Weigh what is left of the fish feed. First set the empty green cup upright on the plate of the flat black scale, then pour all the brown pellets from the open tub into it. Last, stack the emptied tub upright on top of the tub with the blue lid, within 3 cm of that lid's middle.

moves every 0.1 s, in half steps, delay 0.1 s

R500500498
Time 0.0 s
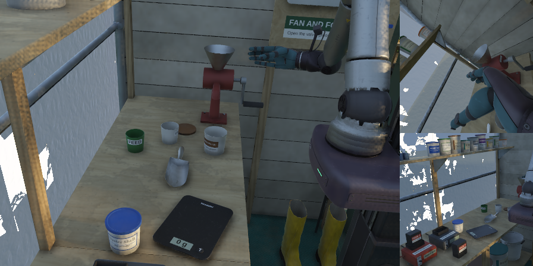C530 R556593551401504485485512598096t515488623i521606624m504606625r487607622l472604602e607514490

R500494498
R500484498e500484500
R500466498e500468500
R500450498e500452498
R500438498e499444490
R500438498e499444492
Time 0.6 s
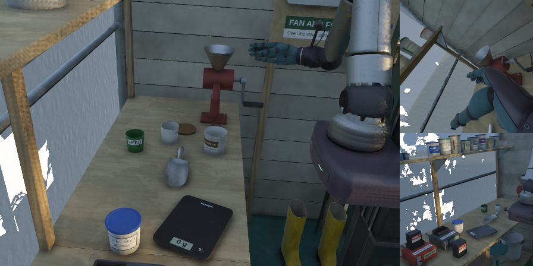C530 R556588551401504485485512598096t515488623i521606624m504606625r487607622l472604602e607510489

R502444498e500446498
R502446498e500446500
R502446500e500446500
R500444500e500446500
R500446498e500446502
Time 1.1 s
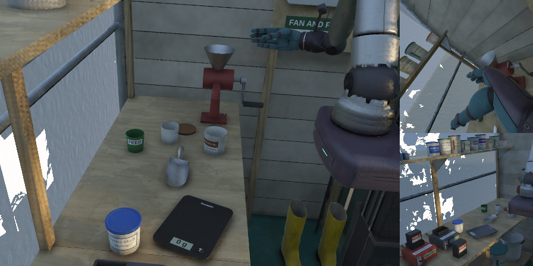C530 R556576551401504485485512598096t515488623i521606624m504606625r487607622l472604602e607498488

R500446498e500446502
R500454498e501450508
R500466498e502462512
hold
hold
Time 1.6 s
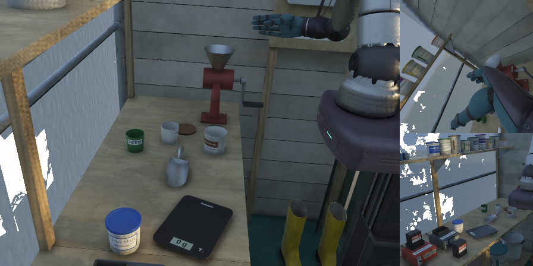C530 R556566551401504485485512598096t515488623i521606624m504606625r487607622l472604602e607487489

hold
hold
R500500498
R496506501498498498500
R484520504493498495500
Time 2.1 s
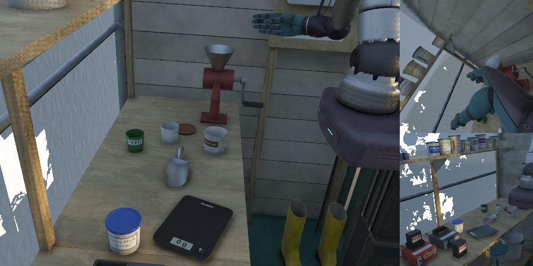C530 R556565551401504485485512598096t515488623i521606624m504606625r487607622l472604602e607486490

R471538508486494490500
R453558513480492485500
R440580517472490478500
R426602517467490470500
R415620516465490465500
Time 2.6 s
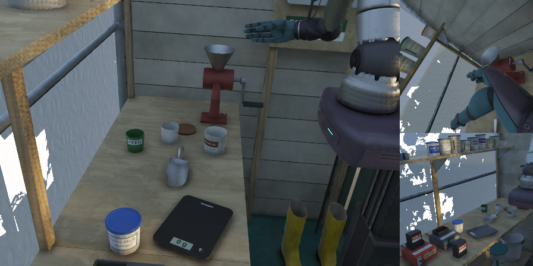C530 R549574553403510479482524596096t515488623i521606624m504606625r487607622l472604602e604489495

R405638514463492457500
R399650511466494450500
R394660506470498446500e412562547
R391666502477502443500e403570543
R391668498485506442500e394578534
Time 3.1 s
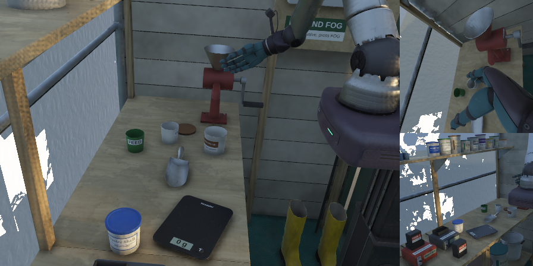C530 R529605556411532468488552584096t515488623i521606624m504606625r487607622l472604602e590500506

R388666496494510442500e384586523
R390658494504512443500e376592510
R388646492515516447500e374596494
R389630488526518454500
R388612484533520463500
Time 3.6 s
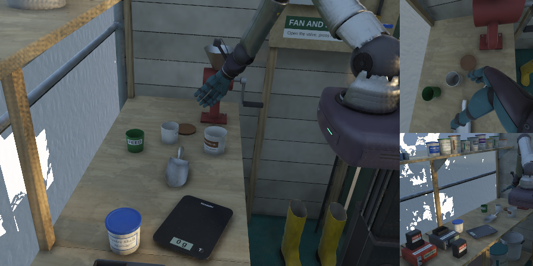C530 R506642556429564471517555582096t515488623i521606624m504606625r487607622l472604602e566518511

R390592478538518472500e386600456
R393574473542518482500e397596446
R398558466545516491500e411592442
R405542461544514498500e420588439
R413528456543512504500e430584437
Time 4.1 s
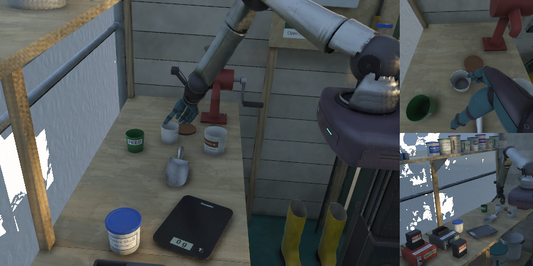C530 R483663553442582499537527589096t515488623i521606624m504606625r487607622l472604602e542539502

R425518456537510507500e442572438
R437512457534508509500e456564446
R450506461528506510500
R465502467520504509500
R478500477513502506500
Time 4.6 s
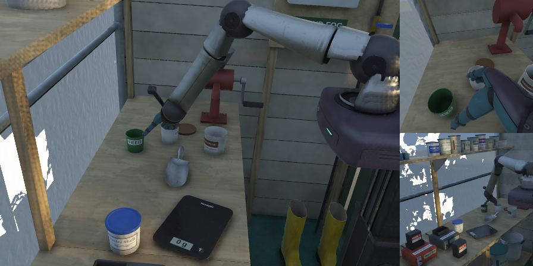C530 R467667545440576525543504590096t515488623i521606624m504606625r487607622l472604602e531554490

R490498489
hold
hold
R502498500
hold
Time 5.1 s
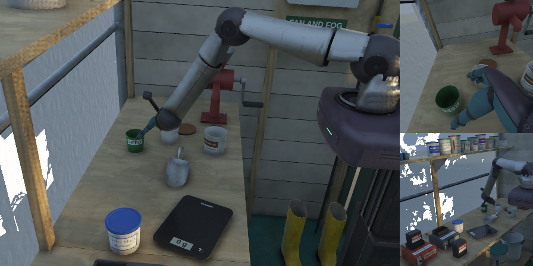C530 R464667542438573530543500590096t515488623i521606624m504606625r487607622l472604602e529557486

hold
hold
hold
R504496499
hold
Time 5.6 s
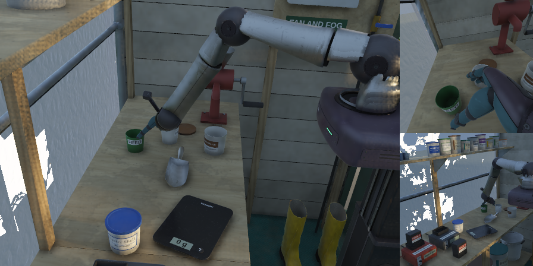C530 R463667542438573530543500590096t515488623i521606624m504606625r487607622l472604602e529557486

hold
hold
R491508505t500502501i500498501m500498500r500498500l500498501
R477522511t500505501m500499500r500495500l500497502
R460540520t500519504i500491503m500495501
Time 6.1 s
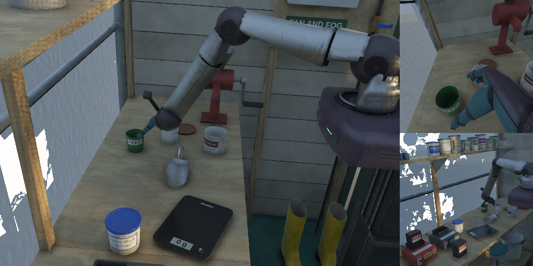C530 R463667543438573530543500590096t515488623i521605624m504606625r487606622l472604602e529557486

R447550526t500507502i500496501m500498500
R446554528500500502500t500498500i500499500m500497500
R451548523i500502499
R464540517
R473530512
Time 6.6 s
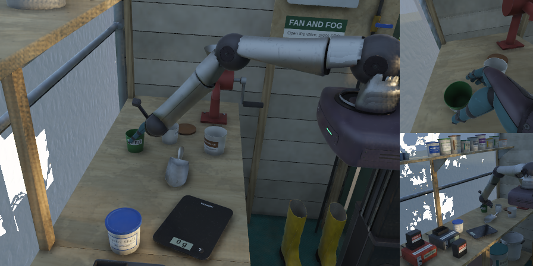C530 R453677548438573530544500590092t515494625i521601626m504602625r488602622l472601604e530576487

R487518508
hold
hold
R502498500
hold
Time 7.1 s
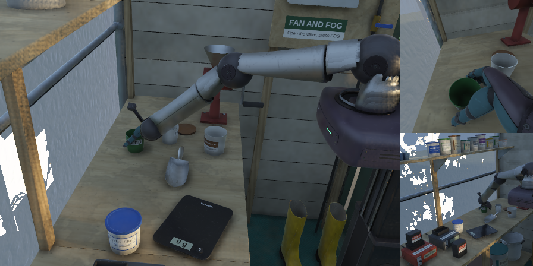C530 R449682550438572530543500590094t515492624i521601625m504602625r488602622l472601604e532586486

hold
Rt500504500i500495500m500495500r500495500l500496502
hold
Rt500504500i500495500m500495500r500495500
Rt500504500i500495500m500495500r500495500l500498501
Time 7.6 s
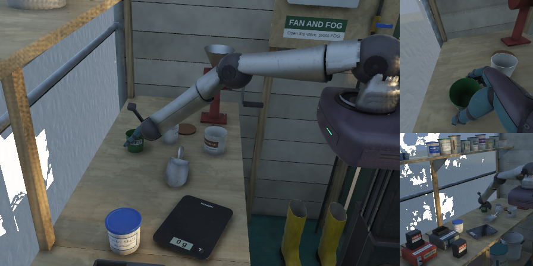C530 R449682550438572530543500590087t515496625i521597625m504598625r488598622l472598605e532587486

Rt500504500i500495500m500495500r500495500l500498501
Rt500504500i500495500m500495500r500495500l501498501
Rt500504500i500495500m500495500r500495500l501496502
Rt500504500i500495500m500495500r500495500l500496502
Rt500504500i500495500m500495500r500495500l500496502
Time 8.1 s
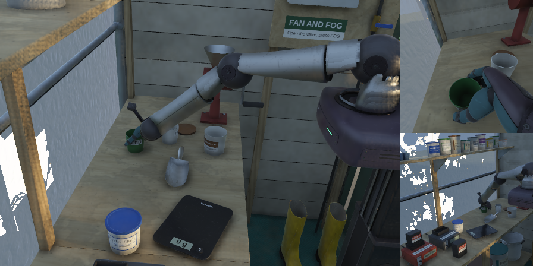C530 R449682550438572530543500590074t515501625i521590625m504591625r488591622l472595607e532587486

Rt500504500i500495500m500495500r500495500l500496501
Rt500504500i500495500m500495500r500495500l500495501
Rt500504500i500495500m500495500r500495500l500494501
Rt500504500i500495500m500495500r500495500l500494500
Rt500502500i500499500m500499500r500495500l500493500
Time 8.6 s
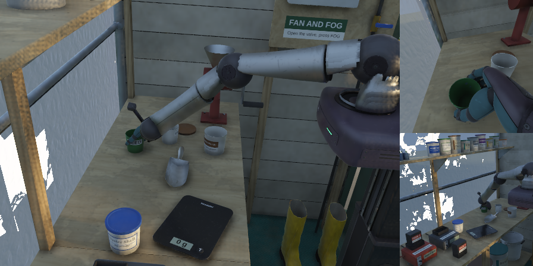C530 R449682550438572530543500590063t515506625i521583625m504584625r488583622l472587609e532587486

Rt500508500i500497500
Rt500514499i500495499m500498499
R502486498t500515499i500494499m500497499
R502462498500498500500t500515499i500491499m500494499r500498500l500498500
R502430498500496500500t500515499i500490499m500493499l500497500
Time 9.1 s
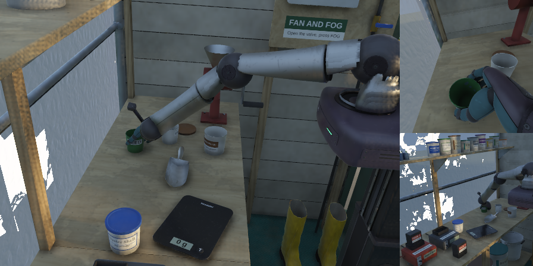C530 R449681550438572530543500590059t515508624i521582625m504584625r488580622l472580609e532586486

R506400497500494500500r500497500
R512382486500490500500
R524376470500488500500
R539388448500484500500
R551412424500482500500
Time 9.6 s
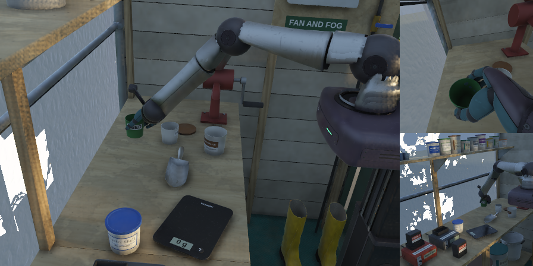C530 R450662548436572527539500592058t516509624i521581625m504582625r487579622l472577609e530560488

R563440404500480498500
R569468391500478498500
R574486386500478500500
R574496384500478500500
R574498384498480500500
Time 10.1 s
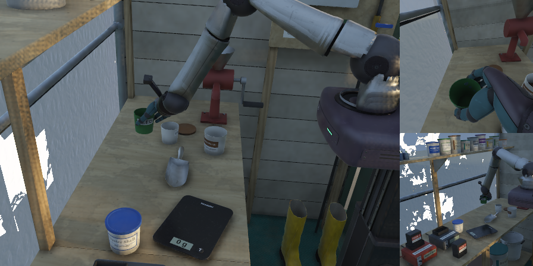C530 R463649528433572517525500597058t516509624i521581625m504582625r487578622l472577609e531536482

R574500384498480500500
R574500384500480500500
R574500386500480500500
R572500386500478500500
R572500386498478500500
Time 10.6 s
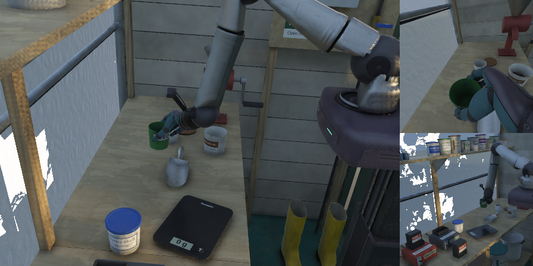C530 R478649503431572507510500599058t516509624i521581625m504582625r487578622l472577609e532529476

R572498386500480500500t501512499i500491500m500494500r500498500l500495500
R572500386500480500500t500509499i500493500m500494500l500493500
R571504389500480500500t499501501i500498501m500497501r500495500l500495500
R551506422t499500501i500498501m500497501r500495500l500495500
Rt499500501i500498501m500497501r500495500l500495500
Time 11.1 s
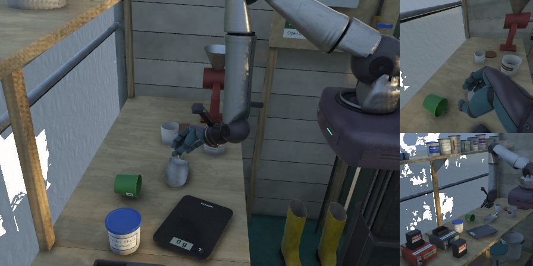C530 R493649478431573496495500600027t516528623i521567624m504572625r488575622l472572609e529528469

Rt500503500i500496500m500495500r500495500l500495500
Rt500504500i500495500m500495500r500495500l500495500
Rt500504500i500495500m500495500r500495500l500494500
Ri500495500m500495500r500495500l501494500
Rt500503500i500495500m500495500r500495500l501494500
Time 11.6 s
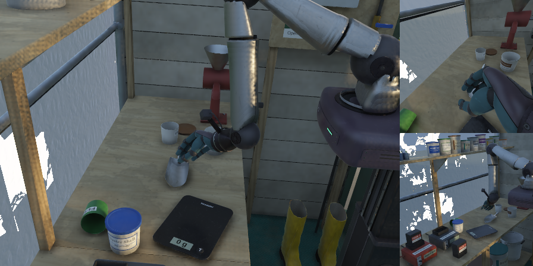C530 R497650473431573494492500600020t515530624i521563625m504567625r488567622l472564609e528530466

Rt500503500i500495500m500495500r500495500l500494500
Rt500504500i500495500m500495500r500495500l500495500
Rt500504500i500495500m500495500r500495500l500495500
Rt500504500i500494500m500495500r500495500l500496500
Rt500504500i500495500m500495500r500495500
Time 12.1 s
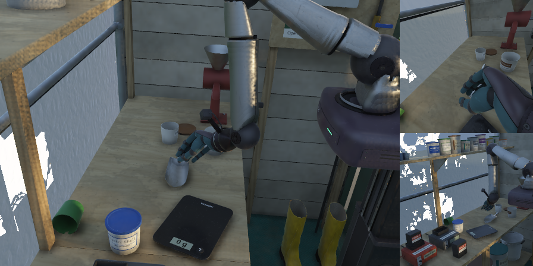C530 R497650473431573494492500600008t515535624i521556626m504559625r488559622l472556609e528530466

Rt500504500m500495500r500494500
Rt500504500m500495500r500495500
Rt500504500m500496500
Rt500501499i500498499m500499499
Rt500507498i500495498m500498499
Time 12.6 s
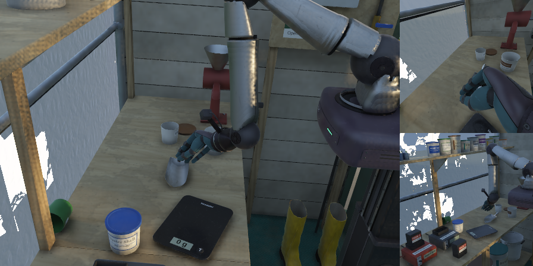C530 R497650473431573494492500600000t515539625i521551626m504552626r488552622l472553609e528530466

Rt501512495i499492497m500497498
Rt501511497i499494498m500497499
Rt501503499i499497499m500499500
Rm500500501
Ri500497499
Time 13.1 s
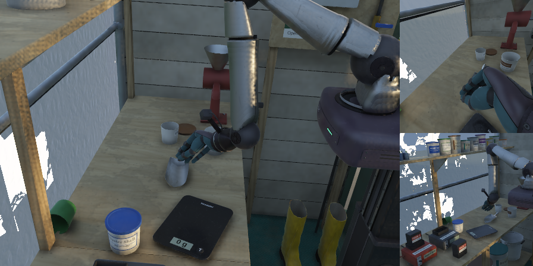C530 R497650473431573494492500600000t514542624i521551626m504550625r488551622l472553609e528530466

hold
Rm500500499
Rt500502500i500499500
Rt500491502i501512503m500508502r500497497
Rt500477504i502528504m500525505r502487484l505492494
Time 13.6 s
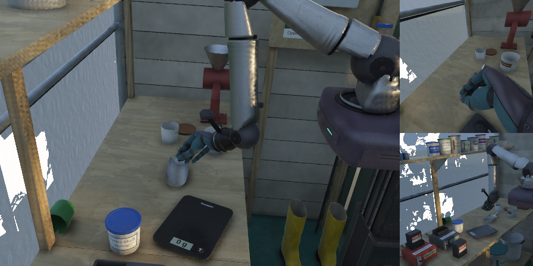C530 R497650473431573494492500600000t515541624i521551626m504550625r488551622l472553609e528530466

Rt500462502i502542501m501538504r503483463l510483477
Rt501461499i501540497m502544499r502491454l508484460
Rt501469496m502530497r501500464l502495460
Rt500480496i500514497r500505483l499502475
Ri501509497m501509497l499503490
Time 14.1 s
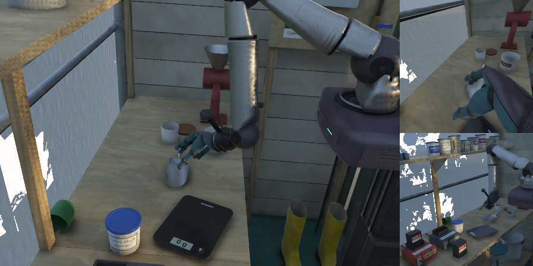C530 R497650473431573494492500600084t515498626i523597627m506598628r491536573l480535572e528530466

Rm500505499
Rm500504499r500501499l500500498
R493498495t500504501i500493501m500495500r500502497l500501497
R472498486500502500500m500495500
R441496472498504500500t500507501m500495500
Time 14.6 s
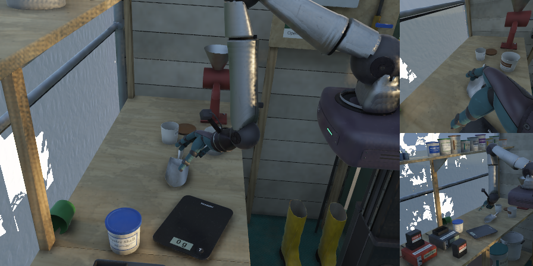C530 R496650473431573494492500600096t515489623i524604624m506605625r490539568l479539561e528530466

R411496458498508498500t500503501i500499500m501500500
R389494448496510499500t500506501i500497500m500498500r500500499
R378492443496510499500t500501500i500499500m500497500r499500500
R376492441496510499500t500504500i500498500m500498500
R376492441496508499500t500509501i500496501m500495500r500500498l500500498
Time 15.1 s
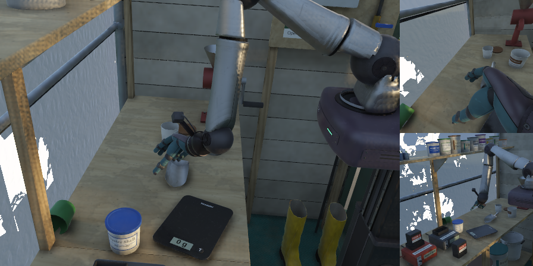C530 R478649464432573497497502600086t515497625i524596625m506600625r490540566l479539559e527529460

R374494442496510499500t500499500i500501500m500499500r500500501l500499500
R374492442496510499500t500497499l500500501
R376494441496510499500r500500501l500500501
R378492443496508501500
R389492450498508500500
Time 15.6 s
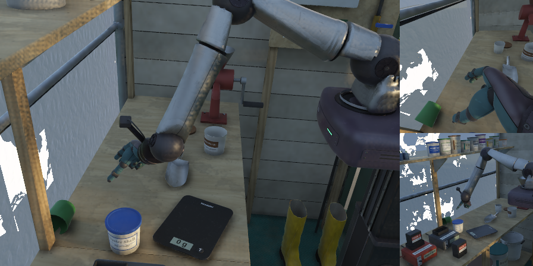C530 R450648452433574500505505600085t515497625i524597625m506597625r490540566l479539560e523537452

R411492460498506500500
R440494474
R470496488498502500500
hold
hold
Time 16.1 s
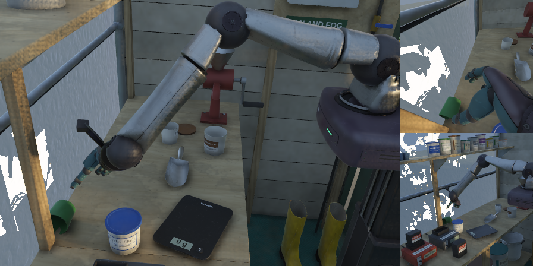C530 R432647443433574502509506599087t515496624i524597625m506597625r490540566l478539559e521548446

hold
hold
hold
R501498504
hold
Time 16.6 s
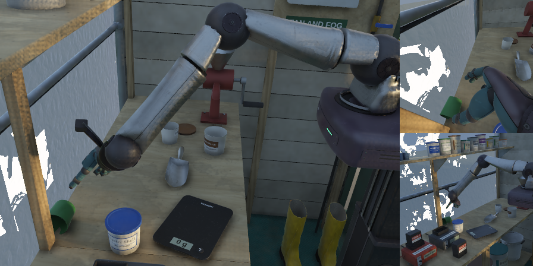C530 R432647443433574501509506599087t515496624i524597625m506597625r490540566l478539559e521548446

hold
hold
hold
R502506502e499514504
R502522502e499530504
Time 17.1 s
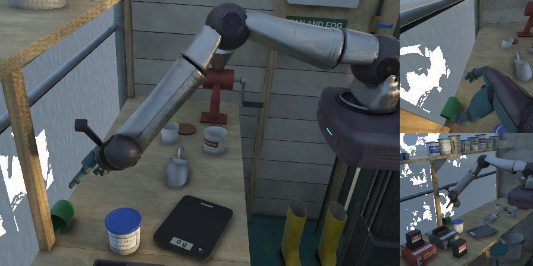C530 R432647443433574501509506599087t515496624i524597625m506597625r490540566l478539559e521548446

R503542504e498548502
R503556504e498560498
R502562502e497564496
R502552502e500556498
R502548502e500554498
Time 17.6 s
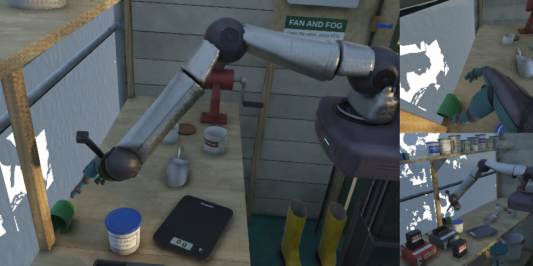C530 R432656443433574502509506599087t515496624i524597625m506598625r490540566l478539559e520557447

R502542502e500550502
R504530501e500538502
R502514502
hold
hold
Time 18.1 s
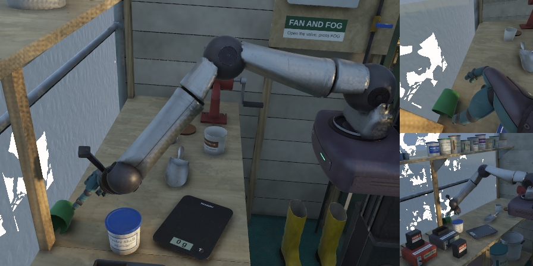C530 R432665443433574502509506599087t515496624i524597625m506598625r490540566l478539559e521566447

hold
R492512501t500501500i500499500m500499500
R480524501502500500500
R464542499
R453554497504498499500
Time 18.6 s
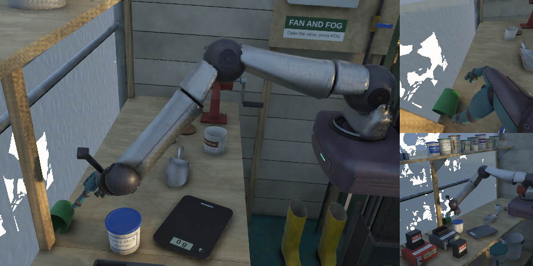C530 R430666443433574502509506599085t515497624i524596625m506597625r490540566l478539559e520568446

R451556497
R455552498
R466540501
R474530502
R486516504500500502500
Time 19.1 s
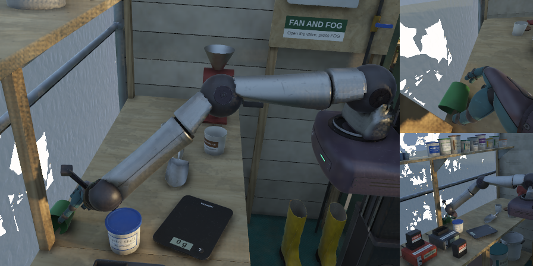C530 R420678443434575502508504600085t515497624i524596625m506597625r490540566l478539559e520588441

R494508503
hold
hold
hold
Rt500506500i500495500m500495500
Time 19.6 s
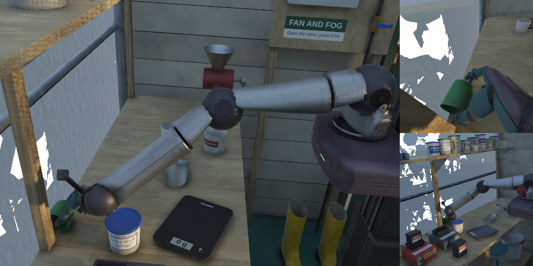C530 R418680443433574503508504600085t515497624i524596625m506597625r490540566l478539559e521593439

hold
Rt500506500m500495500
Rt500506500i500495500m500495500
Rt500505500i500495500m500495500
Rt500505500i500495500m500495500
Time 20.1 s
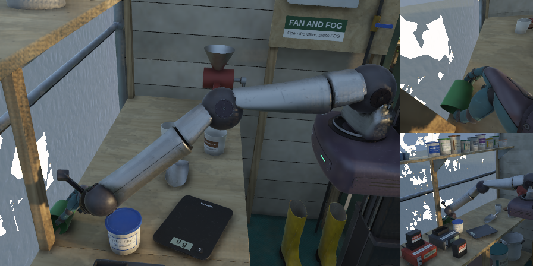C530 R418680443433574503508504600072t515504624i524591625m506591625r490540566l478539559e521593439

Rt500501500i500495500m500495500
Rt500502500i500499500m500499500
Rt500507500i500498500m500498499r500500499l501500499
Rt500513500i500497500m500497499r500500497l501500497
R506494501t501513500i500495500m500495499
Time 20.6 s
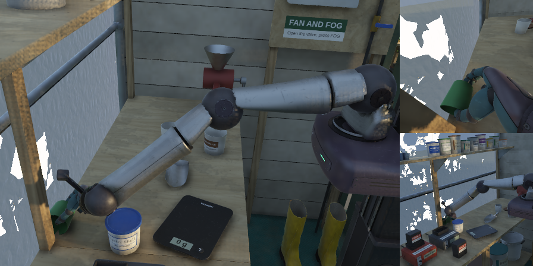C530 R418680443433574503508504600066t515506624i524587625m506587625r490540566l479539559e521593439

R518482501t501512500i499493500m500493500r500500497
R533466505500498500500t501509500i499492500m500492500r500500497l501500498
R553454515500494500500t500508499i499491499m500491499l501500498
R569450530500490500500r500500497l500500498
R583458557500482500500t500510499i500493500m500493499r500500497l500500498
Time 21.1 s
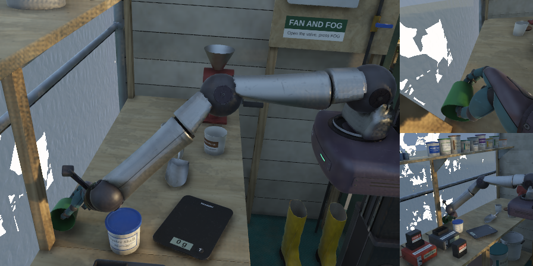C530 R422676443433574502507504600051t515516624i523582625m506582625r490540561l479539555e520583442

R591472582500474500500t500508499i500495500m500495500l500500498
R595486597500468498500t500500501i501497501m500497501r500500506l500500505
R572494574500476498500t499500501i501496500m500497501
Rt499500501i501496500m500497501
R514500510i500495500m500496500l500500502
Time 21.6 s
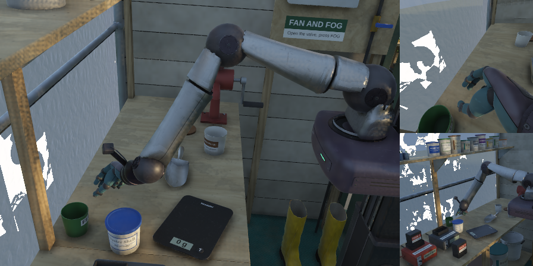C530 R439670458433574490490504599035t515524624i524573625m506574625r490539564l479539558e522560456

Rt500504500i500496500m500495500
Rt500504500i500496500m500495500
Ri500495500m500495500
Rt500504500m500495500
Rt500504500i500495500m500495500
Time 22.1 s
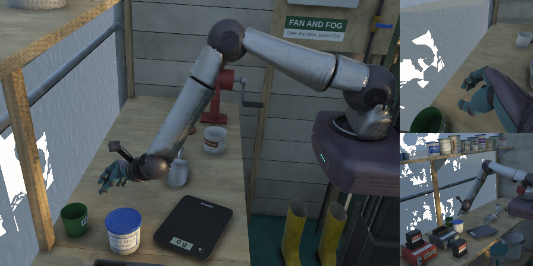C530 R441670459434574489488504599023t515529624i524566625m506567625r490540566l479539559e523558457

Ri500495500m500495500
Rt500504500i500495500m500495500
Rt500504500i500495500m500495500
Rt500504500i500495500m500495500
Rt500504500i500495500m500495500
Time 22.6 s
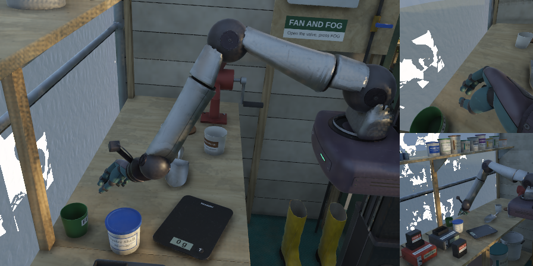C530 R441670459434574489488504599010t515534624i524559625m506559625r490540566l479539559e523559457

Rt500504500i500495500m500495500
Rt500504500i500494499m500495500
Rt500499501i501502502m500499501
Rt499484503i501519504m501512503r500498509l500500502
Rt500468502i501533503m500531504r498507534l501498520
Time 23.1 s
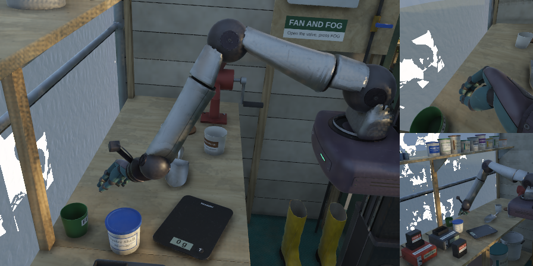C530 R441670459434574489488504599000t515539625i524552626m506552626r490540566l479539559e523559457

Rt501461500i497541498m498542501r497540554l498517544
Rt501465497i498532497m497539498r496558547l492551545
Rt500476496i497521496r498559522l492565523
Ri498513497m499512498r501535502l495547502
Ri498509497m500506498r501516498l500519494
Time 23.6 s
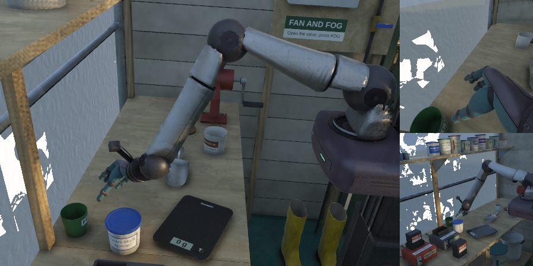C530 R441670459434574489488504599091t516493625i523597627m504601627r487591624l472581610e523559457

Rt500499500i499506498m500501499r501504499l500506497
R500496500500494502500l500504498
R497494496500486502500
R495492495500474502500t500501500
R493490491500466502500
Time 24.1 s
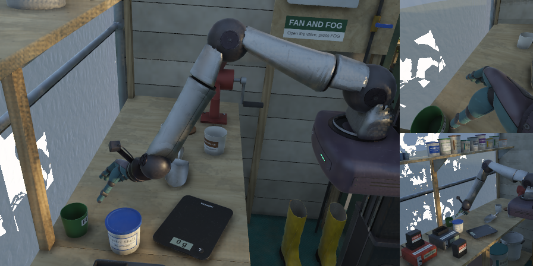C530 R441670459434574487485503599096t515489623i521600626m504605626r488605622l472602603e523558458

R490488489500460502500
R490490485500456502500
R490488487500454502500
R490488485500454502500
R488488488500456502500
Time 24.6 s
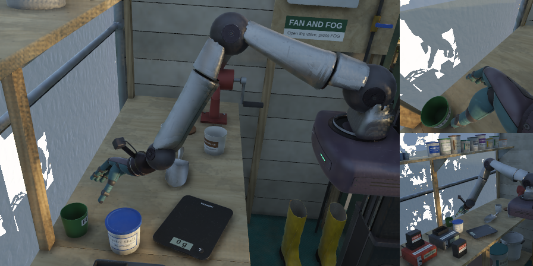C530 R438668455439573469457503590096t515490623i521600626m504604626r488605622l472603603e524556463

R488488486500456502500
R488488486501456504500
R490488485503456504500
R490490489501464504500
R493490491500472502500
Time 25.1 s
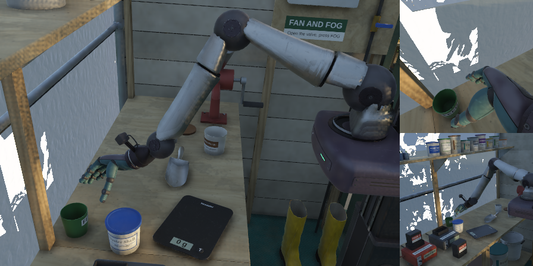C530 R436666451451573452431501572096t515490623i521600626m504604626r488605622l472603603e527557476

R497494496500482500500
hold
hold
R502498498
hold
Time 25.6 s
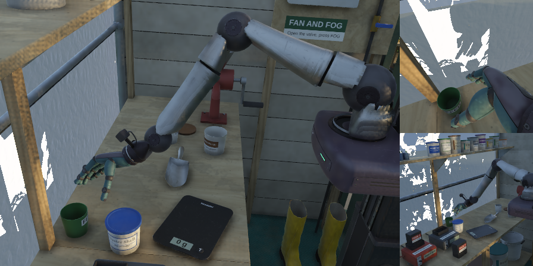C530 R435665450458573446422500562096t515490623i521600626m504604626r488605622l472603603e529559482

hold
hold
hold
hold
hold
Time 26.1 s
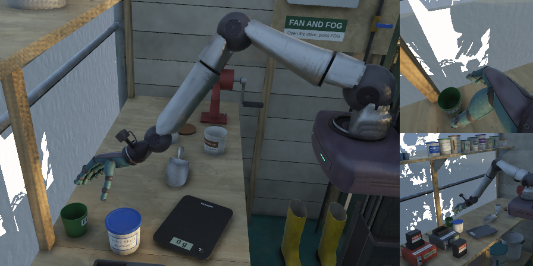C530 R435665450458573446422500562096t515490623i521601626m504604626r488605622l472603603e529559482

R494512489t500504501m500501499r500497500l500498501
R485526478t500509502i500501500m500499500
R474546463t500502501m500497500
R465558457
R467562454
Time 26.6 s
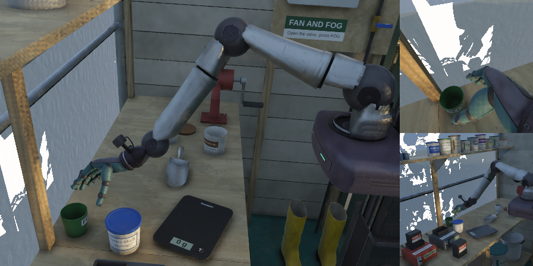C530 R432669447458573446421500562092t515495625i521601626m504604625r488602622l472601604e527563479

R470556458
R475544467
R482532474
R490518485
hold
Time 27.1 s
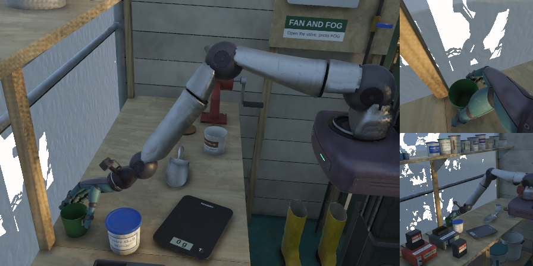C530 R426680438458573446421500562095t515492624i521602626m504602626r488602622l472601604e522576470

hold
hold
Rt500504500i500497500m500496500r500496500
R502498500
Rt500504500i500496500m500496500r500496500
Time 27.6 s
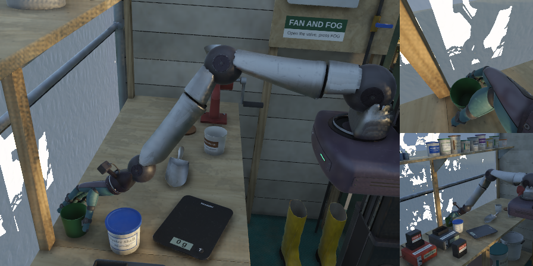C530 R425681437458573446422500562093t515493625i521601626m504601626r488601622l472601604e522577469

Rt500504500i500497500m500495500r500496500
Rt500504500i500496500r500496500
Rt500504500i500497500m500495500r500496500
Rt500504500i500497500m500495500r500496500l500503498
Rt500504500i500497500m500495500r500496500
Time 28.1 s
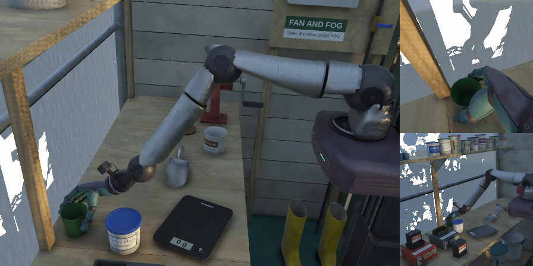C530 R425681437458573446422500562079t515500625i521594626m504594625r488594622l472601604e522577469

Rt500504500i500497500m500495500r500496500
Rt500504500i500497500m500495500r500496500
Rt500504500i500497500m500495500r500496500l500501500
Ri500497500m500495500r500496500
Rt500503500i500497500m500495500r499495500
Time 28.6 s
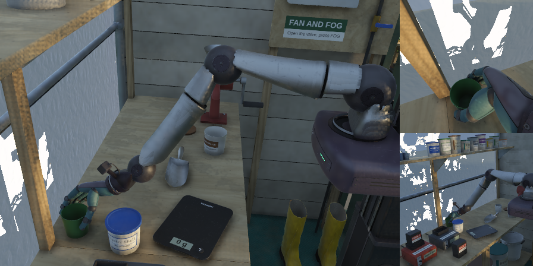C530 R425681437458573446422500562068t515506625i521590626m504586626r488588622l472604602e522577469

Rt500498500i501497500m499500500r499495500
Ri501497500m500501500r500495500
Ri500497500r500495500
Ri500496500r500495500
Rt500499500r500495500
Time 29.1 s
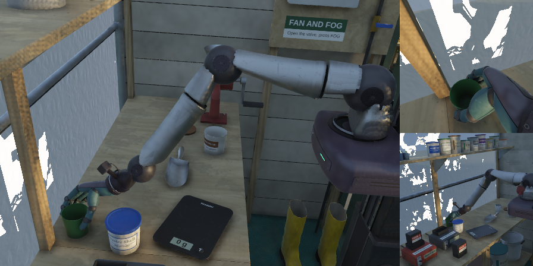C530 R425681437458573446422500562066t515504625i521586626m504586626r487581622l472604602e522577469

Ri500496500r500495500
Ri500496500r500498500
Ri500496500r500501500
Ri500495500r500501500
Ri500495500
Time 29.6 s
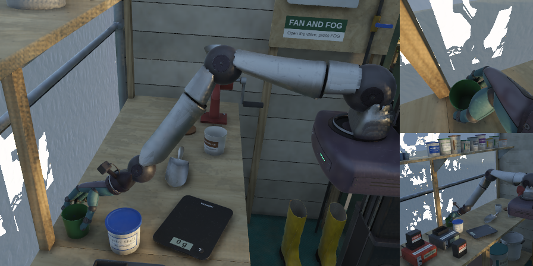C530 R425681437458573446422500562065t515503625i521580626m504586626r487577622l472604602e522577469

Ri500499500m500499500
Rt500507500i500498499m500498499r500499500
Rt501514500i500496499m500496499r500498499
R502494502t501516500i500493499
R502474502t501513500i500492499m500497500r500497499
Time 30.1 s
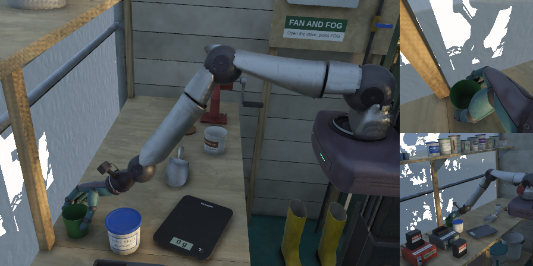C530 R425681437458573446422500562061t515505624i521578625m504584625r487578622l472604602e522577469

R502448502500502502500t500513500i499489499m500495500
R506412501500504502500m500494500
R512386500500506500500
R531374504500510500500t500513499m500496499
R555378506500512500500
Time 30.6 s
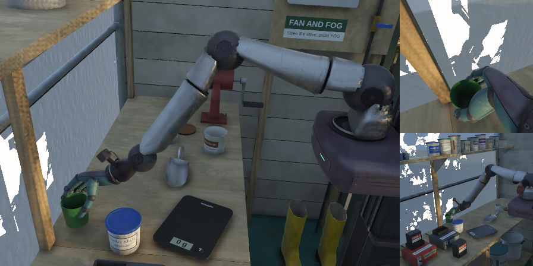C530 R426669437456572447423500564057t515507625i521577626m504582625r487576621l472604602e523565468

R586402510500516500500
R611426512500518500500
R630458515500518498500
R638480516500518498500
R642494516500518498500
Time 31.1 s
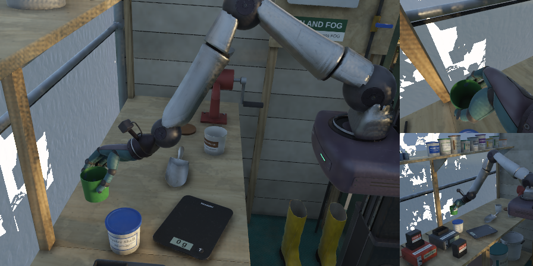C530 R443649440450573452431500572057t515508624i521577626m504581625r487576621l472604602e531539465

R644498515500520500500
R644500515498520500500
R644502515498520500500
R642510516500518500500
R639518514500518500500
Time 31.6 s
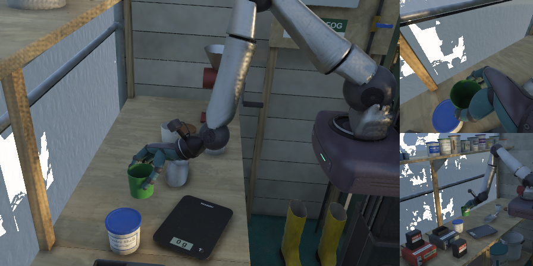C530 R473649443444573460442500581057t515508624i521577626m504581625r487576621l472604602e537531466

R635536512500516500500
R629552511498516500500
R615574511500514500500
R596586510500512500500
R572582508500508500500
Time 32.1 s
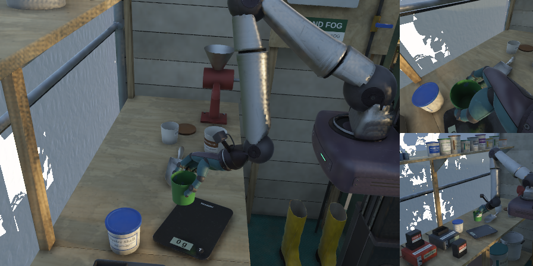C530 R500657447439573467453500588057t515508624i521577626m504581625r487576621l472604602e531540467

R549566505
R527540504500502500500t499513500r500498500
hold
hold
hold
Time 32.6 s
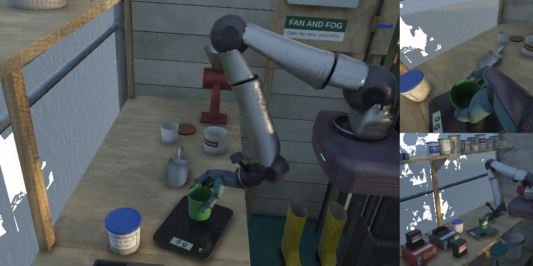C530 R510670448438573470456500590057t515507624i521576626m504581625r487576621l472604602e524558466

R502500500
hold
R502508502
R499524506502502498500
R499534506504502497500
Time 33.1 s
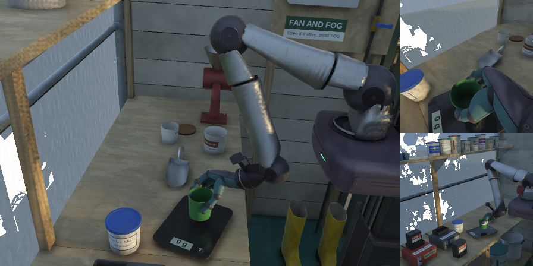C530 R510670448438573470456500590057t514507624i521576626m504581625r487576621l472604602e524559466

R499536506
R501524504
R502514502
R502504502
hold
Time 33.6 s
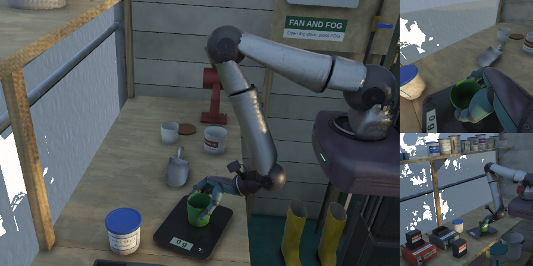C530 R510676449439574471457499590057t514507624i521576626m504581625r487576621l472604602e523564466

hold
R502502502
R502504500
hold
hold
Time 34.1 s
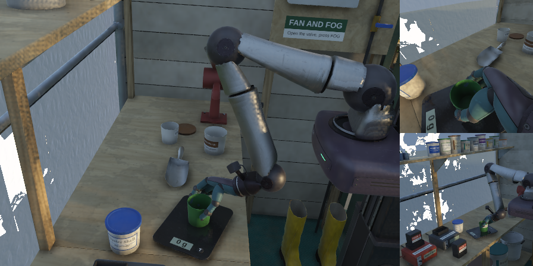C530 R510677449439574471457499590057t514507624i521576626m504581625r487576621l472604602e523565466

Rt501514500i500491499l500499500
hold
hold
hold
Rt501510500i500493499m500497500r500499500l501499501
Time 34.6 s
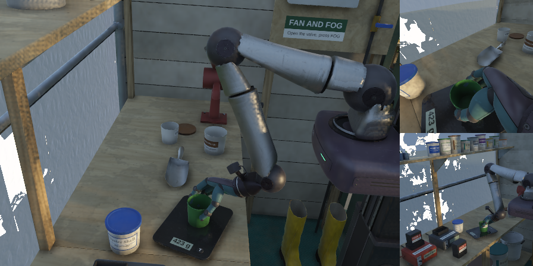C530 R510677449439574471457499590057t515507624i521577626m504582625r487576621l472603602e523565465

Rt500503500i500498500m500499500l500500501
Rt500499500i500501500m500501500r500501500
Rt500497500i500503500m500503500r500503500l500498500
Rt500496500i500505500m500505500r500505500l500500499
Rt500484499i500523499m500517500r500521500
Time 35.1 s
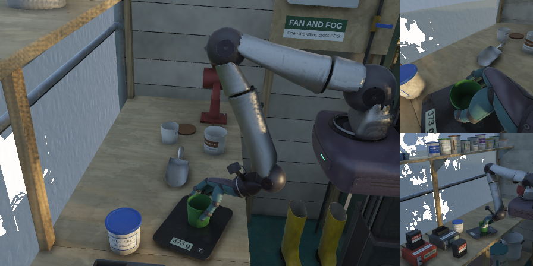C530 R510677449439574471457499590061t515505624i521578626m504583625r487577621l472602604e523565465

Rt500482498i500526498m500520500r500524501
Rt500487498i500520498m500518500r500522500l500504498
hold
Rr500505499l499504498
R502496502i500501500
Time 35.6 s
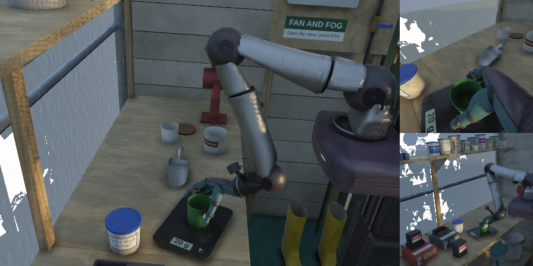C530 R510677449439574471457499590096t515488623i521605624m504606625r487605622l472602603e523565465

R507476503i500500501
R513452508500502500500
R523418517500508502500i499500500
R530398528500514502500i500501500
R538402553500524502500
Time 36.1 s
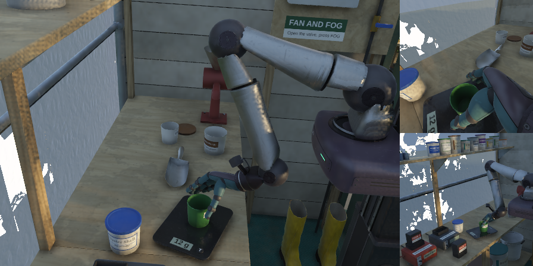C530 R511670450439574472458499591096t515488623i521604625m504606625r487606621l472604602e524559467

R544422580500532502500
R546452604501540504500
R545476617501544504500
R546492621501548504500
R544498621501548504500
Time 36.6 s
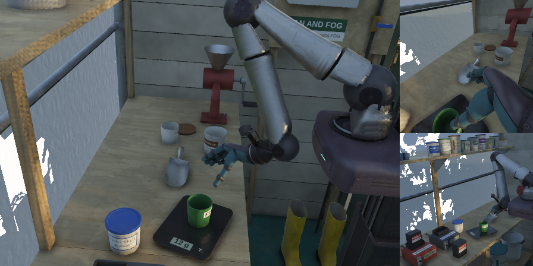C530 R520655467433573488481498598096t515488623i521606624m504606625r487606621l472604602e532544476

R544500621499548504500
R544500623501548504500
R544500623501548504500
R544500623500548502500e549482559
R542498621500548502500
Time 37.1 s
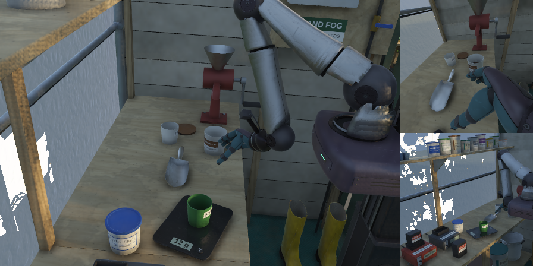C530 R528655494431571512516498599096t515488623i521606624m504606625r487606621l472604602e539543489

R542498621500548502500
R542502621501546504500
R538504622501546504500
R530512623501546504500
R523520618500544502500
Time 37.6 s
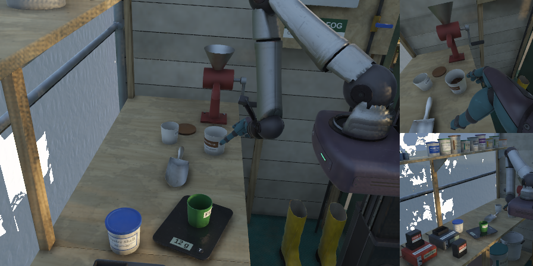C530 R537656522437569535549499587096t515488623i521606624m504606625r487606621l472604602e550539500

R512526597500534502500
R504526570500524500500
R500518538500514500500
hold
hold
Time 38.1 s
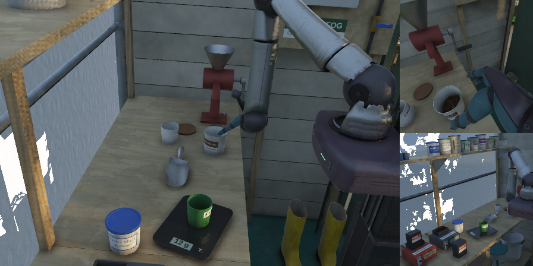C530 R540661542446569549568500573096t515488623i521606624m504606625r487606621l472604602e553541505

R502500500
hold
hold
hold
R502498498
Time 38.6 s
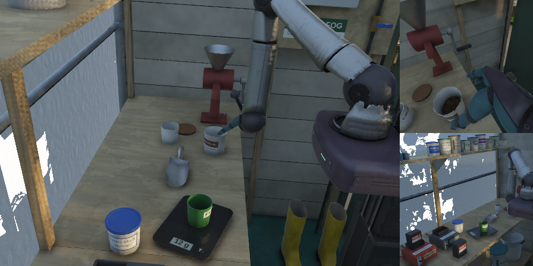C530 R540661542447569550569500573096t515488623i521606624m504606625r487606621l472604602e553542505

R501498496
hold
hold
hold
hold
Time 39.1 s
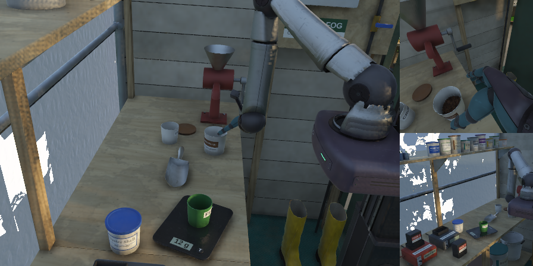C530 R539661542447569550569500573096t515488623i521606624m504606625r487606621l472604602e553541505

hold
hold
hold
hold
hold
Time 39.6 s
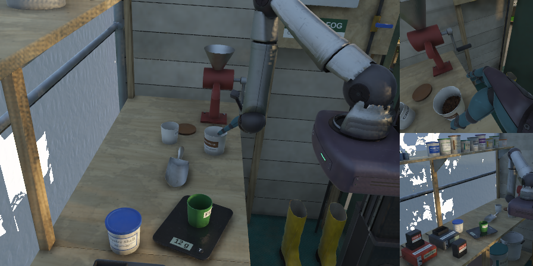C530 R539661542447569550569500573096t515488623i521606624m504606625r487606621l472604602e553541505

hold
hold
hold
hold
R493512507
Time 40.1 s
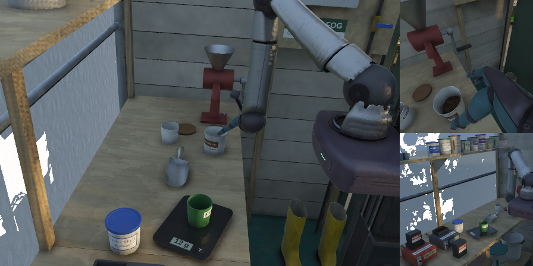C530 R539661542447569550569500573096t515488623i521606624m504606625r487606621l472604602e553541505

R482526517
R468544531
R457554539
R457556541e489560520
R461552536e490554518
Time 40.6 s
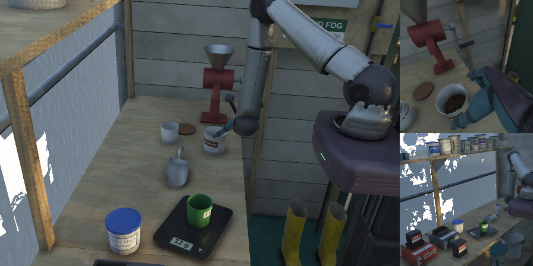C530 R535667546447569550569500573096t515488623i521606624m504606625r487606621l472604602e551548507

R470540529e494542513
R477530522e493534507
R488518512e494520503
hold
R500502500
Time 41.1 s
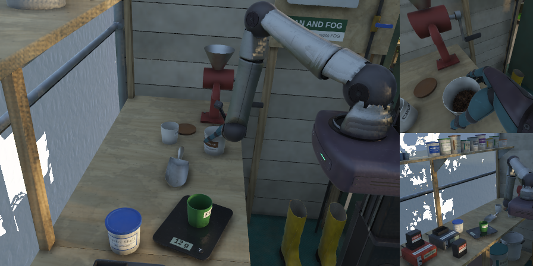C530 R528676553447569550569500573096t515488623i521606624m504606625r487606621l472604602e549557509

hold
hold
hold
hold
hold
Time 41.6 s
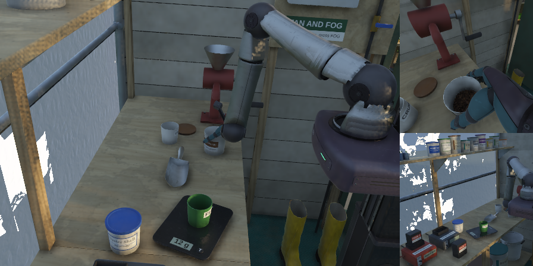C530 R527676553447569550569500573096t515488623i521606624m504606625r487606621l472604602e549557509

Rt500511502i500492501m500495500r500495500l501497502
Ri500491501
Rt500510502i500492501m500495500r500495500
Ri500494500m500495500r500495500l500497501
Rt500499500i500499500m500495500r500494500l500498501
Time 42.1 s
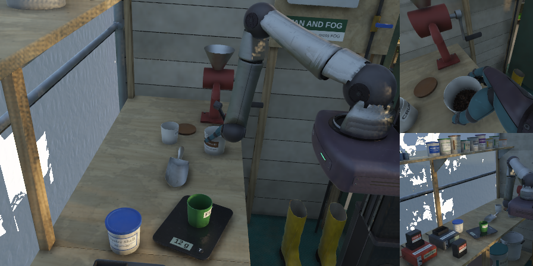C530 R527676553447569550569500573088t515497624i521597625m504602625r487602621l472601604e549557509

Rt500499500m500495500r500495500
Rm500495500r500494500
Rm500495500r500494500
Rm500495500r500494500
Rt500504501i500497501m500499500r500497500l500495503
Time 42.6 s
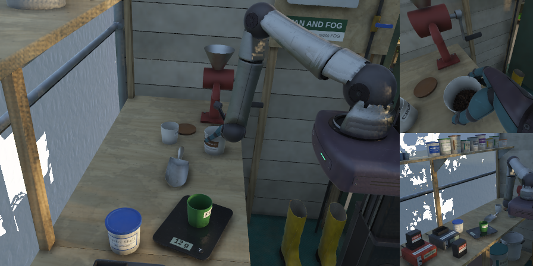C530 R527676553447569550569500573085t515496624i521597625m504595625r487593621l472600605e549557509

Rt500513502i500493501m500498500l500492504
Rt501521501i500489501m500496500
R502494500500498500500t501522501i499489501m500494500
R502476500500494500500i499489501r500496500
R504448499500490500500t500519501i499488501m500493500
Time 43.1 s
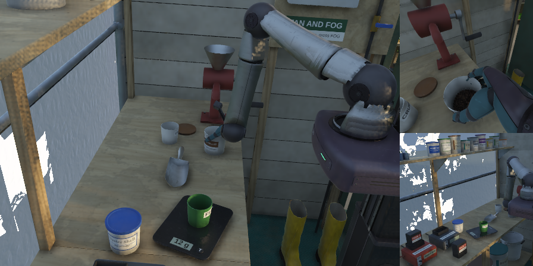C530 R527676553447569550568500573080t515500625i521595625m504594625r487591621l472592608e549557509

R503416495500484500500i500488501
R504390489500478502500
R504380471500470502500
R505386451500462500500
R503410425500456500500
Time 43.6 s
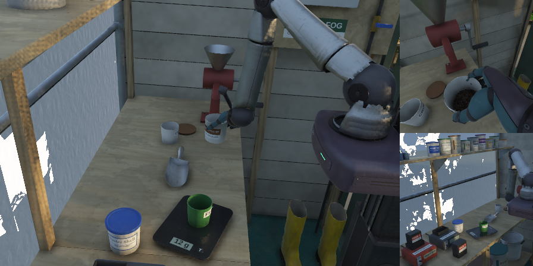C530 R527659551441568542558500581080t515500625i521594625m504594625r487590621l472592608e555540506

R502438407500454500500
R500466391500454500500
R499484383502454498500
R499496381503454493500
R499500381504454489500e482502485
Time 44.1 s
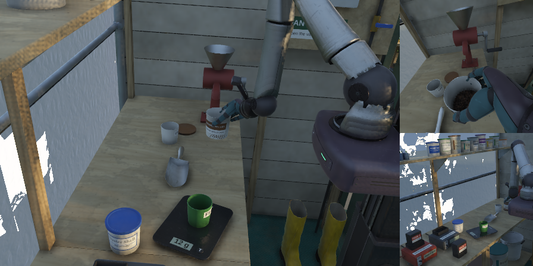C530 R527647531431569521529500596080t515500625i521594625m504594625r487590621l472592608e561527500

R499502385506458483500e476500475
R498502389507460479500
R497504395508462475500
R495504400510464474500
R496506406512466472500
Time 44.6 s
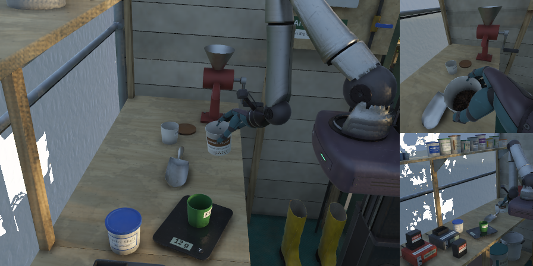C530 R527648506437577503498494600080t515500625i521594625m504594625r487589621l472592608e555526494

R495506410514468470500
R495508414513468468500
R496508416515470467500
R496508418515472465500
R497508422517472465500
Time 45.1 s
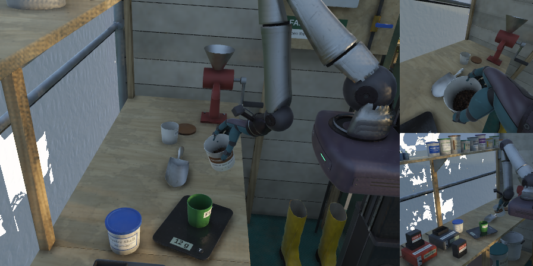C530 R526650486455590498472488595080t515500625i521594625m504594625r487589621l472592608e547524479

R495508424517474465500
R493510426517474465500
R494510430517476465500
R494510434517478467500
R498508446514482472500
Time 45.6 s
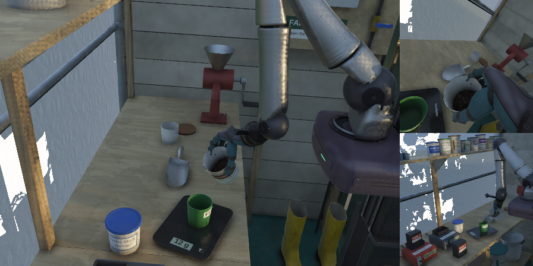C530 R525652470480598504451486586080t515500625i521594625m504594625r487589621l472592608e544521460

R498504458511486478500
R501502478
R501500490
Re497504505
hold
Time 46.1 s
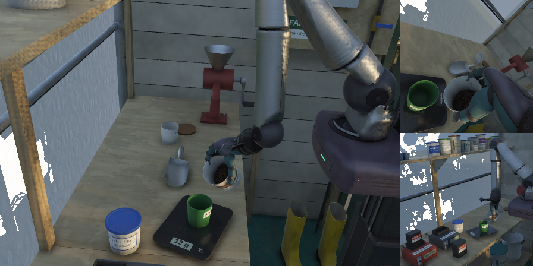C530 R525654462493599511441487580080t515500625i521594625m504594625r487589621l472592608e543520452

hold
R502498502
hold
Rt499518501r501498500
R500500500504498497500
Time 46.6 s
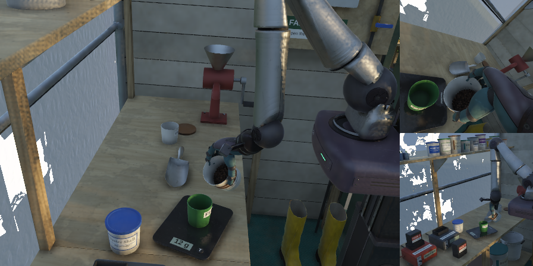C530 R525654462493599511441488580080t515500625i521594625m504594625r487589621l472592608e543520452

R496502499509496493500
R489506494518492483500
R482512488525488476500
R478514487530486473500
R478514487532484471500
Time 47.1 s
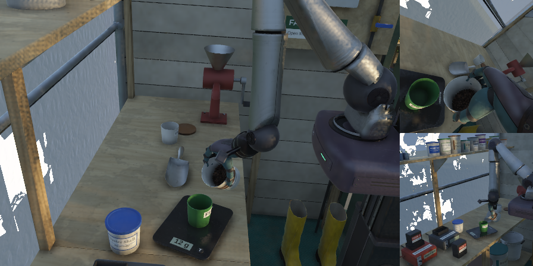C530 R524655461500598519437486576080t515500625i521594625m504594625r488589621l472592608e541522449

R480510487530484473500
R482508485531486475500
R484506484529486478500
R484504486529486478500
R484502488527486480500
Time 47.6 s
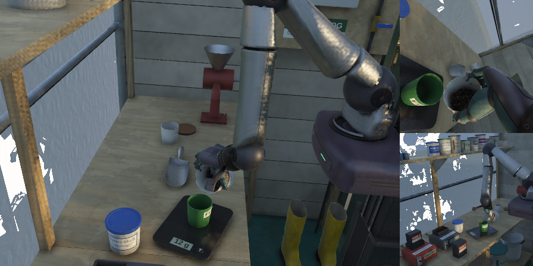C530 R519657459516590541426483565080t515499625i521594625m504594625r488589621l472592608e537529439

R488502490524488482500
R490502489522490487500
R493500491520490487500
R493498493519490489500
R495498495517492489500
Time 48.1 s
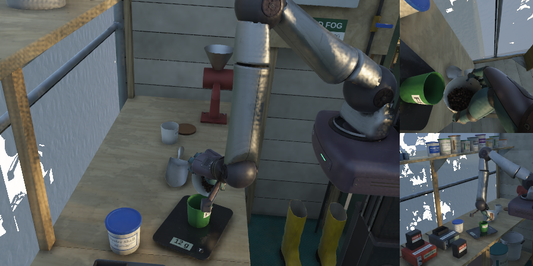C530 R517658457522578558418482555080t515499625i521594625m504594625r488589621l472592608e534535432

R497498494515492492500
R497498494515494492500
R497498494515494492500
R497498494515494492500
R497500496515492492500
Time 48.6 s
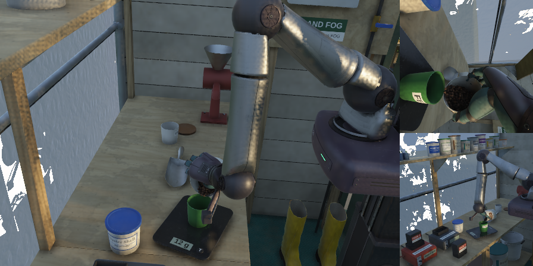C530 R515657456524569568414482548080t515499625i521594625m504594625r488589621l472592608e533538428

R497500496515492492500
R497500494515494494500
R497498494515494494500
R497500494515494494500
R497498494515492494500
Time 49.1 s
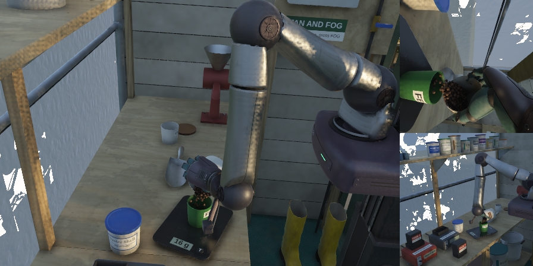C530 R514657455524560577411482542080t515499625i521594625m504594625r488589621l472592608e532543423

R497500494515494494500
R499500494515494494500
R499500494515494494500
R499500494515492494500
R499500494515492494500
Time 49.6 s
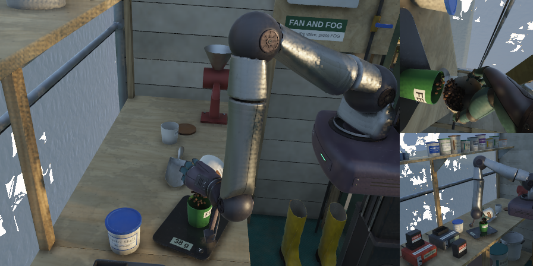C530 R513657453523549584408482535080t515499625i521594625m504594625r488589621l472592608e531547419

R497498494515492494500
R497500492515494494500
R499500492515494494500
R499502492515494494500
R499502492517492493500
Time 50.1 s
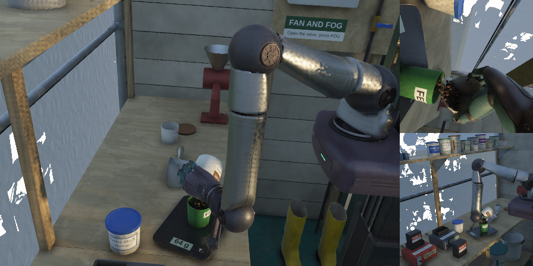C530 R512656452520538590406483528080t515499625i521594625m504594625r488589621l472592608e531552414

R499502492517492493500
R501502492518492495500
R501502492518492495500t500518501r499497501
R501502494518492495500
R499502496514494496500
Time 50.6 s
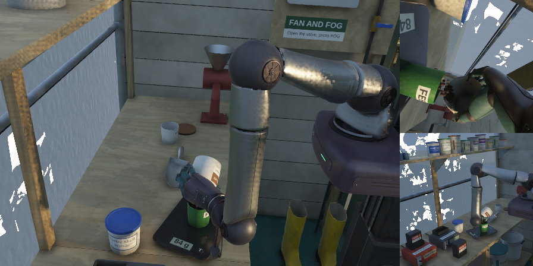C530 R512657450516526595404483521080t515499625i521594625m504594625r487589621l472592608e532558409

R500500498
hold
hold
hold
hold
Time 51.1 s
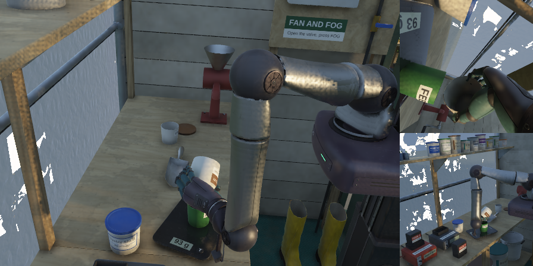C530 R511657449514519597403484517080t515499625i521594625m504594625r486589622l472592608e532561407

hold
R503498506
hold
hold
hold
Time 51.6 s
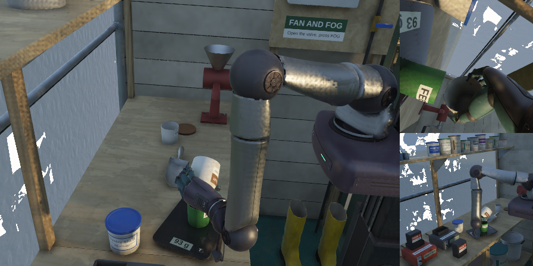C530 R511657449514520597403484517080t515499625i521594625m504594625r486589622l472592608e532561407

hold
R505496505492504503500
R508492511485508506500
R509488519473512510500
R511484523466516515500
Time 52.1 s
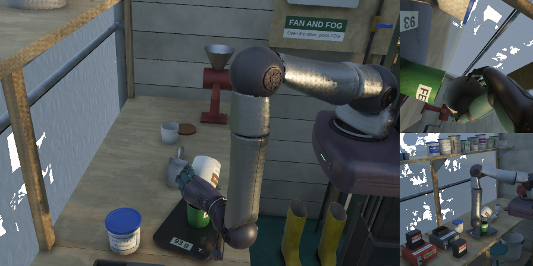C530 R512656450516523596403483520080t515499625i521594625m504594625r486589622l472592608e532559408

R514482524460518518500
R514482526458518518500t498518501r501498500
R514482526458518518500
R512480525458518520500
R509478521459518522500
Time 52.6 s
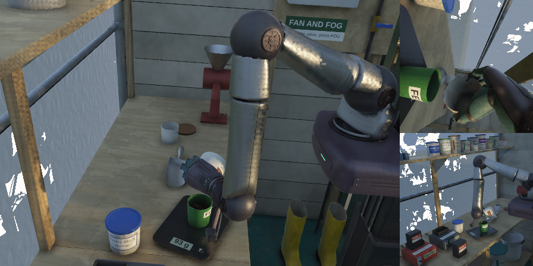C530 R514654454522551583409480536080t515499625i521594625m504594625r487589622l472592608e532545420

R507478519459518522500
R504478516461518522500
R502478514461520524500
R497476508463520526500
R494476503464520528500
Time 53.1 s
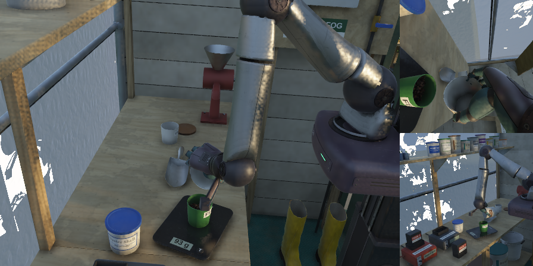C530 R515651457522576561418480554080t514499625i521594625m504594625r487589622l472592608e537530432

R490474499466518529500
R485474496466518529500t500518501
R481474493466518531500
R476476489466518531500
R474478488466518531500
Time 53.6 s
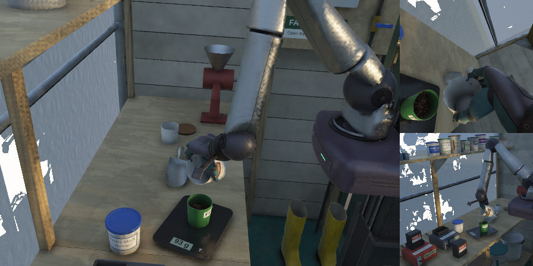C530 R512647455510593536432480570080t514499625i521594625m504594625r487589622l472592608e544520441

R470478486466516533500
R465480483466516533500
R461482481467514535500
R456484478469514535500
R450484475469514535500
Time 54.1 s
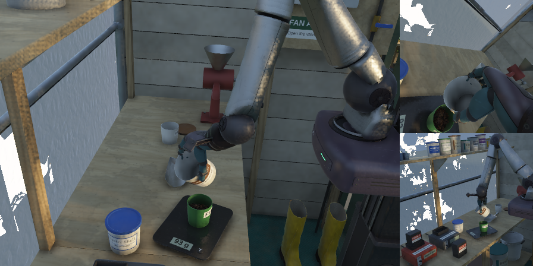C530 R504643451490599512446484582080t514499625i521594625m504594625r487589622l472592608e549514446

R443486470469514537500
R438488467469512537500
R432490463471512539500
R425492460471512539500t501518501
R417496458472512541500
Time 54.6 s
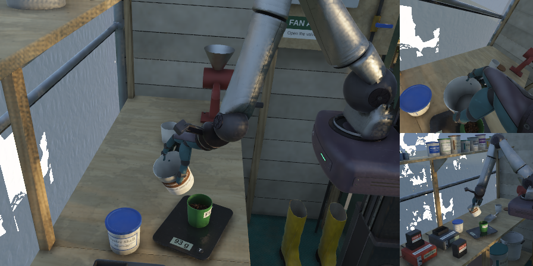C530 R490640443464593492457491590080t514499625i521594625m504594625r487589622l472592608e548515447

R412502454472510541500
R408518451473510538500e443566496
R408534449475508536500
R425546458482506527500
R447544471488504518500
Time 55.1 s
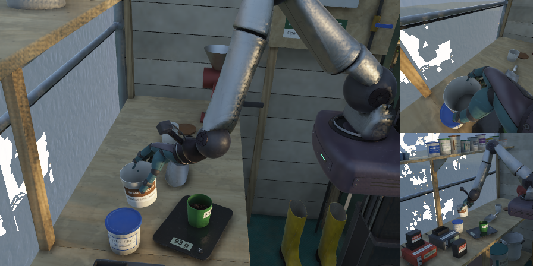C530 R470642432439576479466499594080t515499625i521594625m504594625r487589622l472592608e538526446

R473530484
hold
R498502500498500502500
hold
R503500504
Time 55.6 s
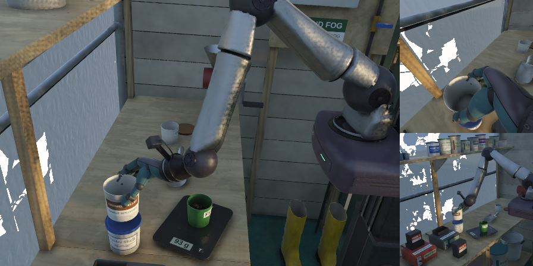C530 R462648428433570476468501595080t515499625i521594625m504594625r487589622l472592608e532535444

hold
hold
R504514501501500504500
R508530501503500506500
R508536501503500506500
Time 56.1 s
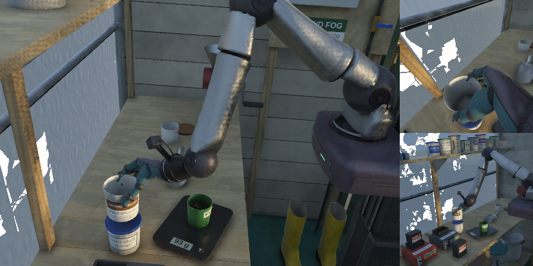C530 R462648428432570476468501595080t515499625i521594625m504594625r487589622l472592608e532535444

R506530501
R504516501
hold
hold
hold
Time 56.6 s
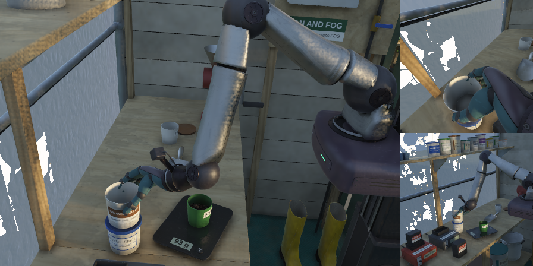C530 R463654428430568477468499595080t516499625i521594625m504594625r487589622l472592608e529541443

hold
Rt499516501i499491501m500494500
Rt498504501i499503498m500502499r500501499
Rt499487497i500519493m500514495r500508498l499507497
Rt500472489i500530486m500526490r501522494l499517491
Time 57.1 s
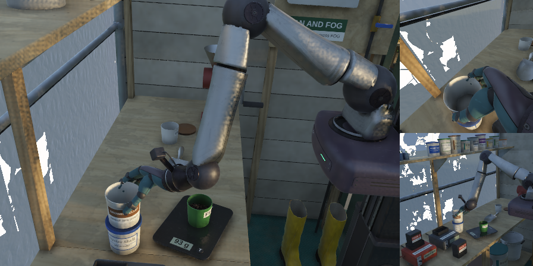C530 R463654428431568477468499595081t516499625i521595625m504594625r487589622l472592608e529541443

Rt501469485i500530484m500533484r501533488l498528480
Rt500478487r500532485l498526478
Rt498488489i500508493m500512492r500521488
Rt499494494m500504497r500509494l499508492
Rr500503497
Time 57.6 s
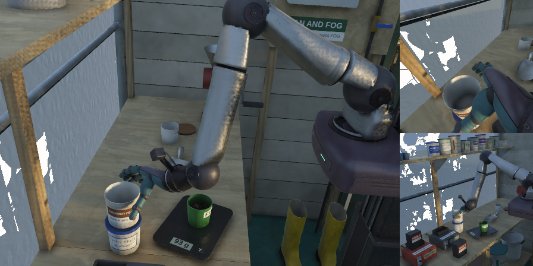C530 R463654428431568477468499595096t515467610i521628608m504629609r488627607l470622586e529541442

R511492504i500501500r500501499
R526476510
R547454517
R568432522
R581418527
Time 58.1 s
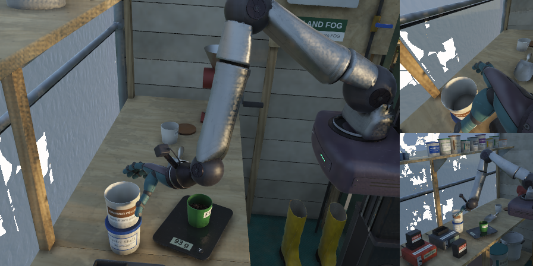C530 R467651429431568477468499595096t515464607i521630607m504630608r488631604l469625583e531537443

R585410530
R577416527
R562432521
R541456514
R522476509
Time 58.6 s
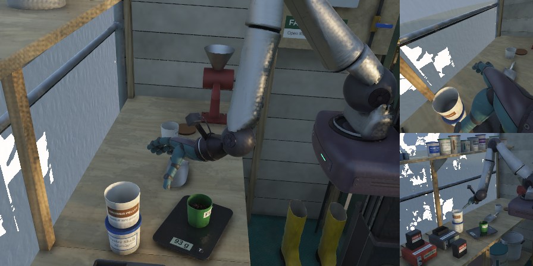C530 R483634434430568477468499595096t515464607i521630607m504630608r488631604l469625583e544519447

hold
hold
hold
hold
hold
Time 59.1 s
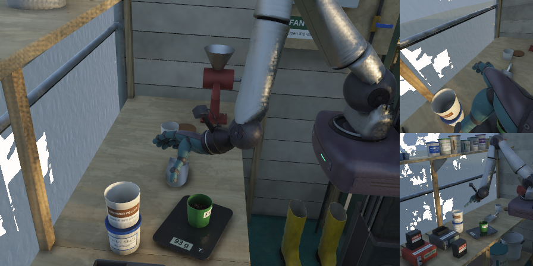C530 R485631435431568477468499595096t515464607i521630607m504630608r488631604l469625583e547516448

hold
hold
hold
hold
hold
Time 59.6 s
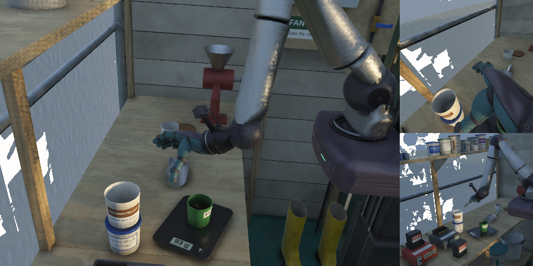C530 R485631435431568477468499595096t515464607i521630607m504630608r488631604l469625583e547516448

hold
hold
hold
hold
hold
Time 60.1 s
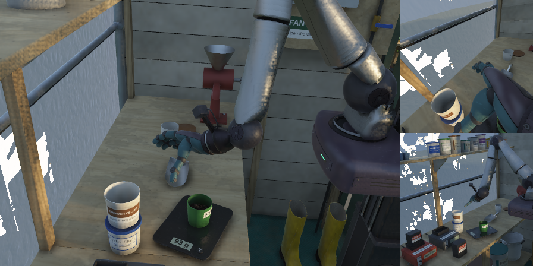C530 R485631435431568477468499595096t515464607i521630607m504630608r488631604l469625583e547516448

done
